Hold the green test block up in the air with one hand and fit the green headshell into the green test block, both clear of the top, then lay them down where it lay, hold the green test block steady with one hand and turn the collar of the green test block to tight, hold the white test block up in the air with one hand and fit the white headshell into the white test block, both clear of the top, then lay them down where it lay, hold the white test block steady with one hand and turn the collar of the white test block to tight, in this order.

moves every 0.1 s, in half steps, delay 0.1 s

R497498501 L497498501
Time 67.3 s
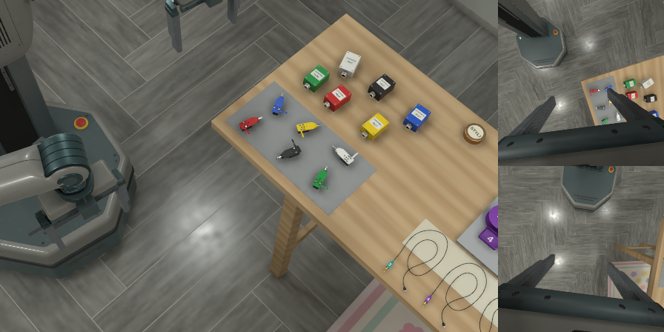C563 R435803370500600500582500557128e352741349 L486784473500600500582500557128e482708558

R497502501 L497500501
R497510501e503514502 L497510501e502512497
R497524501e502528501 L497522501e502524497
R497538501e502542501 L497538501e502540497
R497550501e503554499 L497550501e503550495
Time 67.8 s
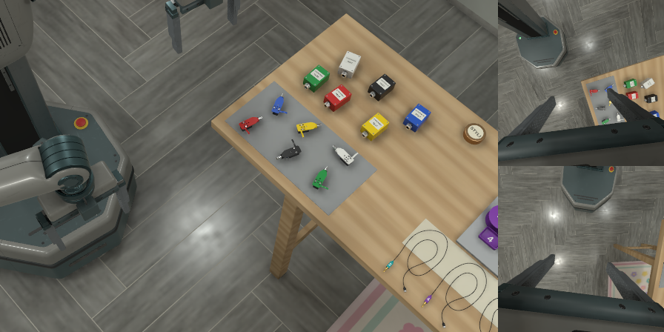C563 R434806370500600500582500557128e352745349 L486786473500600500582500557128e482711558

R497564501e503564499 L497564501e506558494
R497562501e503564499 L497564501e505558496
R497558501e503560499 L497558501e503556495
R497554501e502558501 L497554501e502554497
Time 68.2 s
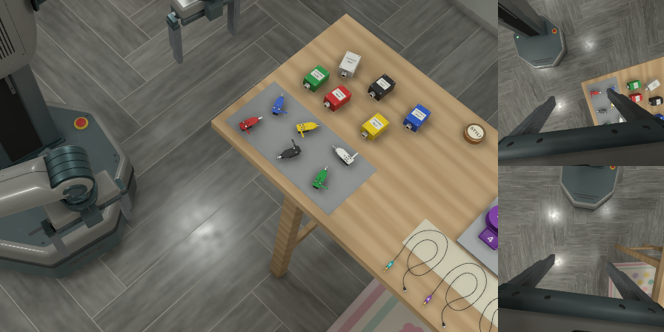C563 R435816370500600500582500557128e352754349 L486796473500600500582500557128e483720558

R497554501e502558501 L496552502e502554497
R497552501e502556501 L497550501e502554497
R497552501e502556501 L497552501e502554497
R497554501e502556501 L497552501e503554495
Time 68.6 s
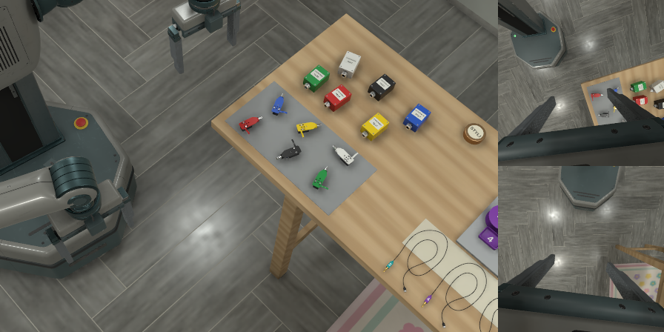C563 R435825370500600500582500557128e352763349 L486805473500600500582500557128e483729558

R497552501e502556501 L497552501e502552497
R497550501e502556501 L497550501e502552497
R497550501e502556501 L497550501e500552496
R497552501e502556501 L497552501e500554496
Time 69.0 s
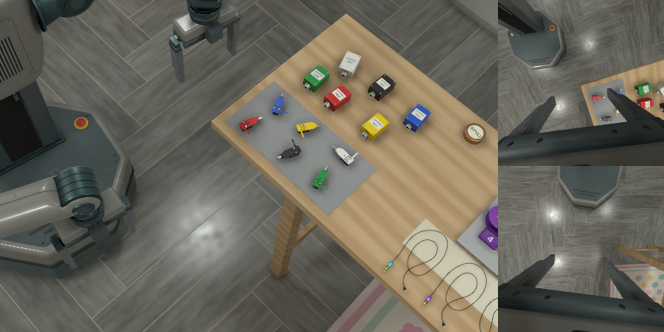C563 R435833370500600500582500557128e352772349 L486814473500600500582500557128e483738558

R497554501e502558501 L497554501e502556497
R497552501e502558501 L497552501e502556497
R497552501e502558501 L497552501e502556497
R497546501e502554501 L497546501e499552497
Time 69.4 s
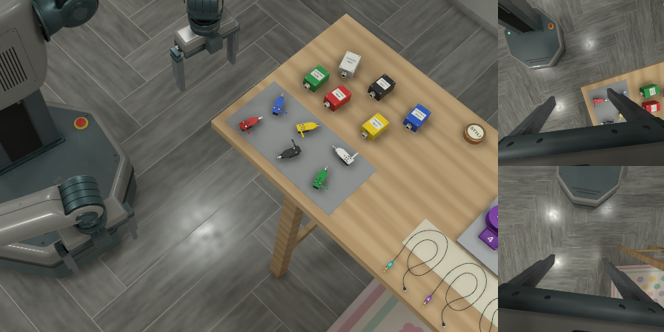C563 R434842370500600500582500557128e352781349 L486823473500600500582500557128e483747558

R497536501e502546504 L497536501e498546496
R497520501 L497520501
hold
hold
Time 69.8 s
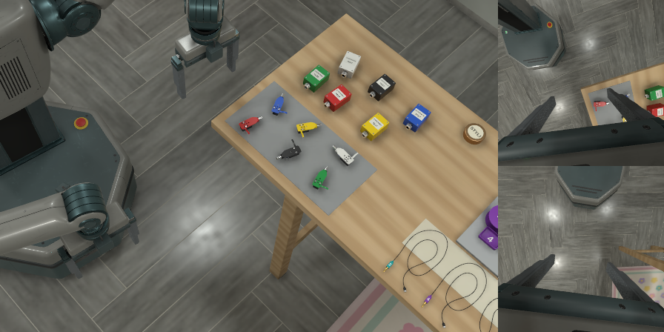C563 R434848370500600500582500557128e352786350 L486829473500600500582500557128e482753558

hold
R505500510503506502460 L503502495500504500460
R516500524507516504460 L514504488502508501460
R536496549515530507460 L533506476503516502460
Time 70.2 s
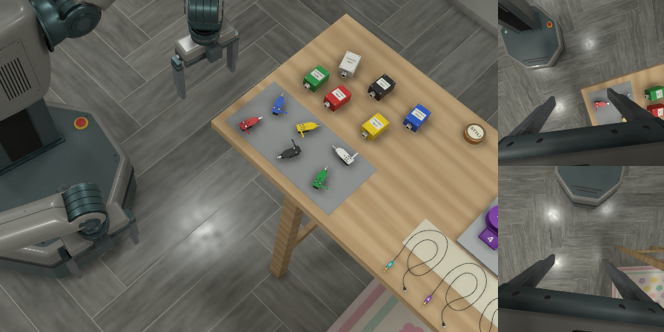C563 R435848371500600501583500556098e353786350 L486829473500600500583500556108e483753557

R553494571522544511460 L551508463505524503460
R567492587528556512463 L569512451508534502460
R575492597530562511500 L582516442508540502482
R581494602534564509500 L590518435508544502500
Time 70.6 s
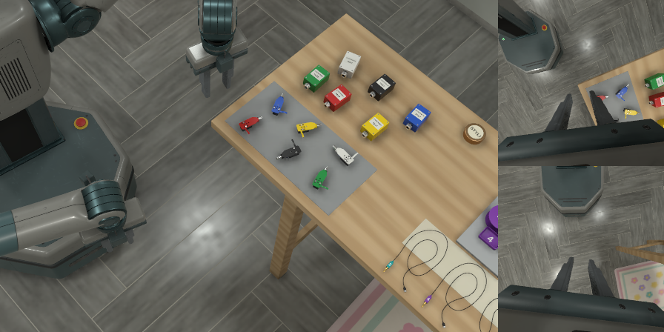C563 R444847382495599514594500534036e365788357 L495831466498600504590500544036e487751546

R582494603535564505500 L593520435508546502500
R584494604537566501500 L594522433509546501500
R587494604536566498500e538528525 L594524433509546501500
R588494602536566494500 L594524433510544499500
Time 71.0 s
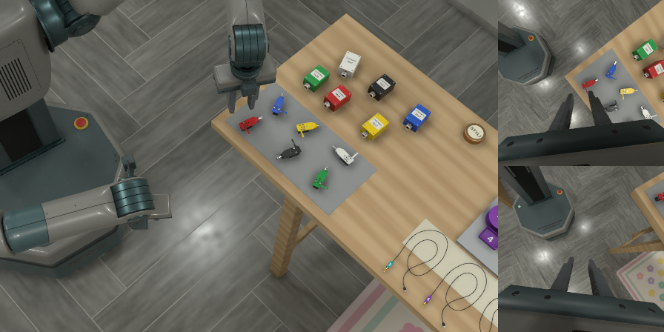C563 R458847398501594533600500498036e374793362 L510834456497599510598501520037e493752529

R591496601536566491500 L594526433508544498500
R592498600535566488500 L596528434508544498500
R593500598535566484500 L594530433508546498500
R595500597533564480500 L595532436509546496500
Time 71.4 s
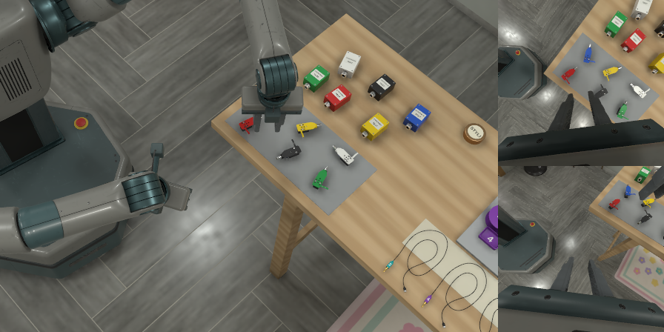C563 R473847415519586547592500462036e377797364 L526839445500599516600501496037e496755510

R595502595532566477500 L595534436509544496500
R596502593529566475500 L596534434508544495500
R593502589525564473500e518484520 L592536436508542495500
R581500579521556473500e523464528 L577530446506538494500
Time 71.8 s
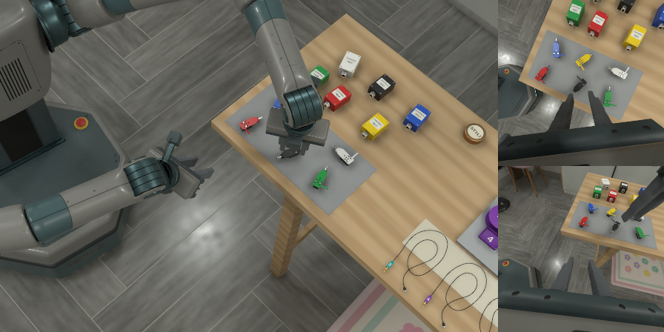C563 R489848429546574548572500431036e379799365 L541845434505598520596501472037e498763493

R567500566517548475500e524440538 L563524458506530494500
R553500555515540479500e529438545 L548516466503524495500
R542500546511532481500e530450546 L538512472503520495500
R534500537509526485500 L530510478502516497500
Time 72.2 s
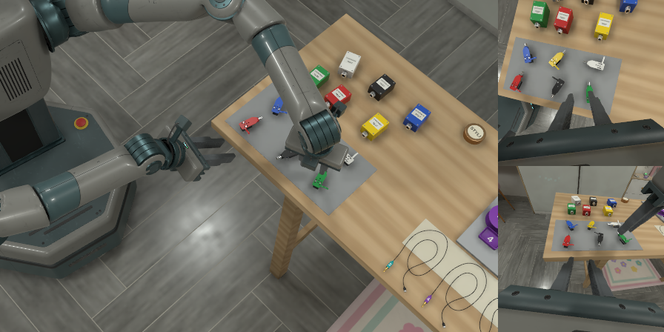C563 R501848440567563539551500414036e384789372 L552849427510597522590501456037e499769482

R521500527506518490500 L518506485
R511498513 L510502492
hold
hold
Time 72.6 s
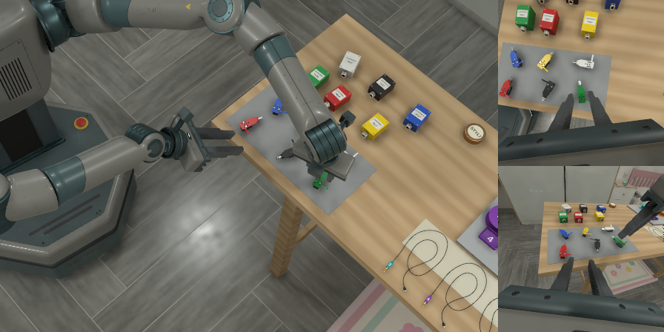C563 R505848444574558534542500409036e386788375 L555851424512597523587501451037e499771479

hold
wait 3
R495496501 L496494502
R493496503
hold
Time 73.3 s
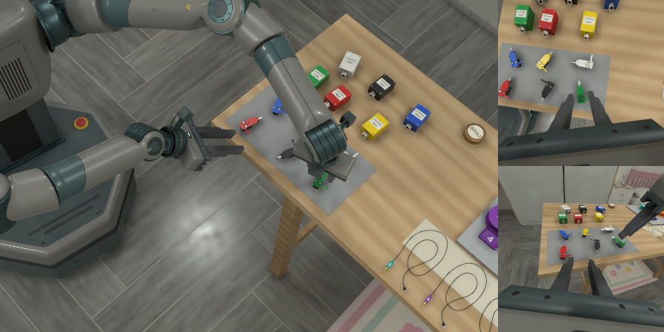C563 R505848444574558534542500409036e386788375 L555850424513597522587500451037e499771479

L496496502
hold
hold
L496512502
L497528505
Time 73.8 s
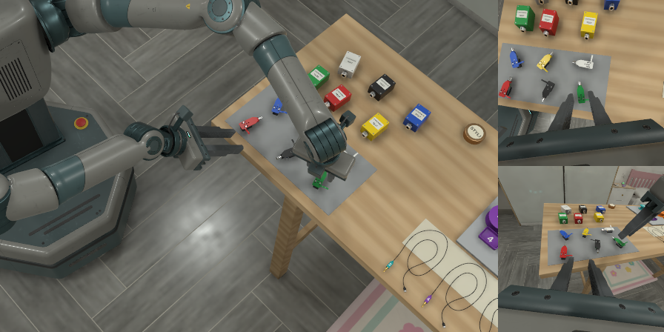C563 R504848444574558534542500409036e386788375 L555850425513597522587500451037e499771479

L499544506501500498500
L500550507
L499546506
L499536506
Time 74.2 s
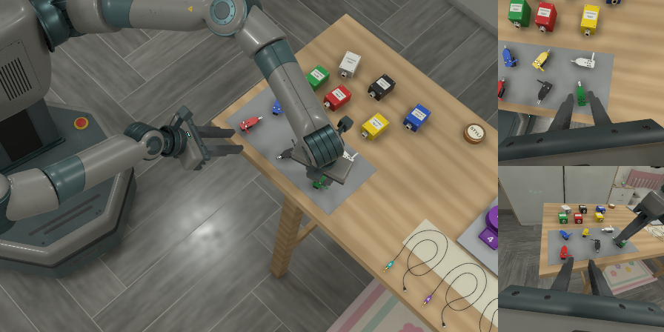C563 R504848444574558534542500409036e386788375 L556858425513596523587500451037e500774480

L497522505
hold
hold
hold
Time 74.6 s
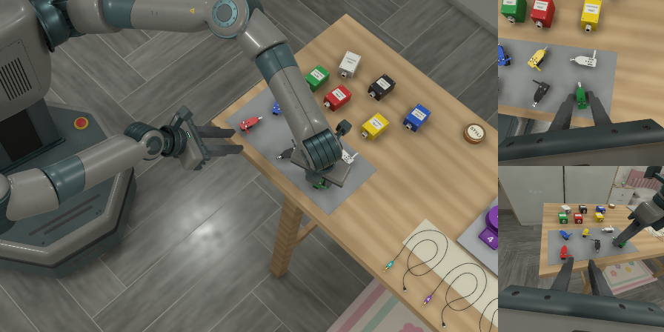C563 R504848444574558534542500409036e386788375 L556861426513596523587500451037e501775480

hold
L497498501500500500464
hold
hold
L497496501
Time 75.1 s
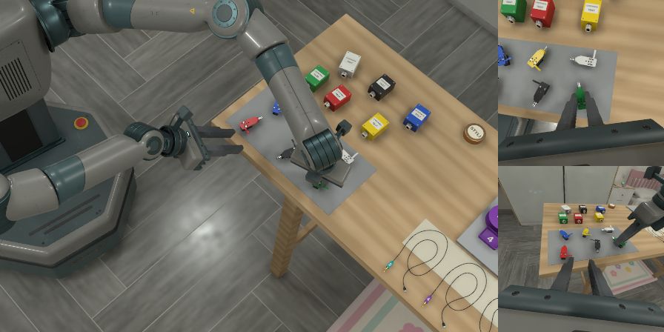C563 R504848444574558534542500409036e386788375 L556861426513596523587500451019e501775480

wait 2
L497486501
L497472501
L492452505500504500500
L481438512500510500500
L454440533500524500500
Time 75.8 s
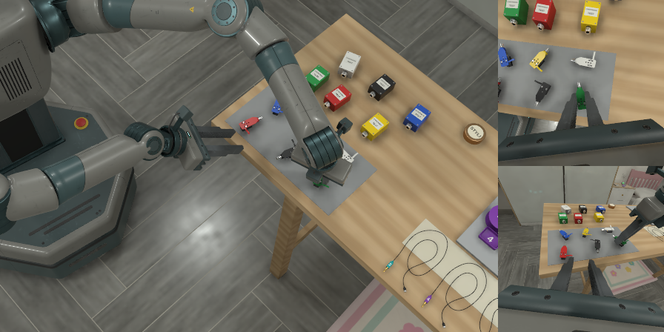C563 R504848444574558534542500409036e386788375 L555857426513597523587500450019e500772482

L426450553500540500500
L400470573500552500500
L385484582499562502500
L377498584501564503500
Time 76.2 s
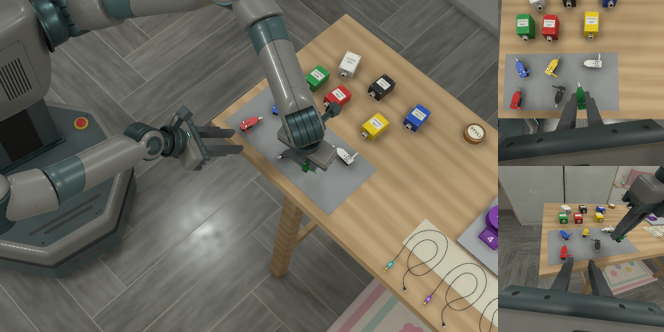C563 R504848444574558534542500409036e386788375 L544850435519596519574499432019e500762502

L380510582501562503500
L401530567501550503500
L427544547501538503500
L457554528
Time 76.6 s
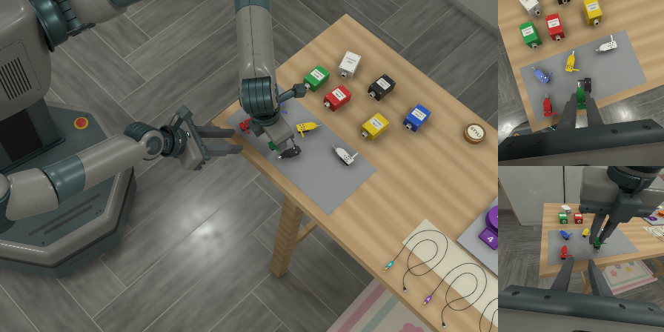C563 R504848444574558534542500409036e386788375 L527852447524596511548498412019e500762521

L478552513
L491538504
L495522501
L496510502
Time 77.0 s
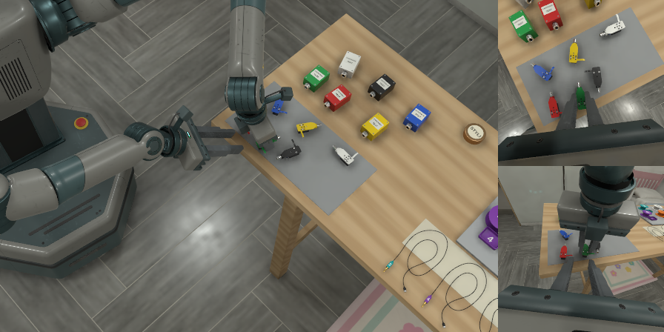C563 R504848444574558534542500409036e386788375 L523860449524597511542500409019e501764521

hold
L497500501
hold
hold
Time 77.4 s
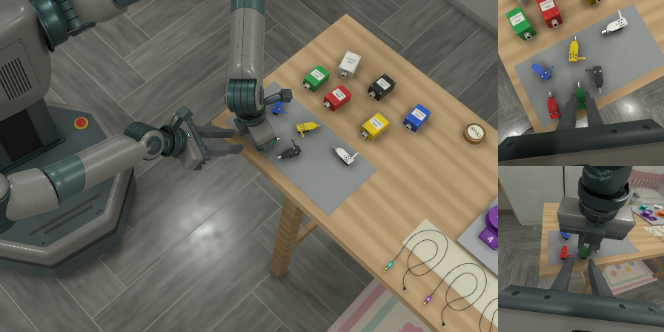C563 R504848444574558534542500409036e386788375 L523861449524597510542500409019e501765522

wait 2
L497498501500500500517
R500498500 L497496501
R503498502 L497490501
R510498503 L497480501
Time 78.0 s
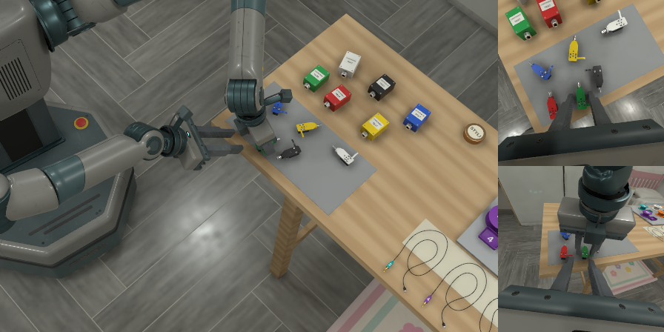C563 R505848444574558534542500409036e386788375 L523861449523597510542500409036e501765521

R513498506e511502513 L496462500
R516498508e515500518 L496444502
R521498508499500497500e517500522 L505436519498496503500
R524498510 L520440540495492509500
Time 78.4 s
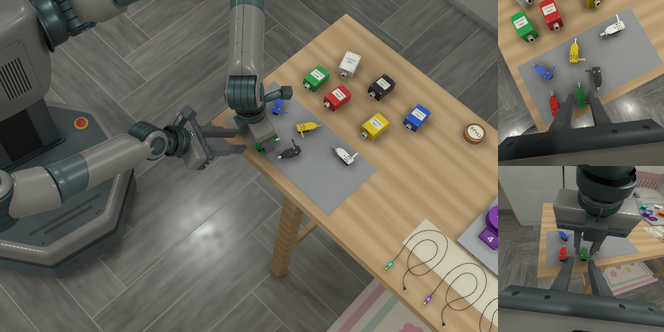C563 R507848445574558534542500409036e388788378 L523855449523597510542500409036e500762524

R529500510 L542452570491486518500
R535502512 L559464592488482523500
R537504513 L570476608486478527500
R538504511 L575482615484478526500
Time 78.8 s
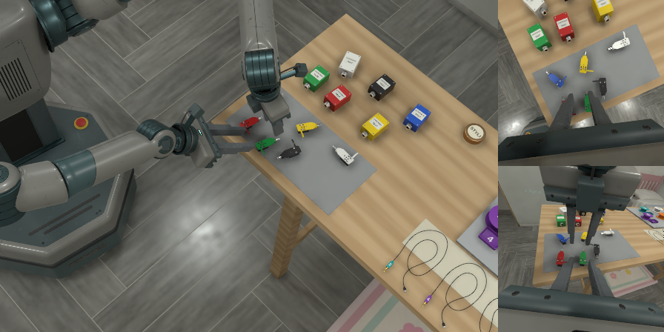C563 R513849446574558534542500409036e392790382 L530848460513599507549499413036e500770540

R533502511 L576488618482478526500
R530502509 L579492618482476526500
R525502508 L579496618482476526500
R523502509 L580500619483476525500
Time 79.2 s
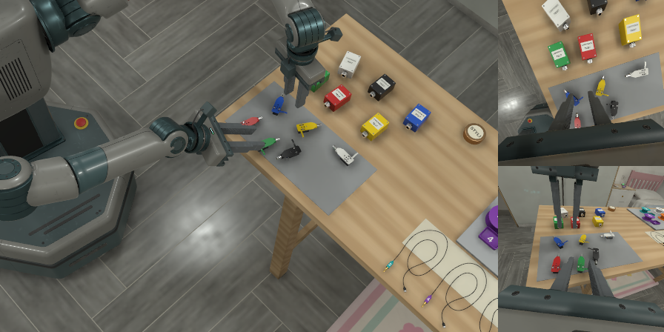C563 R518850448574558534542500409036e395793386 L543846479497600497560499420036e499783554

R517502506 L576504614482478522500
R513500506 L571506606483480520500
R510500503 L557504583486484515500
L543502561491488511500
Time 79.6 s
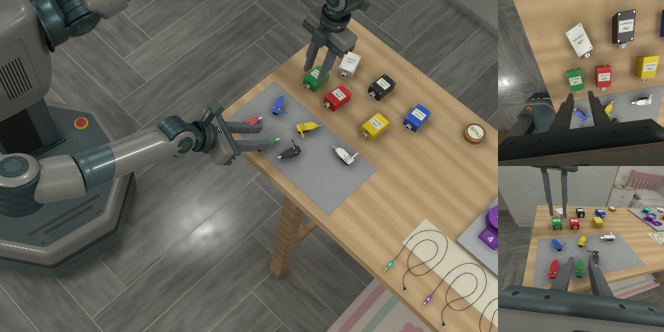C563 R522850449574557534542500409036e397795388 L556847497485598485569499428036e499791559

L523500535495492504500
hold
R497498501
hold
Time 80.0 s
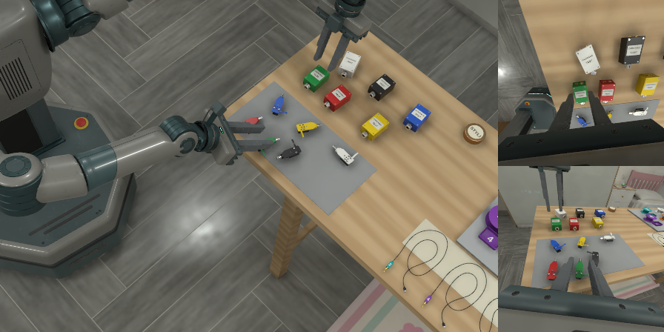C563 R523850449574557534542500409036e397795388 L560848502482596480572499431036e499792559

hold
R502510504501498498500 L495512501502500501524
R508522507 L493528500
R515536509 L491544499
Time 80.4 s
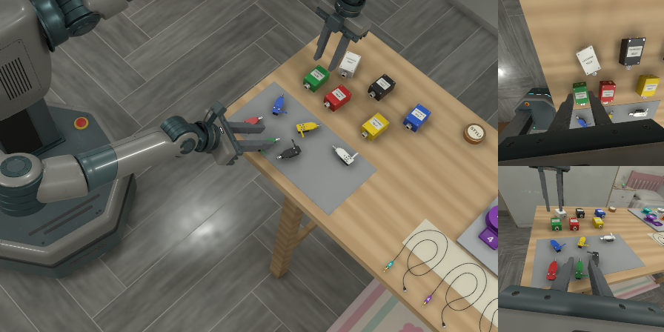C563 R523852449574557535542500409036e398797389 L560849502482597481572500431060e499793559

R517540510500498500500 L490550497
R515538509 L490546497
R510530506 L492536498501500498500
R504518505 L494522499
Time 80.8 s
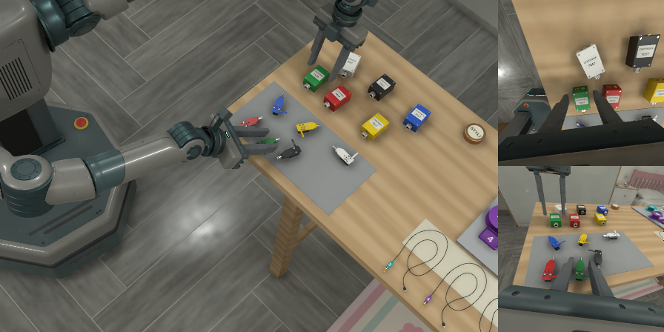C563 R526858451574557536543500410036e400804391 L559857502482597482572501431060e499796560

hold
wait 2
R497498501
hold
R497498501500500500464 L497496501500500500460
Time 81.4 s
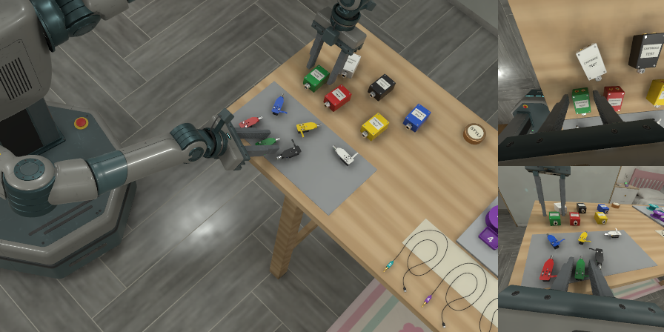C563 R527860451574557536543500410036e400805392 L559859502482597482572500431060e499797560

L497496501500500500460
L496496500500500500460
L496498500500500500490
L495496501500500500490
L496496502500500500490
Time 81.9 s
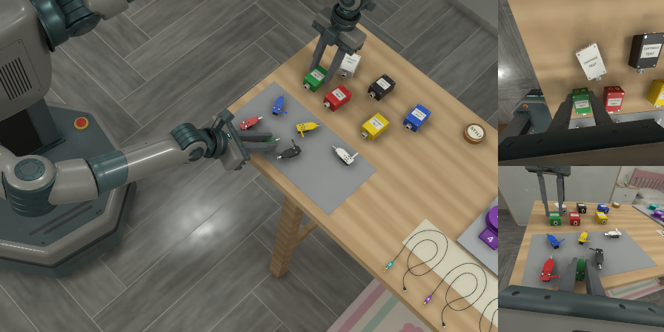C563 R527860451574557536543500410019e400805392 L559859502482597482572501431039e500797560

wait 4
R497490501 L497486501
R495482501 L494474499
R491464504500498500500 L481454489498502499500
R480450506500494500500 L464440474498504499500
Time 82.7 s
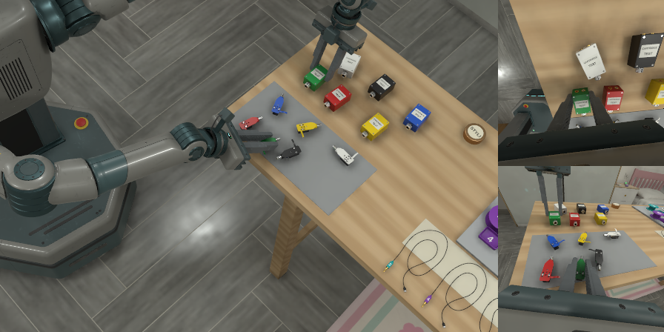C563 R527858451574557536543500410019e400803392 L559856501482597482572501431039e499796560

R461440514500488500500 L434438451500506500500
R440434522500480500500 L408446428500510500500
R419436530500472500500 L385454412500512500500
R408440536501468498500 L376460404499512502500e499488497
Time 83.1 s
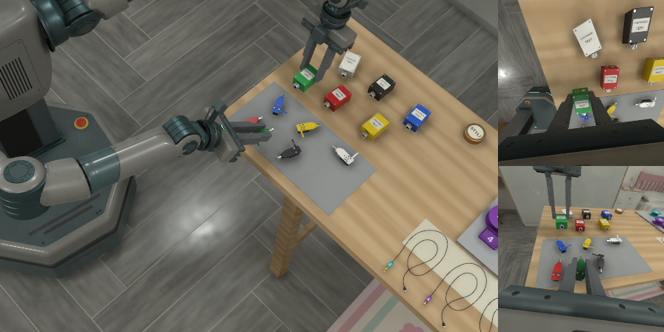C563 R519848454570557542551500414019e396799386 L547848491482597483569500428039e498795562

R418452535500470500500 L378462408499510502500
R436462532500476500500 L387466416498510503500
R465476528502484501500 L414476437
R488486523 L441484458498506503500
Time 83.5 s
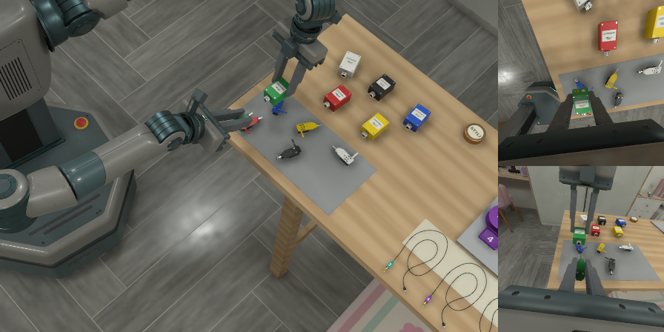C563 R508842459564557551563500422019e392798380 L529842477481597484565500424039e498791560

R501494517 L468490479
R504498512500498500500 L485494491
hold
hold
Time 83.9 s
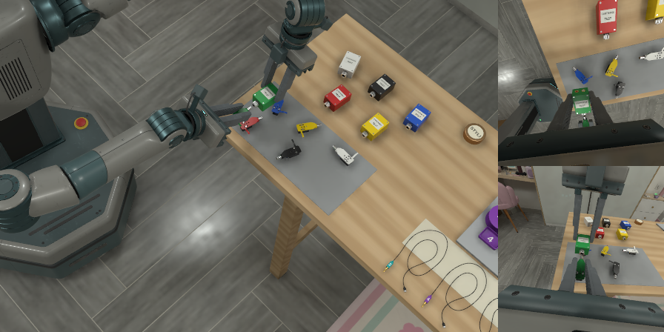C563 R509841461563557553564500423019e393800382 L525842475480597484564501423039e498789559

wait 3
R499496502
R501496503
R502496504
R502498504498502499500
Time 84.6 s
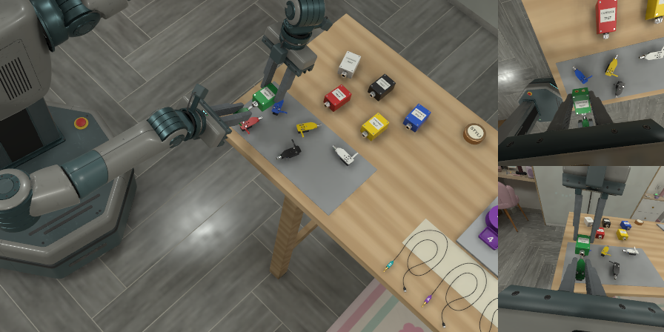C563 R509841461563557553564500423019e394800382 L525842475480597484564501423039e498789559

R502498504
R503496507
R503496507
R505496508
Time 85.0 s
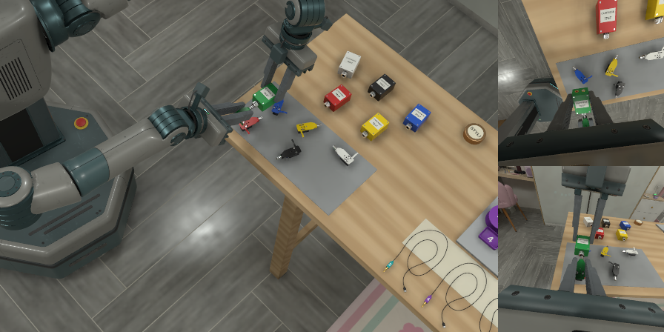C563 R510841462563557552564500423019e394799383 L525842475480597484564501423039e498789559

R505498508
R505498508501500498500
hold
hold
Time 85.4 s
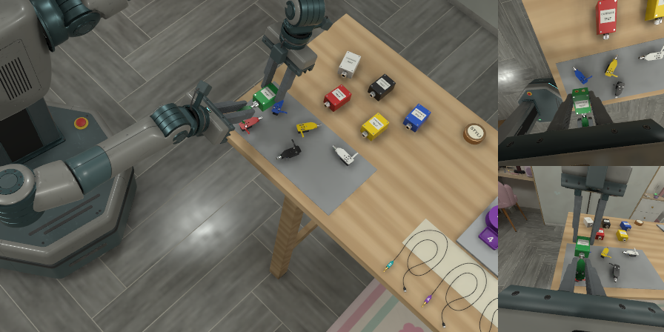C563 R511841463563557552564500423019e395799384 L526842475480597484564500423039e498789559

hold
hold
R501498503
R504498505501500498500
R506498509
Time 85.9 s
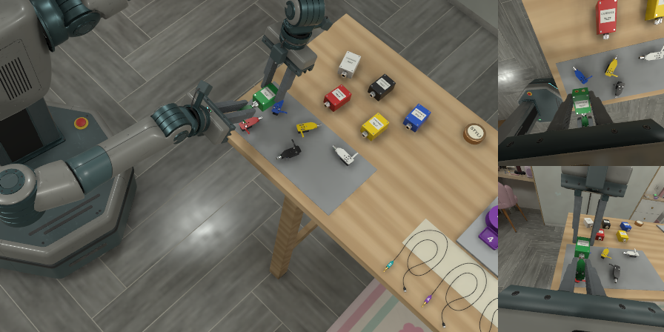C563 R512841463563557552564500423019e396800385 L526842475480597484564500423039e498789559

R508496510
R508496510502500497500
R507496511
hold
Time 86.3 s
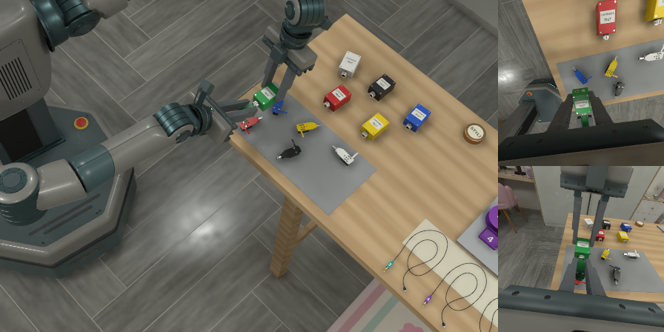C563 R513841464564556553564500423019e396801386 L526842475480597484564500423039e498789559

R503496507
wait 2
R497496501500502500500
R492496498499502502500
hold
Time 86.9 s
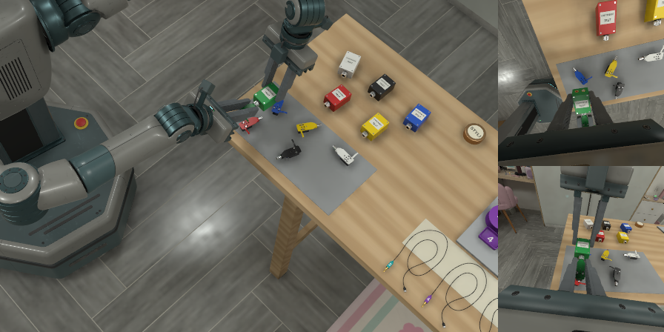C563 R513841464564557553564500423019e396800386 L526842475480597484564500423039e498789559

hold
R496498500
hold
hold
R496498500498500499517
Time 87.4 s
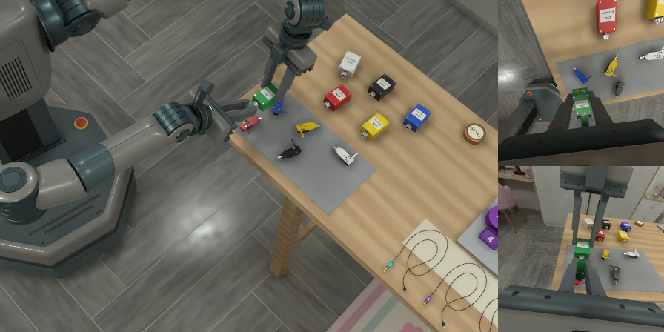C563 R513841464563557552563500423019e396800386 L525842475480597484564500423039e498789559

hold
hold
hold
R496492500
R493486496
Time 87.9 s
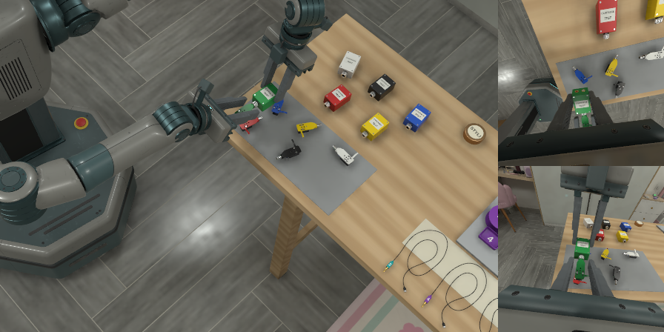C563 R512841464564557552563499423036e396799385 L525842475480597484564501423039e498789559

R486474492498498499500
R475462483491496495500
R463458476482490487500 L499496502
R452462467468482479500 L501496503
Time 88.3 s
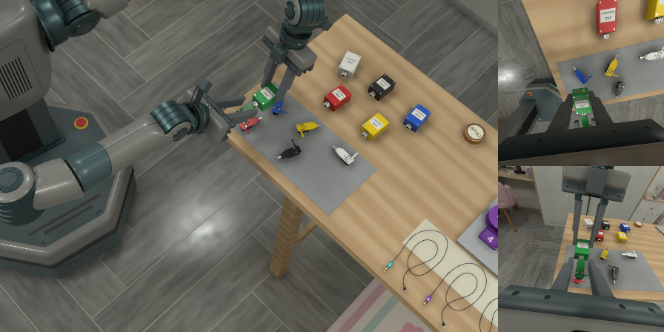C563 R510837462564558551564497423036e393795383 L525842475480597484564501423039e498789559

R445470464458476472500e461442465 L513500513500498500500
R442476460451474466500e454442460 L534504530500496500500
R441478462448472462500e449442460 L558510551500494500500
R443480463451472461500e449452460 L583514571501492498500
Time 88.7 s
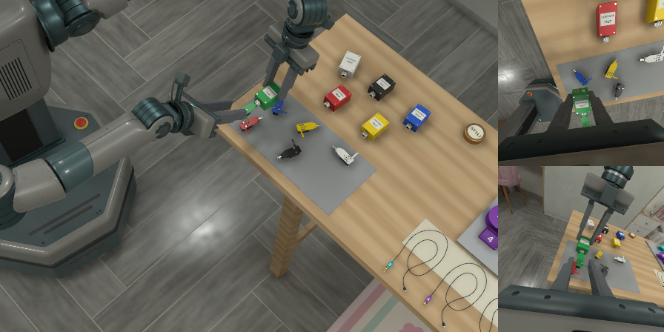C563 R502833456567558546570469436036e386785376 L529842477480597484565501424039e498791560

R449482469458474465500e455462466 L600518586501490498500
R461486476470480472500e464474474 L610520592501488498500
R473490486481486481500e476488481 L608524591501488498500
L600530586501490498500
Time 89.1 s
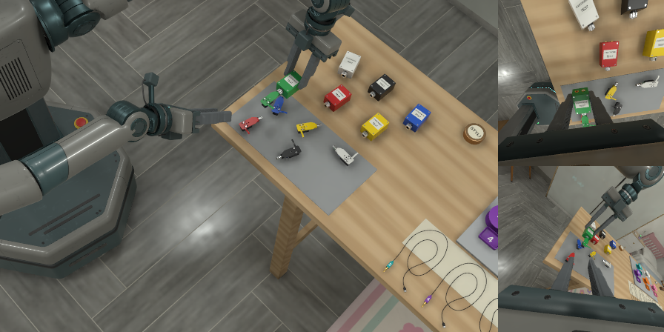C563 R495830451572555542569443455036e379780371 L545846490480596482569500427039e499795561

L580538572504492498500
R496498500498500499500 L556548550
L531552530501496498500
R496498500 L513548513
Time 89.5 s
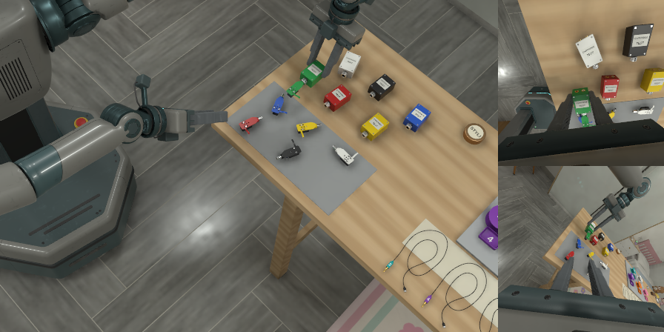C563 R494830451573554542569440458036e378779371 L558853501481597482572501430039e500795559

L503536507
L499522502
hold
hold
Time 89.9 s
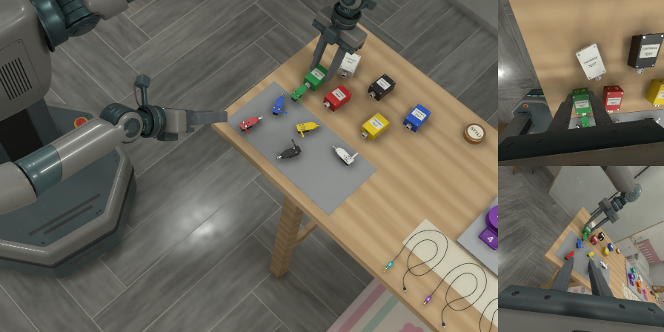C563 R494830451573554542568440458036e378779370 L559859502482597482572501431039e500797560

hold
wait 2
L496488502
L495476501
L491454495500502500500
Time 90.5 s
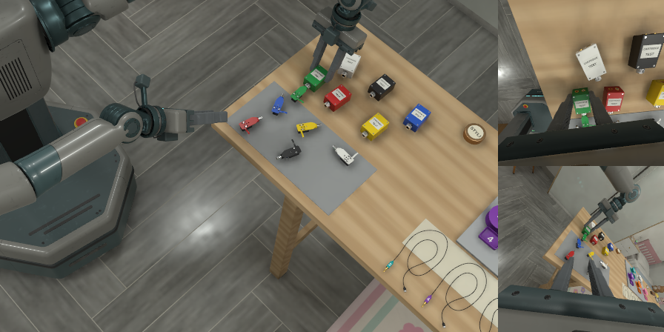C563 R494830451573554542568440458036e378779370 L559858502482597482572501431039e500797560

L484440483500504500500
L466442456500508500500
R497498501 L447454429500514500500
R505500503 L427472400500520500500
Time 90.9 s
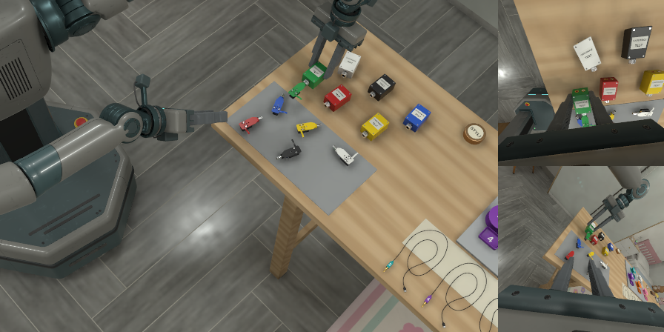C563 R494830451573554542568440458036e378779370 L556850496482597483570501428039e500792558

R516506505 L416484384500522500500
R543518514 L409492373500524500500
R569532521 L407496371499524502500
R592552530 L409500375499524502500
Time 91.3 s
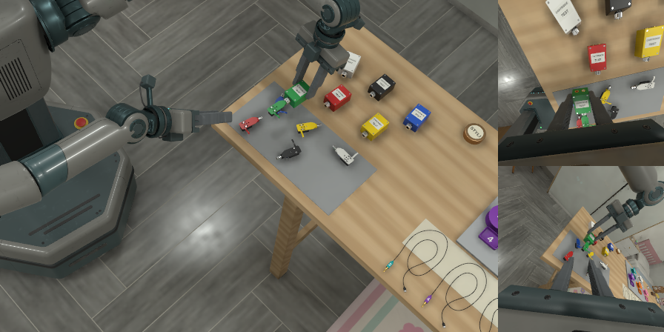C563 R500832452573554542569440458036e383782374 L542848477480597487560501420039e501784551

R601566530 L419508386496522502500
R588574528 L436526412497518501500
R569568521 L456542441497512501500
R541552513 L475548468
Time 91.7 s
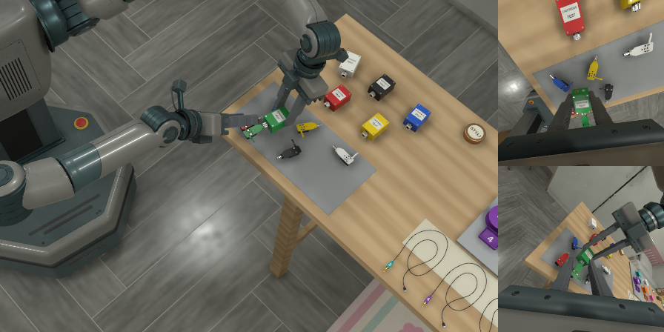C563 R515844456572555542569441458036e394794384 L531852461478597489551501414039e502778542

R521534508 L487544487
L495530497
L496518500
R497500501
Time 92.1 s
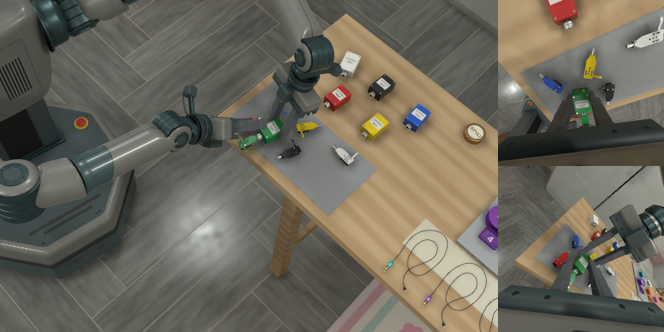C563 R518848457573554542568440458036e396798386 L530858459478597488550501413039e503780541

L497500501
hold
hold
R497500501500500500464
R498502499
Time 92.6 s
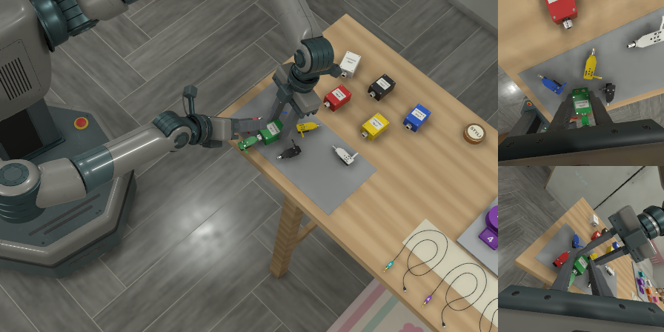C563 R518849457573554542568440458036e396798386 L530859459478597488550501413039e503780541

R499508497
R502514497
R502516497e506514506
R502518497
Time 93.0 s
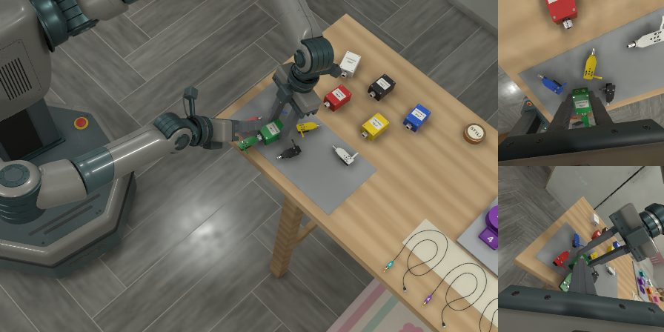C563 R518850457573554542569440458000e396800386 L530859459478597488550501413039e503780541

R500524496
R500528496
R502520492
R503504490
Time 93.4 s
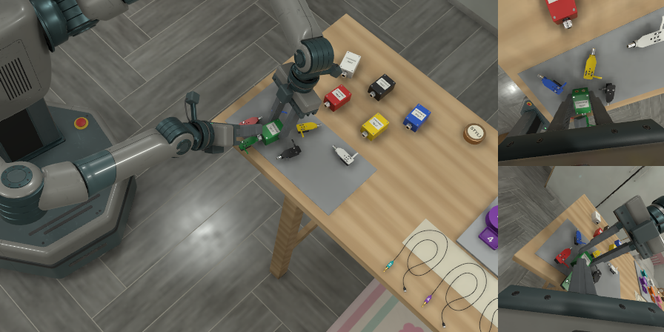C563 R519854456573554542569440458000e397802386 L530859459478597488550501413039e503780541

R504498486
R506500483
R508504479
R509510477
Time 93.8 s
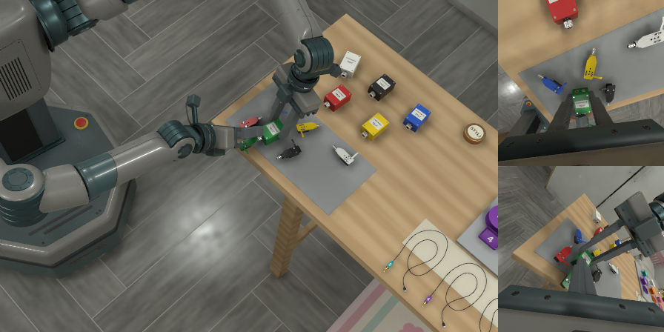C563 R520854455573554543569441458000e397804386 L530859459478597488550500414039e503780541

R507514481499502502500
hold
hold
hold
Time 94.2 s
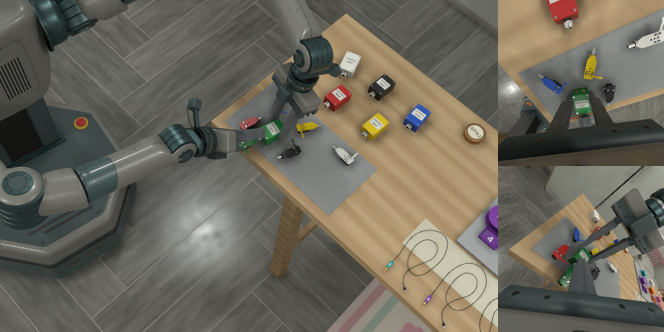C563 R521854453573553543568441458000e397806385 L530859459478597488551501414039e503780541

hold
hold
hold
L497498501
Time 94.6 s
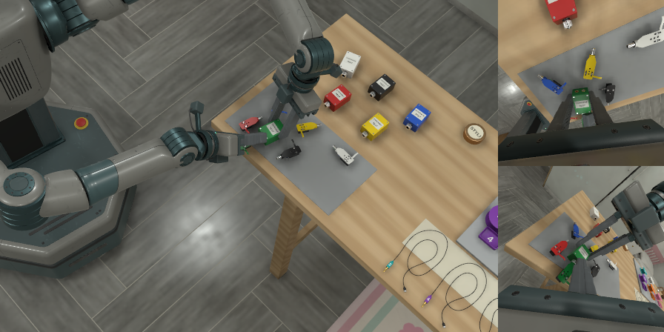C563 R522855451573554542568440457000e397806385 L530859459478597488550500413039e503780541

R493496503
R496482502
R491476511
R481476528
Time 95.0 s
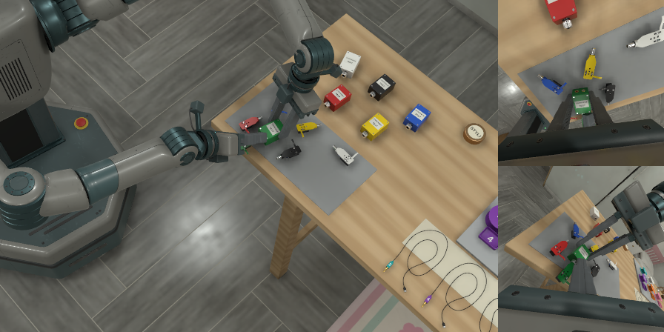C563 R522855452573554542568441458000e397804386 L530859459478597488550501413039e503780541

R476494532
R483514525
R492520509
R500510496
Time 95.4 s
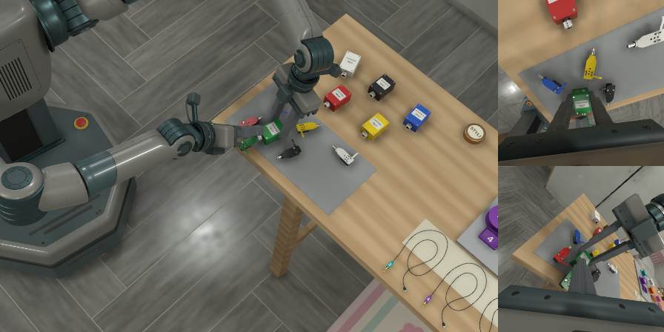C563 R519854456573555542569441458000e397802386 L530859459478597488550501413039e503780541

R503498488
R506498483
R505500484
R505500484 L496498502
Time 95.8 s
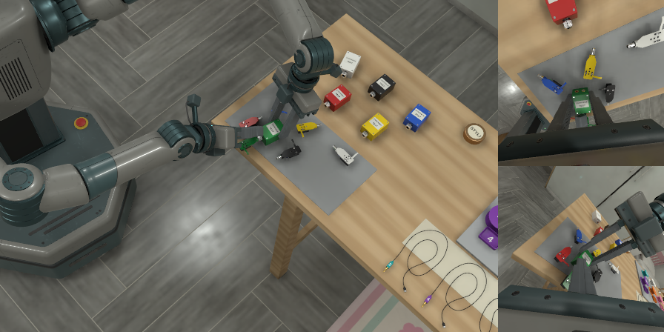C563 R520854455572554543569441458000e397804386 L530859459478597487551500414039e503780541

R503500488
hold
hold
R503492488
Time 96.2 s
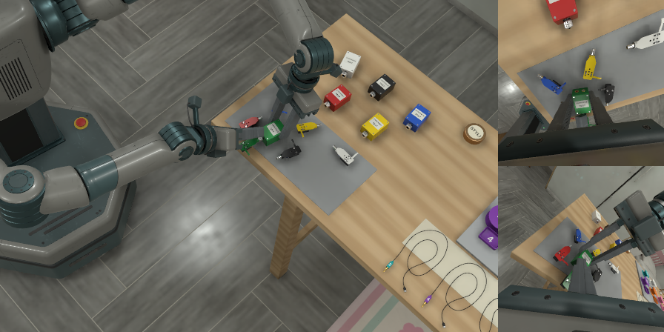C563 R520854455572554543569441458000e397804386 L530859459478597487551500414039e503780541

R504482486
R504464486
R502452489
R498458499
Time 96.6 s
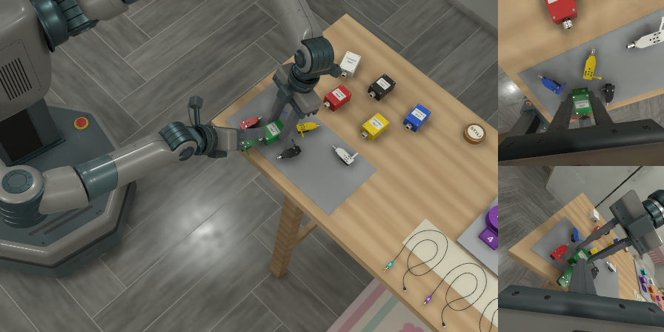C563 R521850453572555542569441458000e396802386 L530859459478597488550500413039e503780541

hold
L497498501
hold
hold
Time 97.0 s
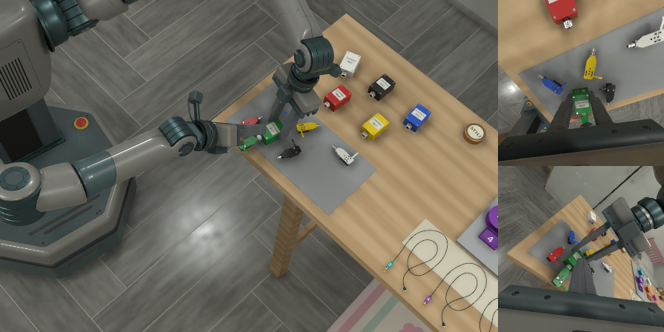C563 R521848453573555542569441458000e396800386 L530859459478597488550501413039e503780541

R494510506
R492520509 L497498501
R491528511e503504507
R489528510e504508505
R492524505e504508505
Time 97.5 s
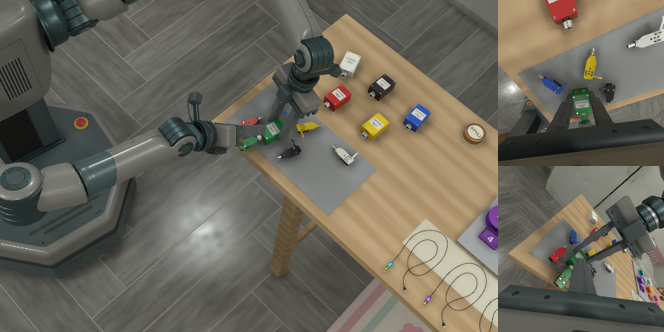C563 R520851454573555542569441458000e397801386 L530859459478597488550501413039e503780541

R495520501e503516502
R500514496
R502508492
R504510489
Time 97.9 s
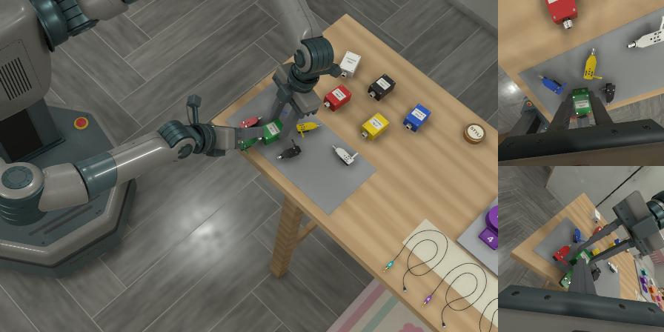C563 R520854454573554542569441458000e397802386 L530859459478597488550500413039e503780541

R507512485
R507514485498502499500
hold
hold
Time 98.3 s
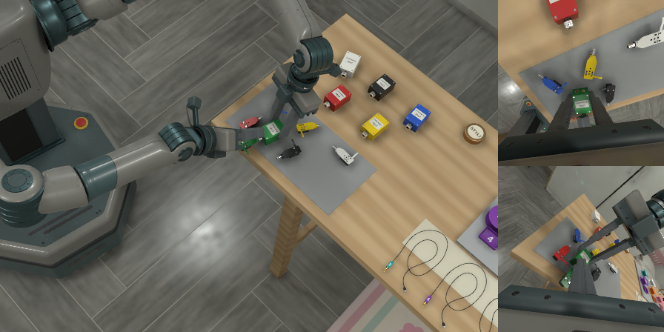C563 R520854454572554543569441458000e397804386 L530859459478597488551500414039e503780541

hold
R500500496
R496484502
R495466504
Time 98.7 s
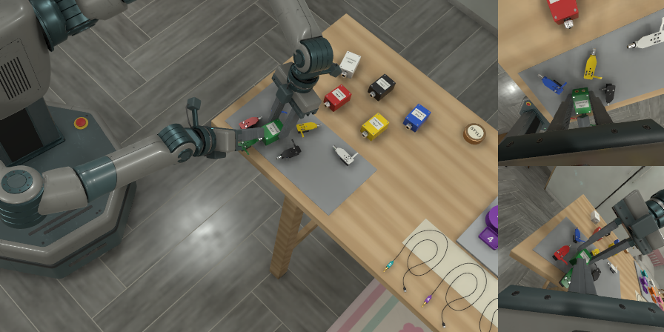C563 R520854454573553543569441458000e397803386 L530859459478597488551501414039e503780541

R495450504
R495456504
hold
hold
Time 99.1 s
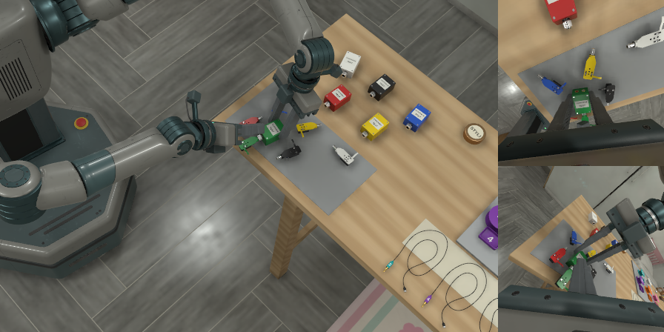C563 R520848454573554542568440458000e396798386 L530859459478597488550500413039e503780541

R497494501 L497498501
hold
hold
hold
R486486496 L497488501
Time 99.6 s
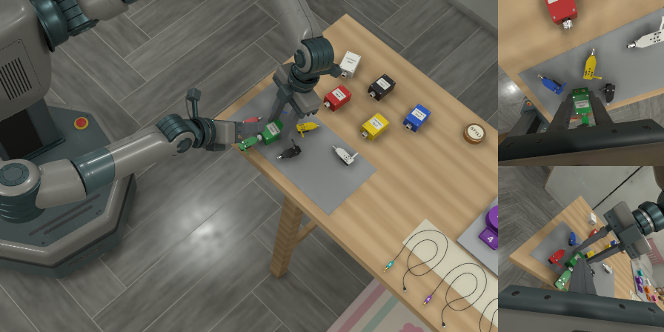C563 R520847454573554542568440458000e396798386 L530859459478597488550500413039e503780541

R474472489 L498476503
R456448476 L500456507
R441432469 L509440517500496500500
R441432469 L527444544500492500500
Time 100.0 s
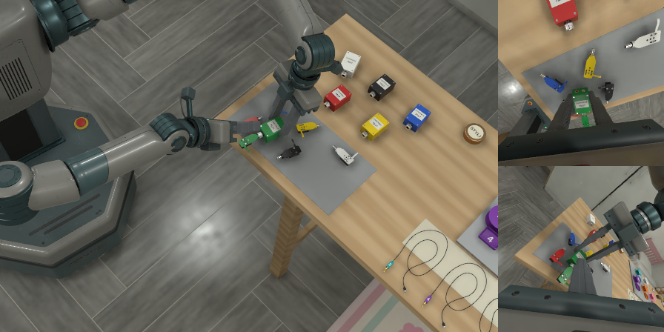C563 R515841451573554541568440458000e392792381 L531854460478597488550501413039e503779542

R452446476 L547456573500486500500
R471466487 L565476602500480500500
L578488619500476500500
L584496628500476500500
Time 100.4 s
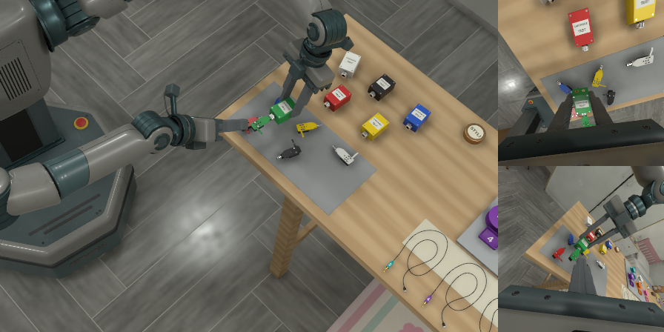C563 R509834448573554541568440458000e387787377 L540848474479597485558500419039e501783551

L585500631502476501500
L582504627503476499500
L574510617503478499500
L557526591501482498500
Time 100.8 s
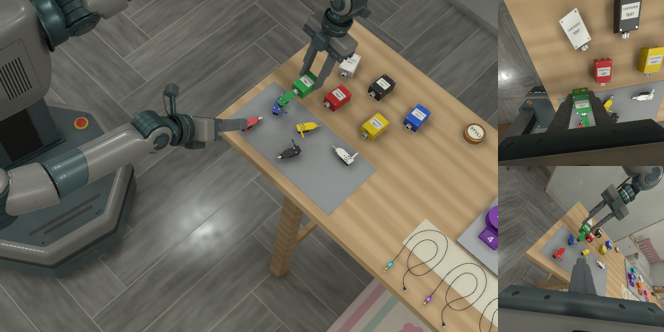C563 R509834448573554542568440458000e387787376 L554849494481597482569501427039e500791558

L537542562
L519550535503494499500
L507546516
L500530504
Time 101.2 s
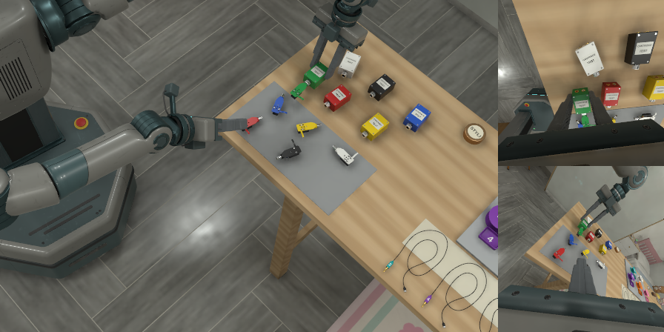C563 R509834448573554542568440458000e387787376 L559857502481597482572501431039e500795559

L496516502
L497506501
L497500501498500499500
L497498501
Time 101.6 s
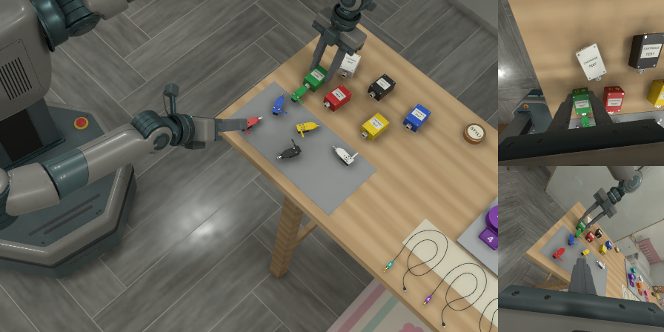C563 R509834448573554542568440458000e387787376 L559859502482597482572501431039e500796560

hold
hold
hold
R497500501502502501536 L496498502500500500521
R497500501503502502500 L496496502
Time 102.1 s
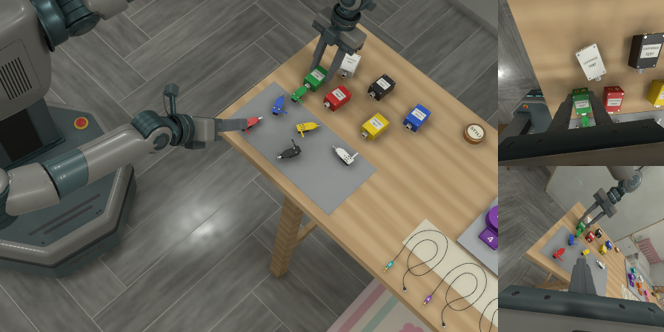C563 R509834448573554542568441458005e387787376 L559859502482597482572501431039e500796560

R497502501504506505500 L496488502
R497504498508508507500 L496476502
R497508498511512509500 L498454499500498500500
R497512498515514514500 L501438494501492498500
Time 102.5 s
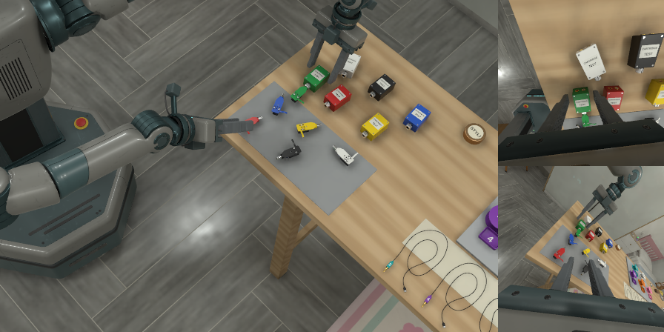C563 R509835448573555541569445453036e387787377 L559857502482597482572501431060e500795560

R498516499518518516500 L507434474504480498500
R498516499520520517500 L508442451507464497500
R498518499522522518500e509498512 L513458424508448495500
R499518497523522516500 L516472407510436495500
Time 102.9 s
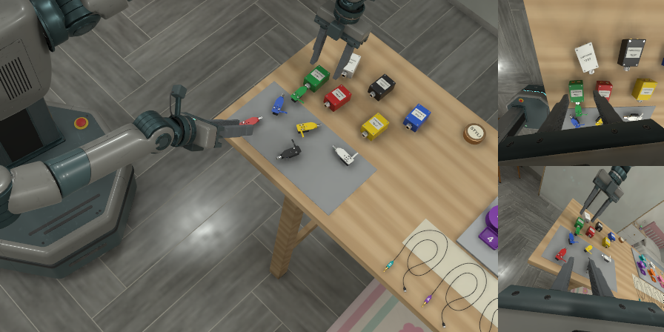C563 R509838448572557539568457440036e388787378 L561847495486597482583501444060e500787555

R499520497523524516500 L518482396510430495500
R499520497524524514500 L519486395511426493500
R499520497524522514500 L518490392512426496500
R499522497526522516500 L517492394512424496500
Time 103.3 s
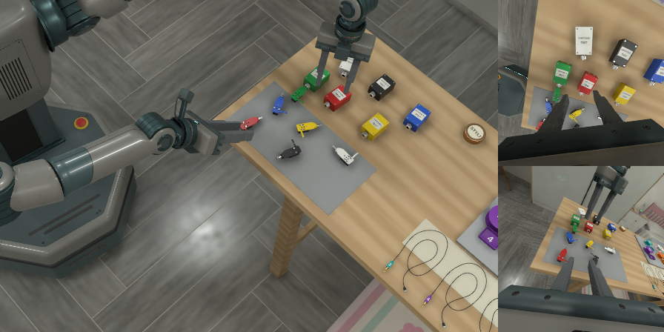C563 R509842447572559538562472427036e389786379 L565845479496599486598501481060e501777543

R499522497527522514500 L518496392513424498500
R499522497527522514500 L517502394513424498500
R498520499524522510500 L516508393512426500500
R498518499523520509500 L515514394511426502500
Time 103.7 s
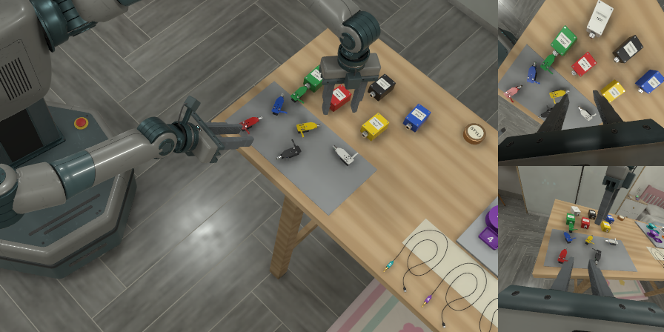C563 R510846446572559538554488417036e389789379 L568846461501600493597501523060e503769522

R497516501519516507500 L514520396511428502500
R498514499515514507500 L514522403510432503500
R497510501511510504500 L508522421508446502500
R497504501508506502500 L505516442505460503500
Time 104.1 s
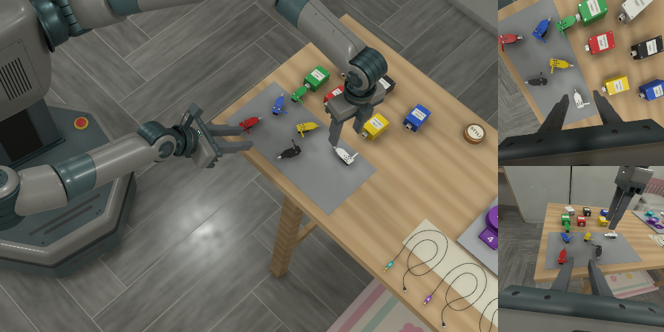C563 R510848446573558537547498412036e389790379 L570849445500600499582501558060e504771499

L501508468
hold
hold
L497498501499498497500
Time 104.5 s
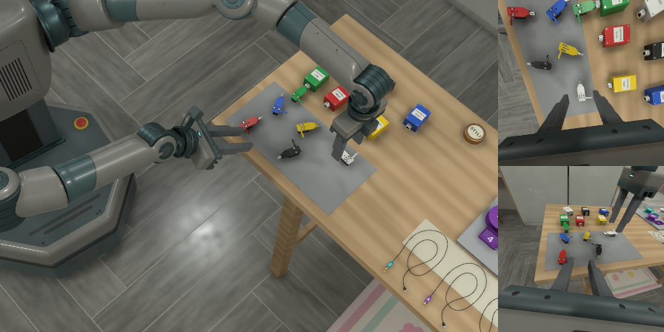C563 R510849446573557538546500411036e389791378 L571851441499600500576501565060e503774493

hold
hold
L496496500500500500500
L497504501500500500476
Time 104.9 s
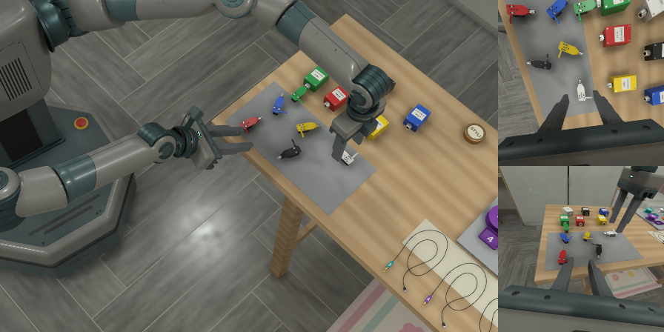C563 R510849446573557538546500411036e389791378 L571851441500600500575500566060e503773493

L497520501500502500500
L497536501
L497548501
L497548501
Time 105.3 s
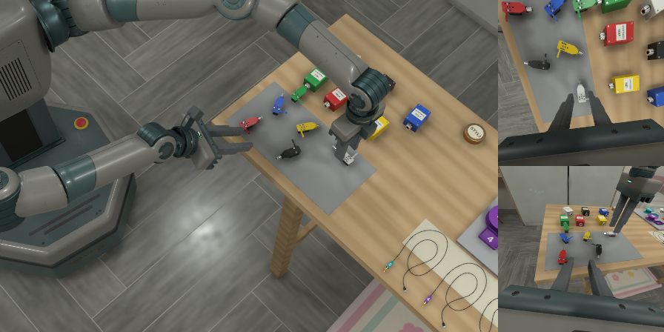C563 R510849446573557538546500411036e389791378 L571856441500600500576500565036e504775493

L496542502
L497530501
hold
L497504501
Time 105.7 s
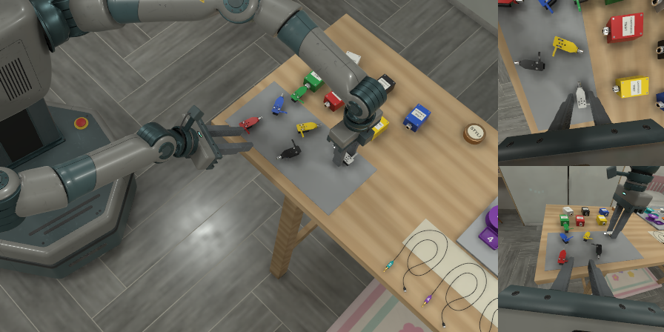C563 R510849446573557538546500411036e389791378 L571862441500600500576500565036e505778493

hold
hold
L497496501500500500464
hold
hold
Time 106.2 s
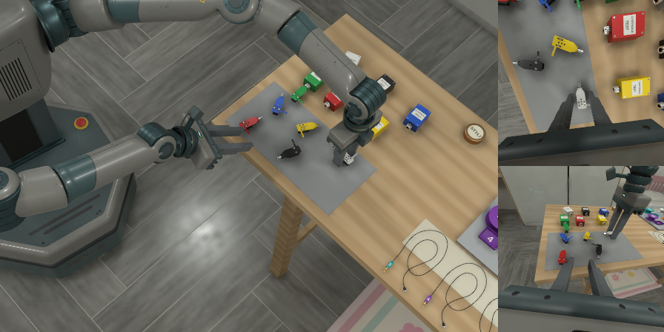C563 R510849446573557538546500411036e389791378 L571862441500600500576500565019e505778493

hold
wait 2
L497484501
L496470502498502499500
L492450502498506499500
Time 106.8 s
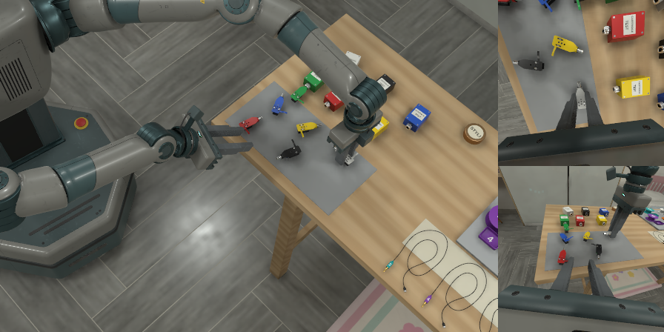C563 R510849446573557538546500411036e389791378 L571861441500600500576500565019e505777494

L484438504500512500500
L466444505500530500500
L451458508500546500500
L437474511500562500500
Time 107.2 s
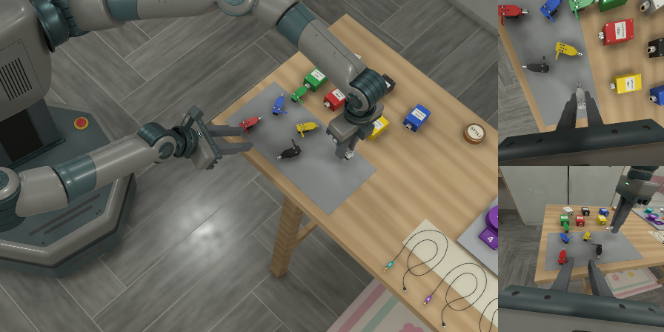C563 R510849446573557538546500411036e389791378 L568853442500600500582500557019e504772498

L429484513500570500500
L427488512500574500500
L425490513502576501500
L425492513502576501500e494486548
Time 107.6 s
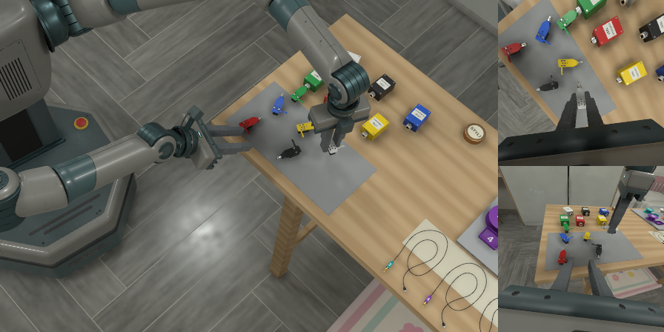C563 R510849446573557538546500411036e389791378 L558851443501600500597499522019e503767509

L425494513502576501500e495490546
L425496513501574503500e495494546
L425498513499574502500
L425498513499576502500
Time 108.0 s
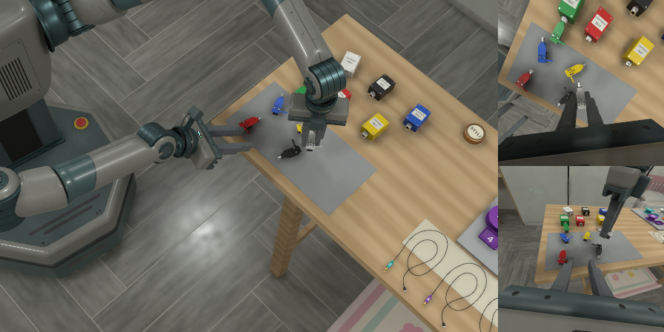C563 R510849446573557538546500411036e389791378 L546850445500600500598500480019e502765518

L425500513499576502500
L425500513502576501500
R497498501 L426502511502574501500
L426504511500574500500
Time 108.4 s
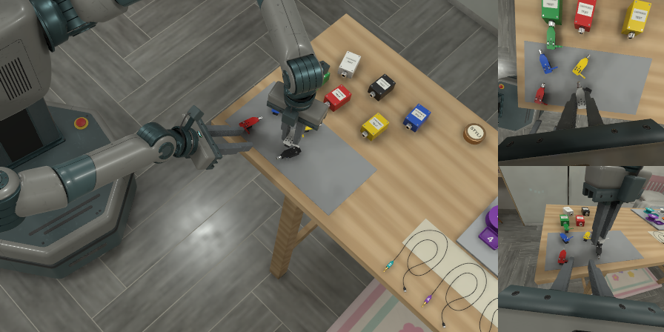C563 R510849446573557538546500411036e389791378 L534851448500600500581500441019e501766525

L427508512500572500500
L440522510499560502500
L453536509501546503500
L472548504501528503500
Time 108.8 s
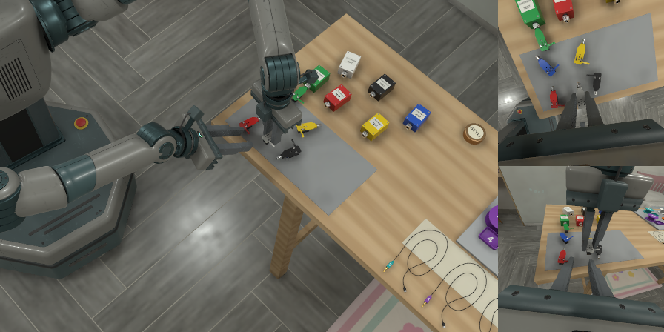C563 R510849446573557538546500411036e389791378 L524853449500600500553500415019e502768530

L485552502500514500500
L495540501
L496526502
hold
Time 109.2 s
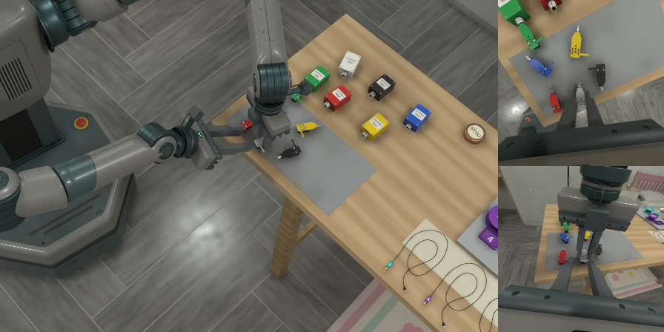C563 R510849446573557538546500411036e389791378 L522861450500600500545500411019e503771530

hold
hold
hold
L497498501500500500517
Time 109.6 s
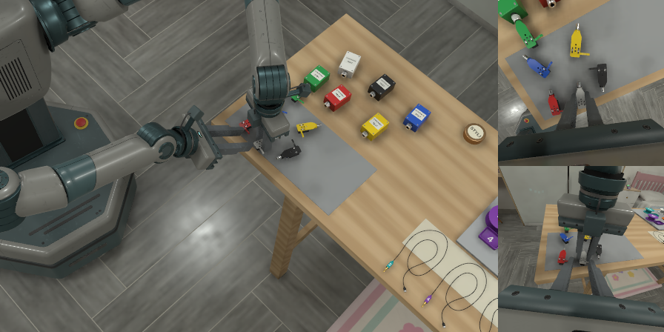C563 R510849446573557538546500411036e389791378 L521862450500600500545500411019e503771530

hold
R499498502
hold
L497492501
R501498503 L497484501
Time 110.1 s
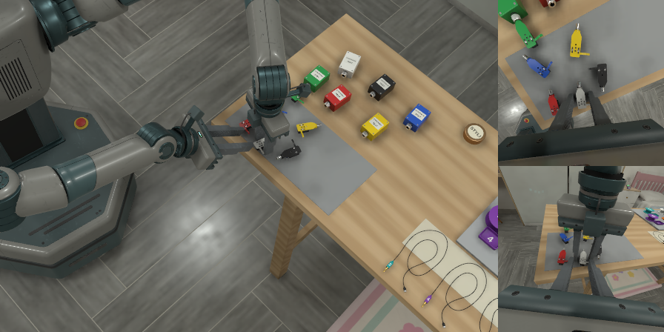C563 R510849446573557538546500411036e390791379 L521862450500600500545500411036e503771530

R503498502 L499466502
R507498504 L502446504500498500500
R509498505500502500500 L515434518499494502500
R510498506 L532436540498488503500
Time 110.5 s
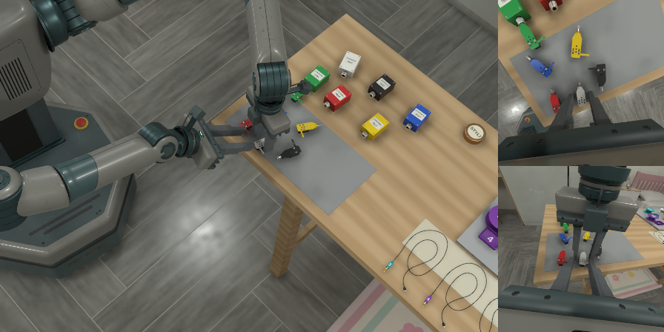C563 R511849447573557538546500411036e391792380 L522857450500600500546500411036e502769531

R513500506 L556448566496482507500
R516500505 L576462590495476509500
R517500506 L592474607494470510500
R518500509 L598480615494468510500
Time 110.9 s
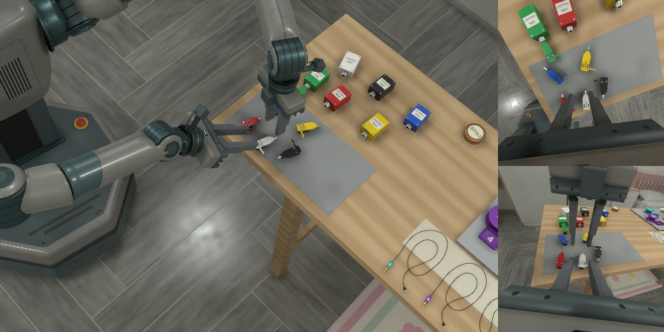C563 R514849447573557537545500411036e392793382 L531849461496600497555500416036e501774543

R518502509 L601484619492468509500
R517502506 L601488619492468509500
R517500506500502500500 L601492619492466509500
R516500508 L603496620493466508500
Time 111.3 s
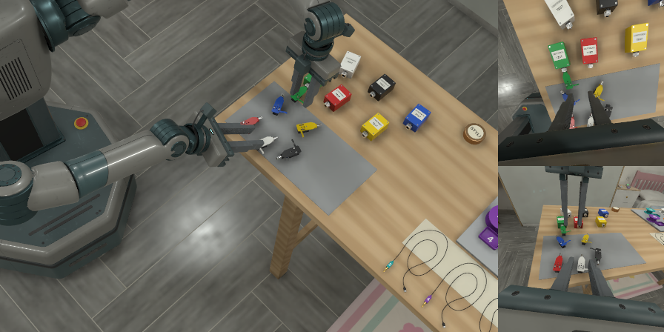C563 R517850448573558537545500411036e394795384 L548846479491599491569500427036e500783552

R515500507 L603498620493466508500
R511500504 L604502621491468506500
R510500503 L603502616491468506500
R508500502 L600504614491468504500
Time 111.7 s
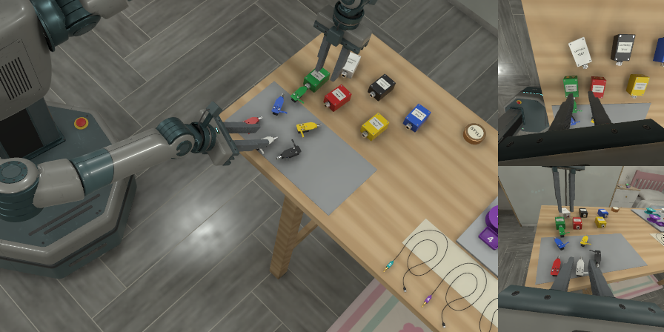C563 R520850449573558537545500411036e396797386 L565847498487598483581500442036e501787553

R505500503 L587502599492472502500
L568502576495478501500
R499498502 L543500549498486499500
L522498522
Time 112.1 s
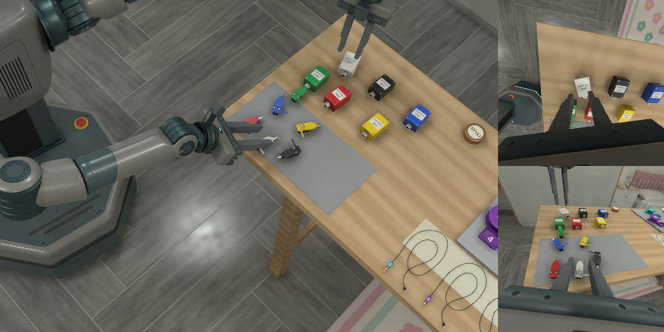C563 R522851450573558537545500411036e397797387 L579848513487596476589500454036e504787545

hold
hold
hold
L496498502
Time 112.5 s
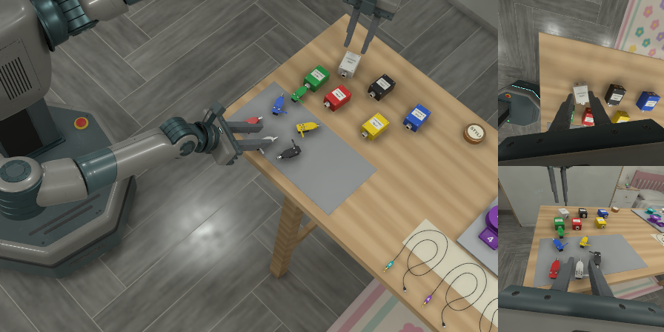C563 R522851450573558537545500411036e397797387 L581848515489596476590500456036e504787544

R499500502 L495500501500500500524
R502510504 L493512500
R508522507 L492528498
R514534508 L493544496
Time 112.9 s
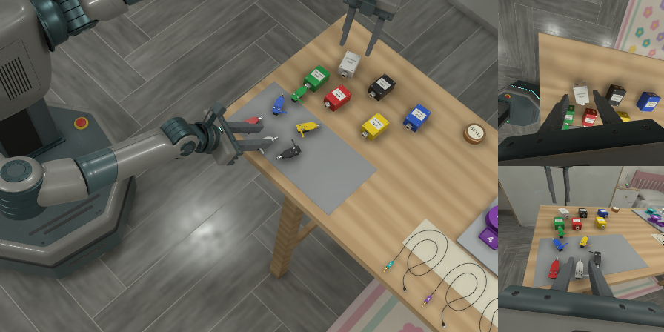C563 R522852450573558537545500411036e398799388 L581850515489596476590500456060e504788545

R517538510 L493552496
R515536509 L493546496
R511530509 L493536496
R506518506499502497500 L492522498
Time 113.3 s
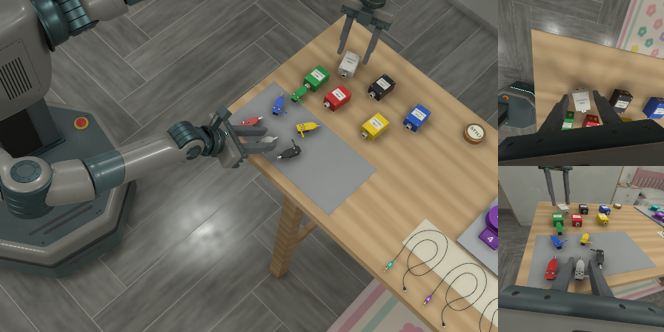C563 R525858451573558537545500411036e400804391 L581858514488596476590500456060e504791547

hold
R499500502
hold
hold
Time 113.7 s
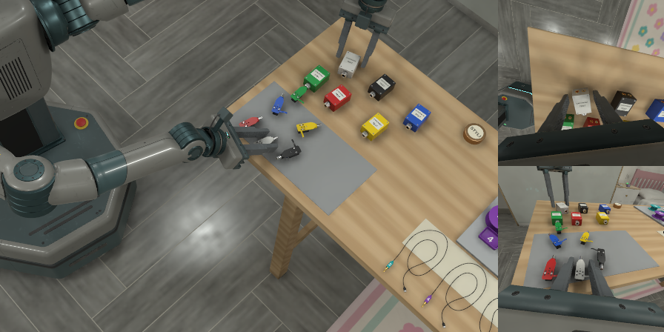C563 R526860452574557536544500410036e400804392 L581859514488596476590500456060e504792547

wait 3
L494496499
hold
hold
L495496501
hold
hold
R496498500500500500464 L495496501500500500460
L496496500500500500460
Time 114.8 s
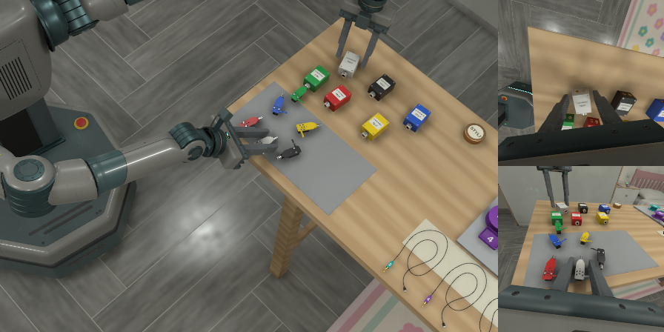C563 R526860452574557536544500410036e400804392 L580859514488596476590500456060e504792548

L496496500501500498460
R496498502 L496496500501500498461
hold
hold
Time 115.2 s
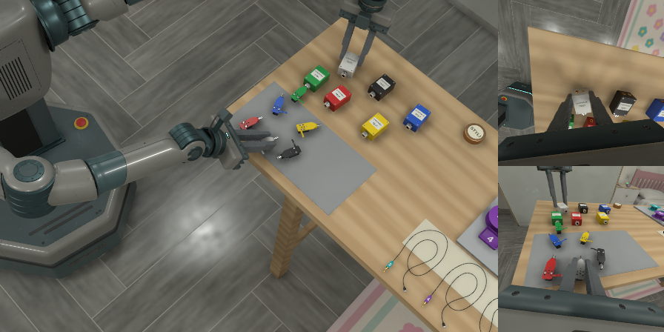C563 R526860452574557536544500410019e400805391 L580859514489597477590500456039e504792548

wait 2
R497494501 L495488501
R497490501 L493476500
R497482501 L490456497
R495472501 L484440492500502500500
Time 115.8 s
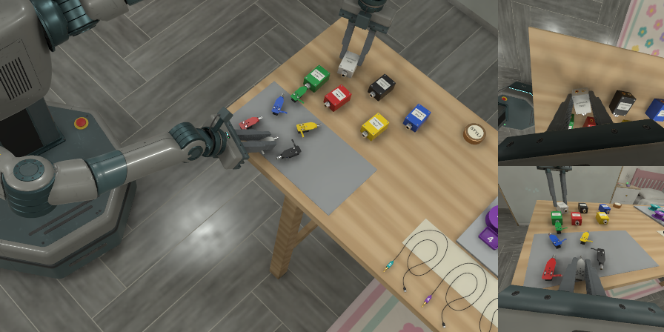C563 R526859452574557536544500410019e400804391 L580858514489597477590500456039e504791548

R488462504500496500500 L464434478500506500500
R480456506500494500500 L439440461500512500500
R468452511500490500500 L411454442499518502500
R456450515500486500500 L390464427499524502500
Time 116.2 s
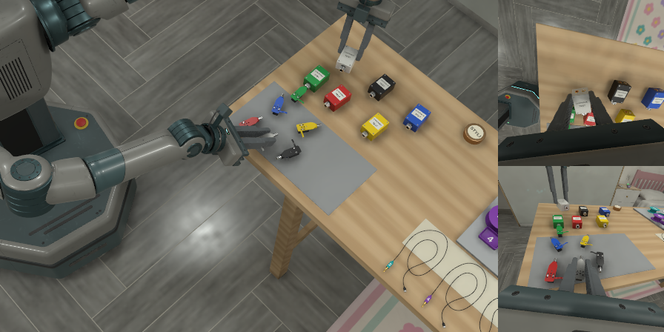C563 R525854452573557538546500411019e399801390 L575849510488597478588500453039e501789554

R442450519500480500500 L379472418499526502500
R433454522500476500500 L375474413499528502500
R430458523500476500500 L373476412499528502500
R434462524500478500500 L371478413499528502500
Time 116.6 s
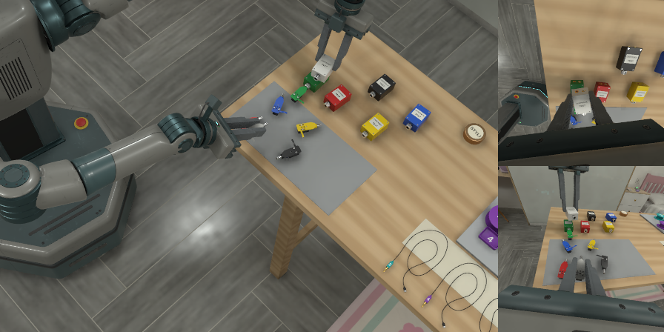C563 R516846455569557545555500416019e394798383 L557844497486597480581499441039e499793561

R449468523500480500500 L371482413499526502500
R463476522500484500500 L374486415498526503500
R479484520 L384492421498524503500
R492490516 L400496433498522503500
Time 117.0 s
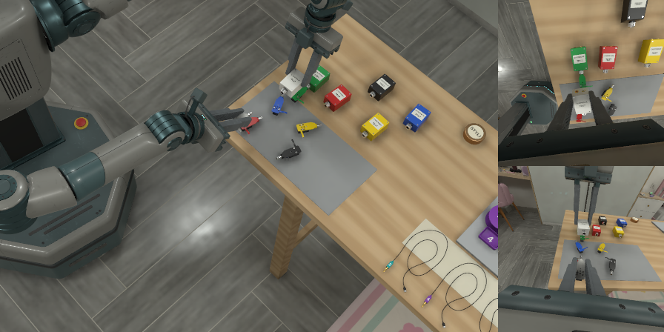C563 R508842459564558551563499422019e392799380 L537842483483597482571499429039e498792561

R502494513 L426498453499516502500
R505498510 L455498470499510502500
R505498508 L476498486
hold
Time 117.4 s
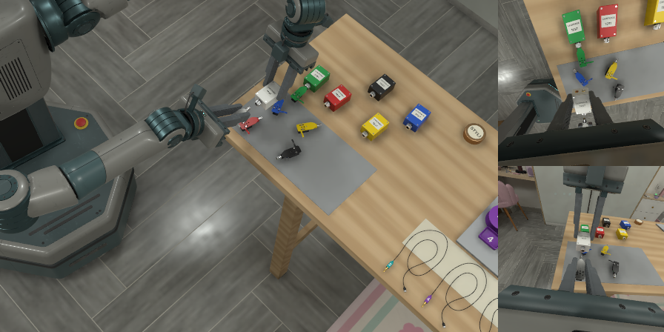C563 R509841461563558552564500423019e393799381 L526842475481597484564500424039e498789560

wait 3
R497498501
hold
L499498502
hold
hold
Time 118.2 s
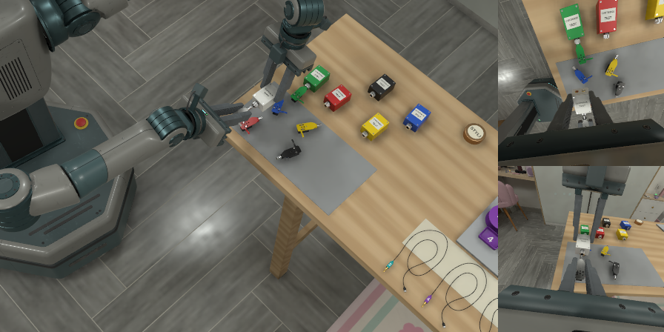C563 R509841461563558552564500423019e393799382 L525842475480597483564500423039e498789560

hold
R499498502501500498500
R501498503
R502498504503500499500
R504498505503500499500
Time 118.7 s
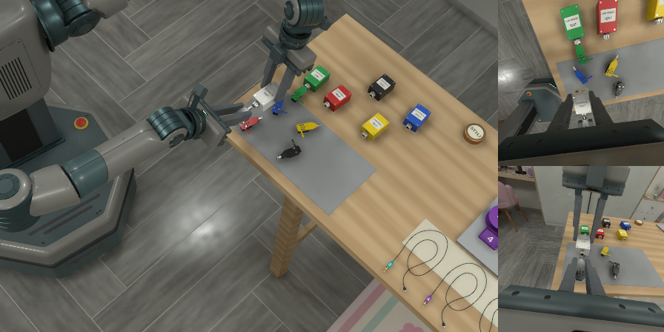C563 R510841461563557553564500423019e394800382 L525842475480597483564500423039e498789560

R506498506
R508498507501500498500
R506498509
R505498508
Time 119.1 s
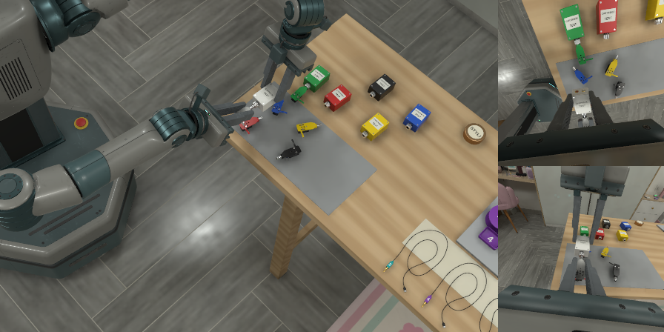C563 R511842462563556553564500423019e395801383 L525842475480597483564500423039e498789560

hold
R500496504
hold
hold
R501498505501500498500
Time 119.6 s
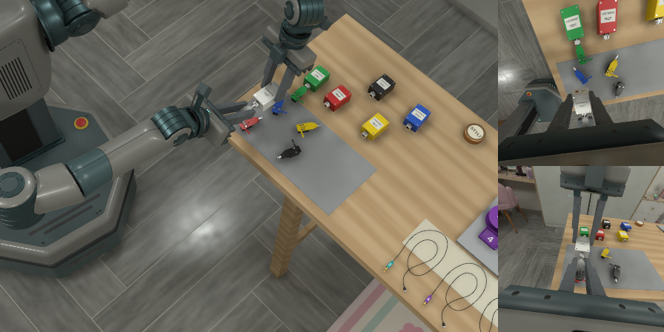C563 R512841463563556553564500423019e395801384 L525842475480597484564500423039e498789560

R503498507
R506498509502500497500
R508496510
R508496510
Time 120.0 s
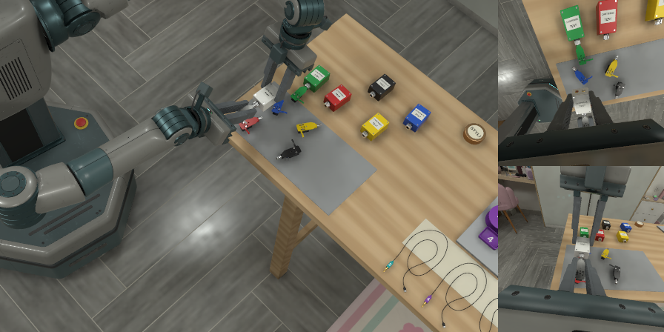C563 R512842463564556553564500423019e396802384 L526842475481597484564500423039e498789560

R507496511
hold
hold
R501496505
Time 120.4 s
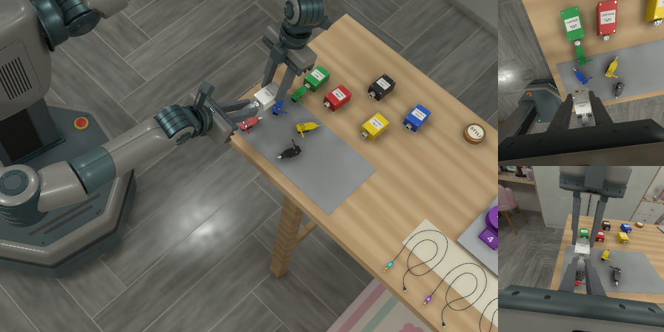C563 R513842464564556553564500423019e396802385 L526842475481597484564500423039e498789560

hold
hold
R496496502
R492496498500500500500
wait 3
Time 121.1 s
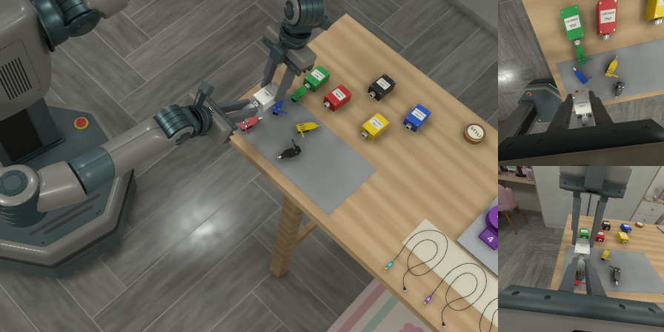C563 R513841464564556553564500423019e396802385 L525842475480597483564500423039e498789560

hold
R496498500500500500517
hold
hold
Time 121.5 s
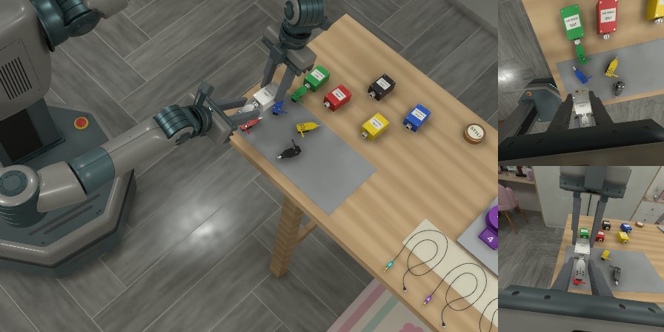C563 R513841464564556553564500423036e396802385 L525842475480597483564500423039e498789560

hold
R496494500
R492486498
R486474492496498500500
R480464486492494498500
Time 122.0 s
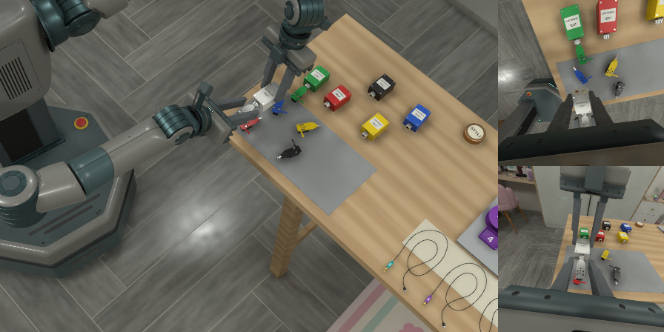C563 R512840463563556553564500423036e395801384 L525842475480597483564500423039e498789560

R474462482481486493500 L499496502
R468468479468478490500 L502496504
R466478479455470485500 L516498517500496500500
R466486479448464482500 L538502534500492500500
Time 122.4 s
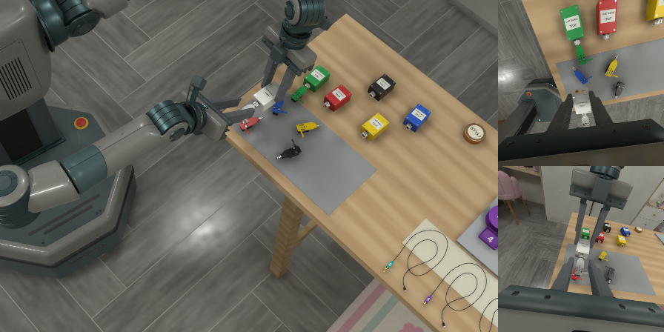C563 R508835460561561551571486431036e393795382 L526842475480597484564500423039e498789560

R467490480445462479500 L565506555499486502500
R468492479446460474500 L590508575500482500500
R468490479448460471500 L606510587500478500500e503534507
R470490480449460469500e480468486 L615512595501476498500e501522503
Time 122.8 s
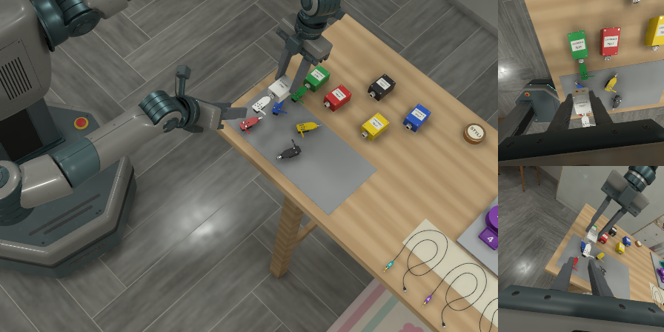C563 R503834457559567544580458457036e391790381 L539843485481596481571500429039e498795562

R470488480451460466500 L616514598501476498500
R472486481452462464500 L617512601501476498500
R471486482456462461500 L618512602501476498500
R471484482458460458500 L619510600501474498500
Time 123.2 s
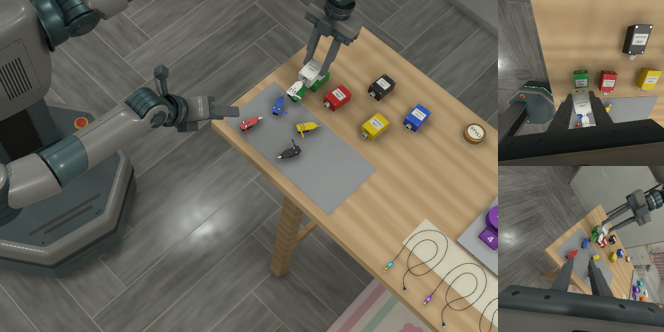C563 R499832453564566539575435489036e387785377 L559846501483596478580500440039e499795561

R473484483460460457500 L615512595502476497500
R473484483463462457500 L606516587502478497500
R475486487470468461500 L588526572502482497500e529484413
R479490492478476470500 L562540552502488497500e527504428
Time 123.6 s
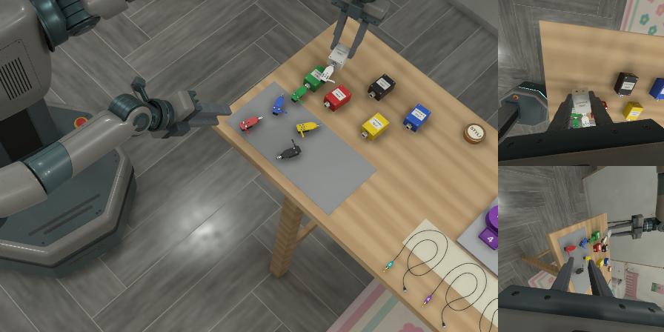C563 R495830451571559540556420518036e381784371 L576850515485596476587501450039e503789550

R486492496486484480500 L538548530500492496500e521516454
L518548516
L505538508
L498522503
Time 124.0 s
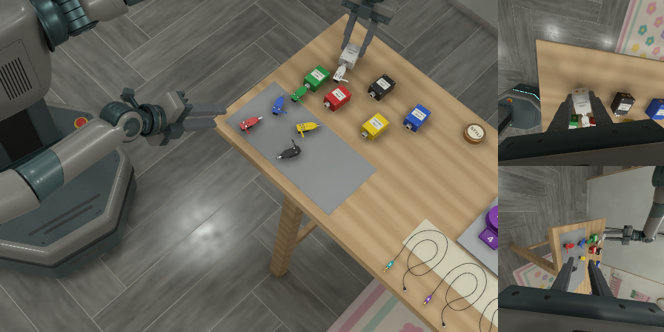C563 R494829450573555541548416527036e379785369 L582858519487596476588500453039e505791545

L496510500
hold
hold
hold
L496498500500500500500
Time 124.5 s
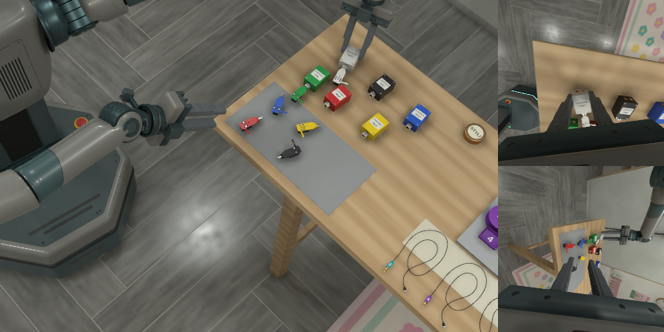C563 R494829450573555541548416527036e379785369 L582859519488596476588500453039e505792546

L496496500
L496488500
L494476499
L490456494500502500500
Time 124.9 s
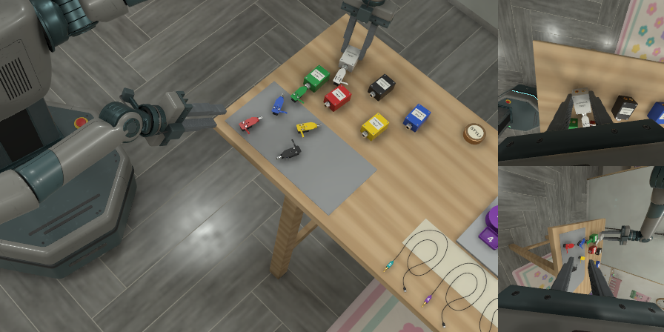C563 R494829450573555541548416527036e379785369 L582859519488596476588500453039e505792545

L480440486500504500500
L460442462500510500500
L437454434500518500500
L417472410500524500500
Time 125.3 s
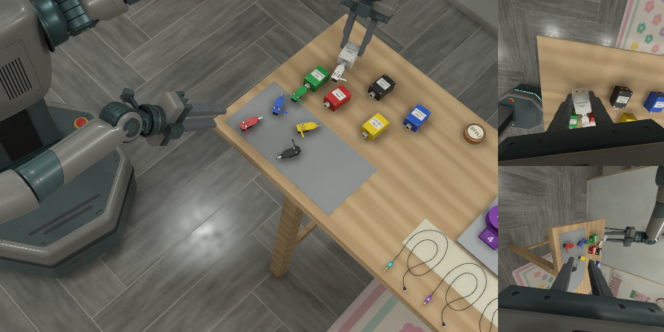C563 R494829450573555541548416527036e379785369 L577851514487597477586500449039e503788549

L402482392499530502500
L394490382499532502500
L390494377499534502500
L390496377497534501500
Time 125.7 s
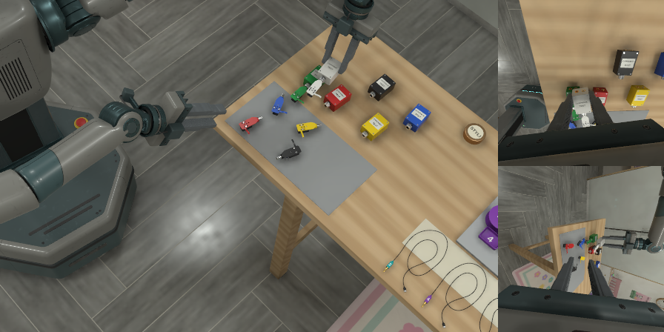C563 R494829450573555541548416527036e379785369 L562849496483597481576500435039e500787554

L390496377497534501500
L390496377496534502500
L390496377498532503500
L394500382498532503500
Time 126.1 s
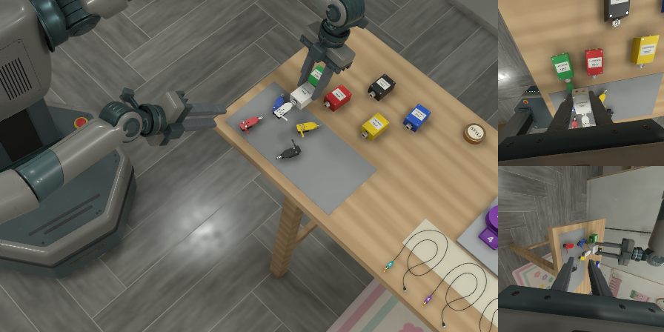C563 R494829450573555541548416527036e379785369 L545849476480597484563500422039e501783551

L402506392499528502500
R502500501 L422522416497524501500
R510502503 L445540441497516501500
R533514511 L469548467
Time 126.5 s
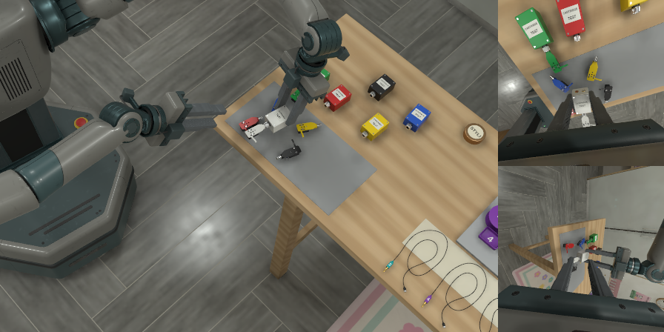C563 R494829450573555541548416527036e379785369 L532852461478597487551500414039e502778543

R560526520 L484548483499504502500
R587548529e568544562 L494536494
R602564531 L496522500
R595574529 L497508501
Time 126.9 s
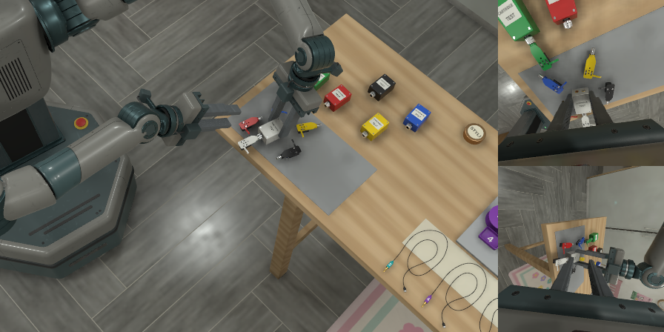C563 R507836454572555542548417527036e388791377 L530859459477596487550500413039e503779541

R577574523499500497500
R547558515
R525540506
R510520503
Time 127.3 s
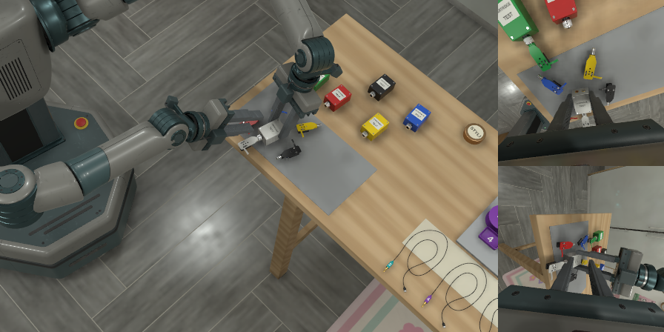C563 R517847457572555542548416527036e395800384 L530859459477596487550500413039e503779541

hold
hold
R497498501
hold
hold
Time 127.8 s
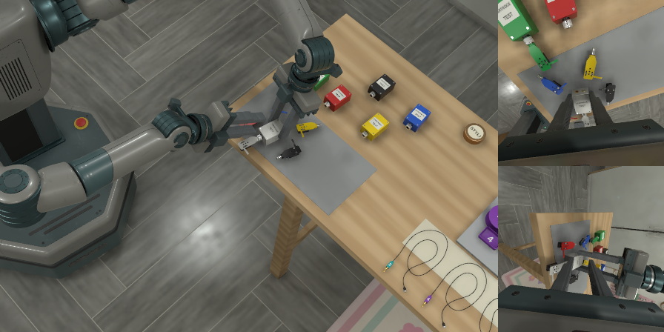C563 R518848457573555542547416527036e396801385 L530859459477596487550500413039e503779541

R496500500500500500464
R497504501
R498512499
R499520497
R499526497
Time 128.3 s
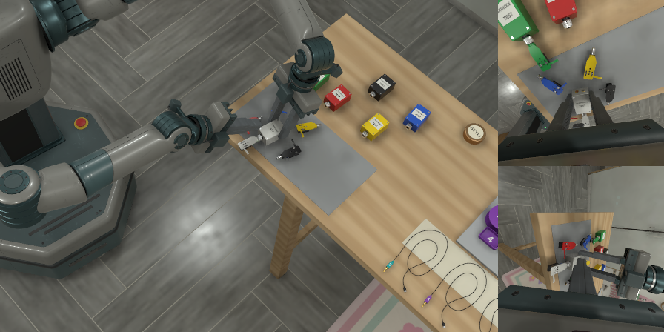C563 R518850457573555542547416527000e396802385 L530859459477596487550500413039e503779541

R499528497
R499526497
R499522497
R502514492
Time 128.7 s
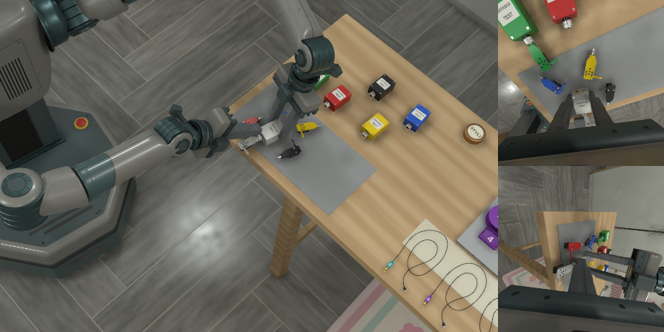C563 R518854456573555542547416527000e396806385 L530859459477596487550500413039e503779541

R506506487
R510504480
R512504477
R512506477
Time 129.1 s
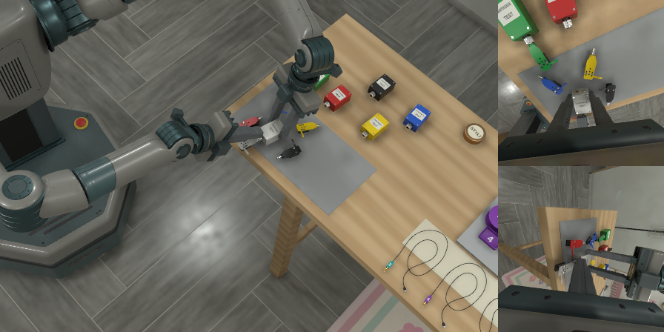C563 R519855454573554542547416527000e396807385 L530859459477596487550500413039e503779541

R512506477
hold
R504506489
hold
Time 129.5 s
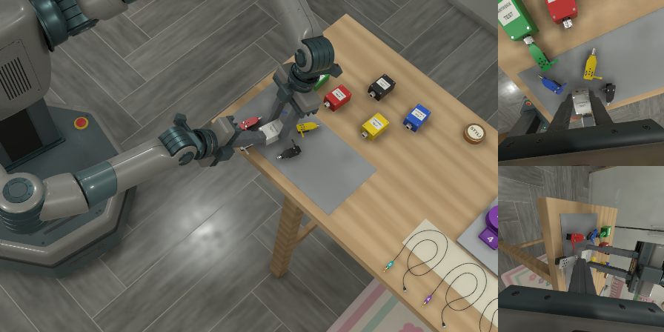C563 R521855451573554542547416527000e396809384 L530859459477596487550500413039e503779541

hold
hold
R499496497
R498490499
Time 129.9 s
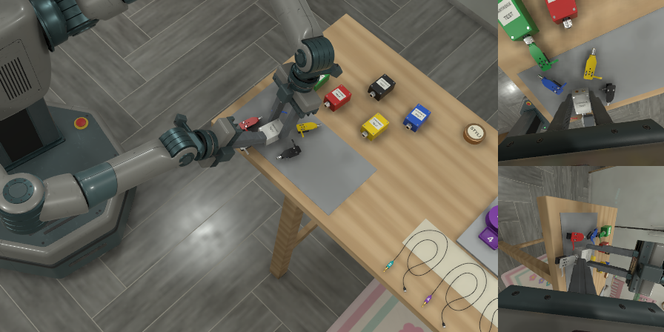C563 R521855451573554542547416527000e396809384 L530859459477596487550500413039e503779541

R487488518
R476492537
R475502538e501480505
R484510523e505492508
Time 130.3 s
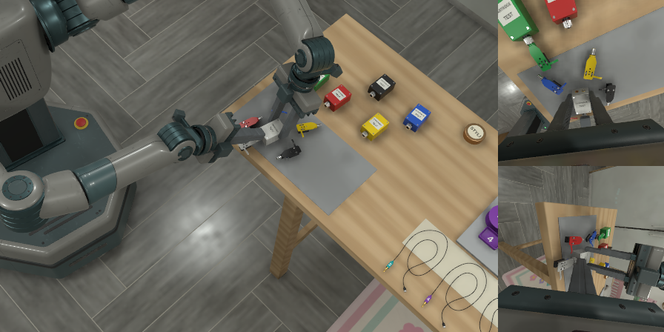C563 R519854455573555541547416527000e396806385 L530859459477596487550500413039e503779541

R495512504e501506503
R501506494e502510504 Le504508498
R506506487
R509506482
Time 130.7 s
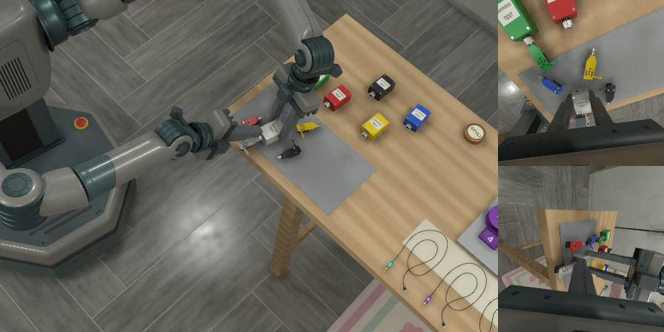C563 R518854455573554542547416527000e396805385 L530859459477596487550500413039e503780541

R512506477
R511506474
R509506477
hold
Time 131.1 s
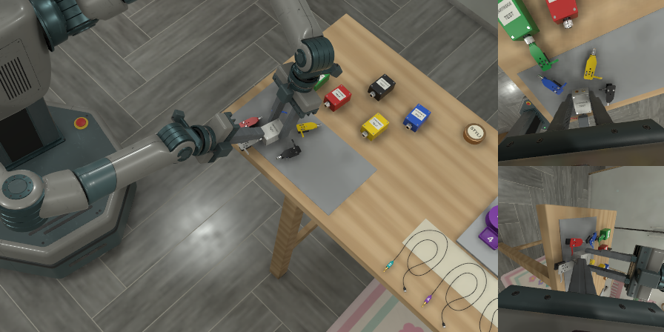C563 R520854453572554543547416527000e396807385 L530859459477596487550500414039e503780541

hold
hold
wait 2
R500498493
R499486495
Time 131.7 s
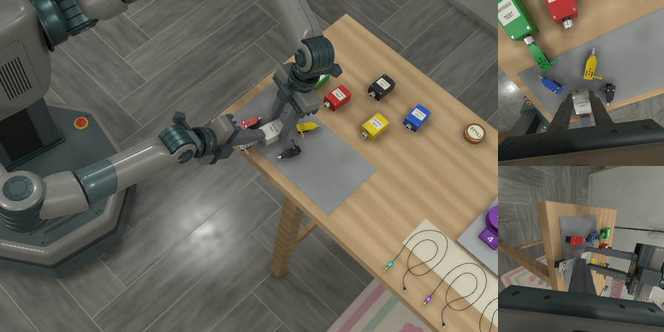C563 R520855453573554543547416527000e396808385 L530859459477596487550500413039e503780541

R499470495
R498454499
R496460502
R496474502
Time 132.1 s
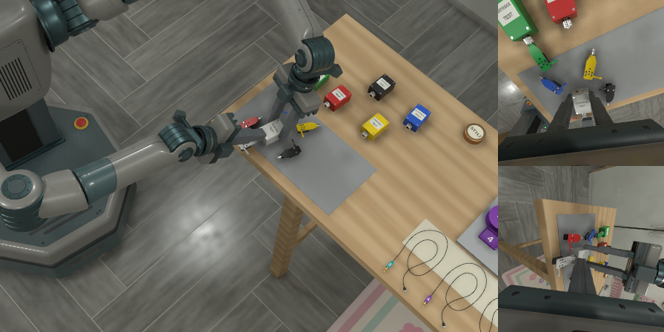C563 R520850452573555542547416527000e396804385 L530859459477596487550500413039e503780541

hold
hold
hold
hold
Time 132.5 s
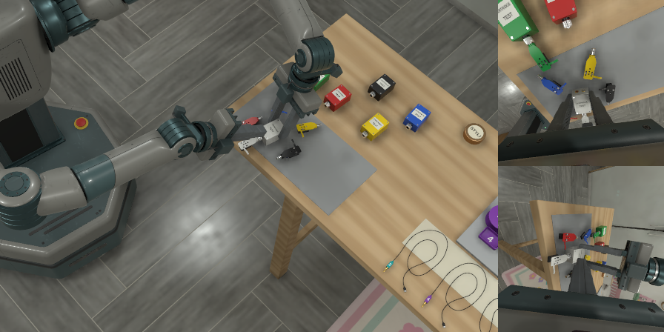C563 R520848452573555542547416527000e396803385 L530859459477596487550500413039e503780541

R487486494 L497488501
R477472488 L497476501
R456448476 L503454507500498500500
R441432469 L511440516500496500500
R441432469 L532444543500488500500
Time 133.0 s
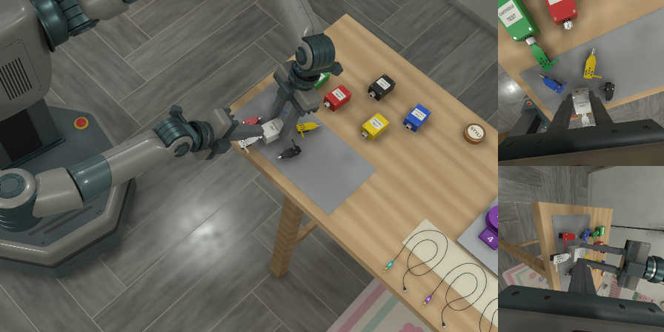C563 R517844450573555541547416527000e392798380 L530855460477596487550500413039e503779542

R453446477 L555456568500482500500
R471466487 L578476596500474500500
L592488611500470500500
L598496620500468500500
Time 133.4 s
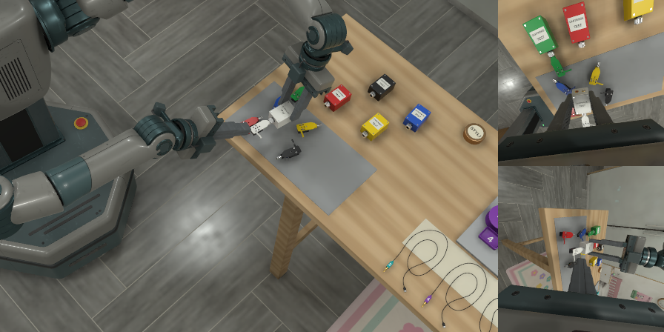C563 R510835446573555541547416527000e387793375 L540849471478596484559499419039e501783550

L601498624500468500500
L601498624503468499500
L601498626503466499500
L601498626503466499500
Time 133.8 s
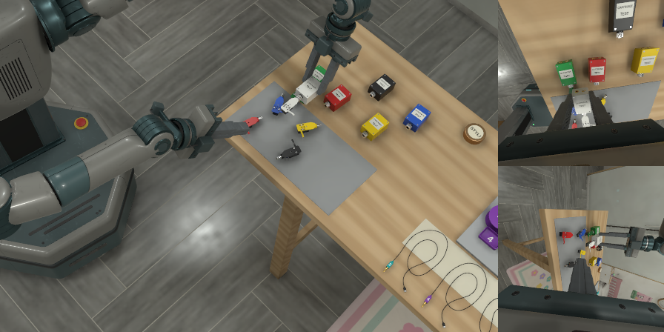C563 R509835446573555541547416527000e387793375 L557849490481596480572500431039e501788554

L601498626501466498500
L598502620501468498500
L588508609502472497500
L568524585502478497500
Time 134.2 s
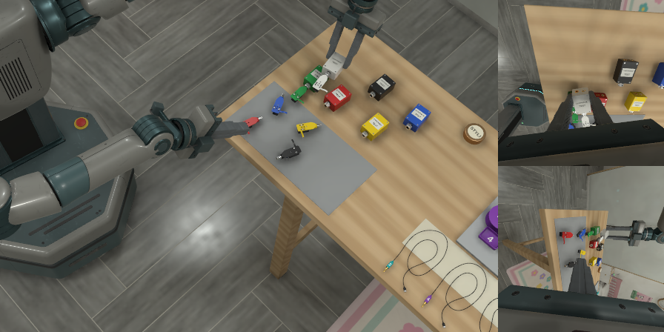C563 R509835446573555542547416527000e387793375 L573849510484596476584500446039e502788550

L545538557502484497500
L524546531
L510544515
L501532505
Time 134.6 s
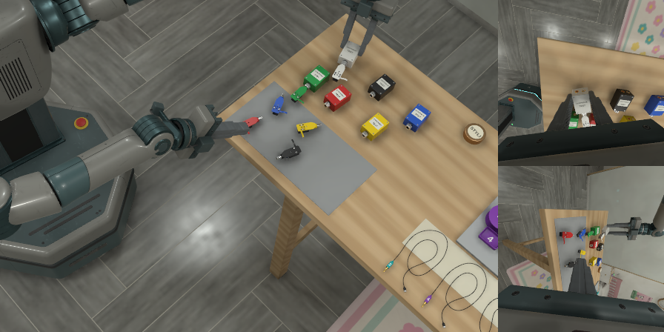C563 R510835446573555542547416527000e387793375 L581856519487596476588500453039e505791546

L496518502
L496506500
hold
hold
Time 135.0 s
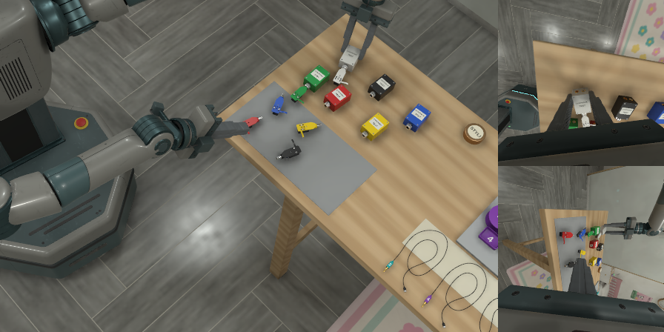C563 R509835446573555542547416527000e387793375 L582859519488596476588500453039e505793546

hold
R496492500500500500540 L495498501500500500521
R492486498500500500540 L495496501
R484472492500500500540 L495488501
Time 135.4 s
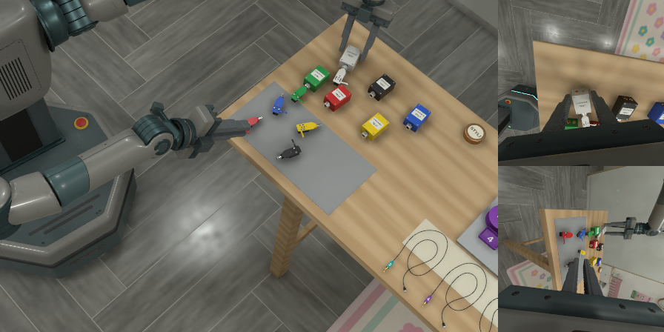C563 R509834446573555542547416527040e387793374 L582859519488596476588500453060e505793546

R476458490500500500520 L495472501
R471446487e478466487 L496448502
R467440485 L497426505
R468440483 L498412508
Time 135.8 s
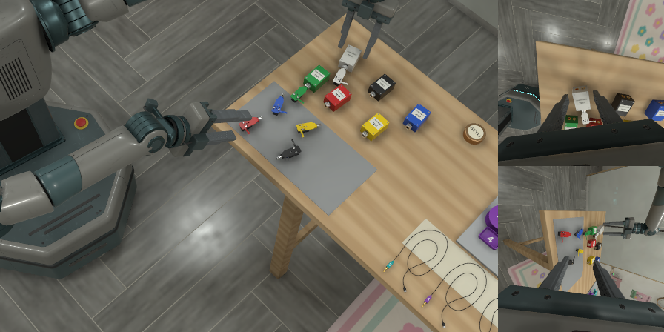C563 R506827443573555541547416527060e383787372 L582853520488596476588500453060e505790544

R469444486 L498408508
R476456490 L499422506
R484468492 L498440503
R489482498 L496464502
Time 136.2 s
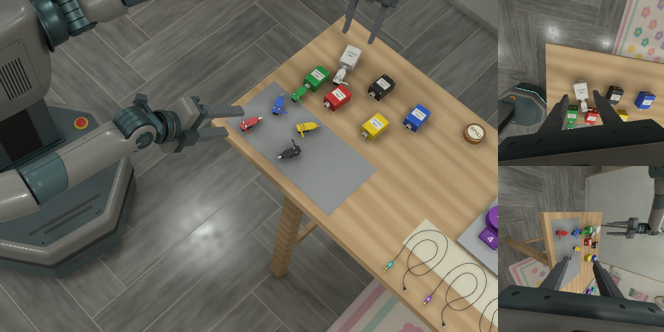C563 R502820441573555541548416527060e379783370 L583840521488596476588500453060e506786537

hold
hold
hold
hold
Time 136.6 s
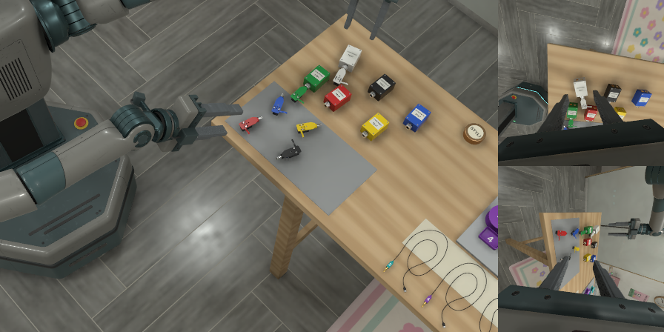C563 R501819441573555542548416527060e379783370 L583838521488596476588500453060e506786535

hold
hold
hold
hold
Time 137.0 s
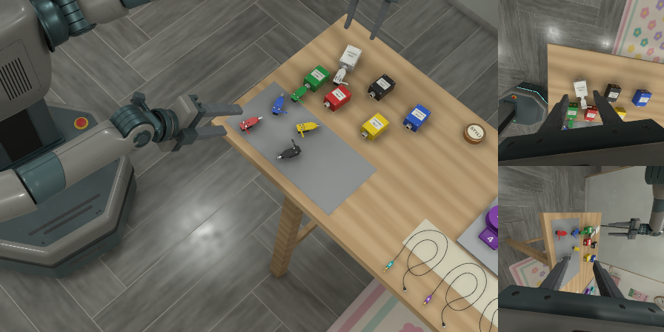C563 R501819441573555542548416527060e379783370 L583838521488596476588500453060e506786535

hold
hold
hold
hold
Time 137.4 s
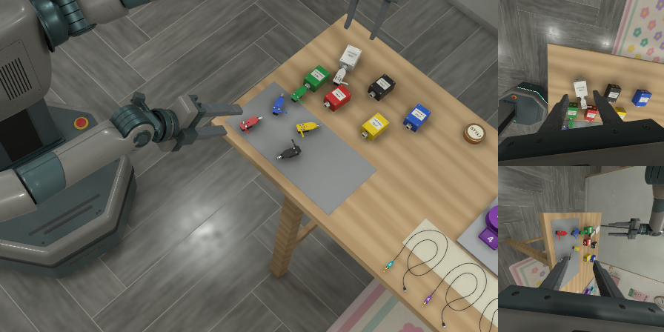C563 R501819441573555542548416527060e379783370 L583838521488596476588500453060e506786535

done
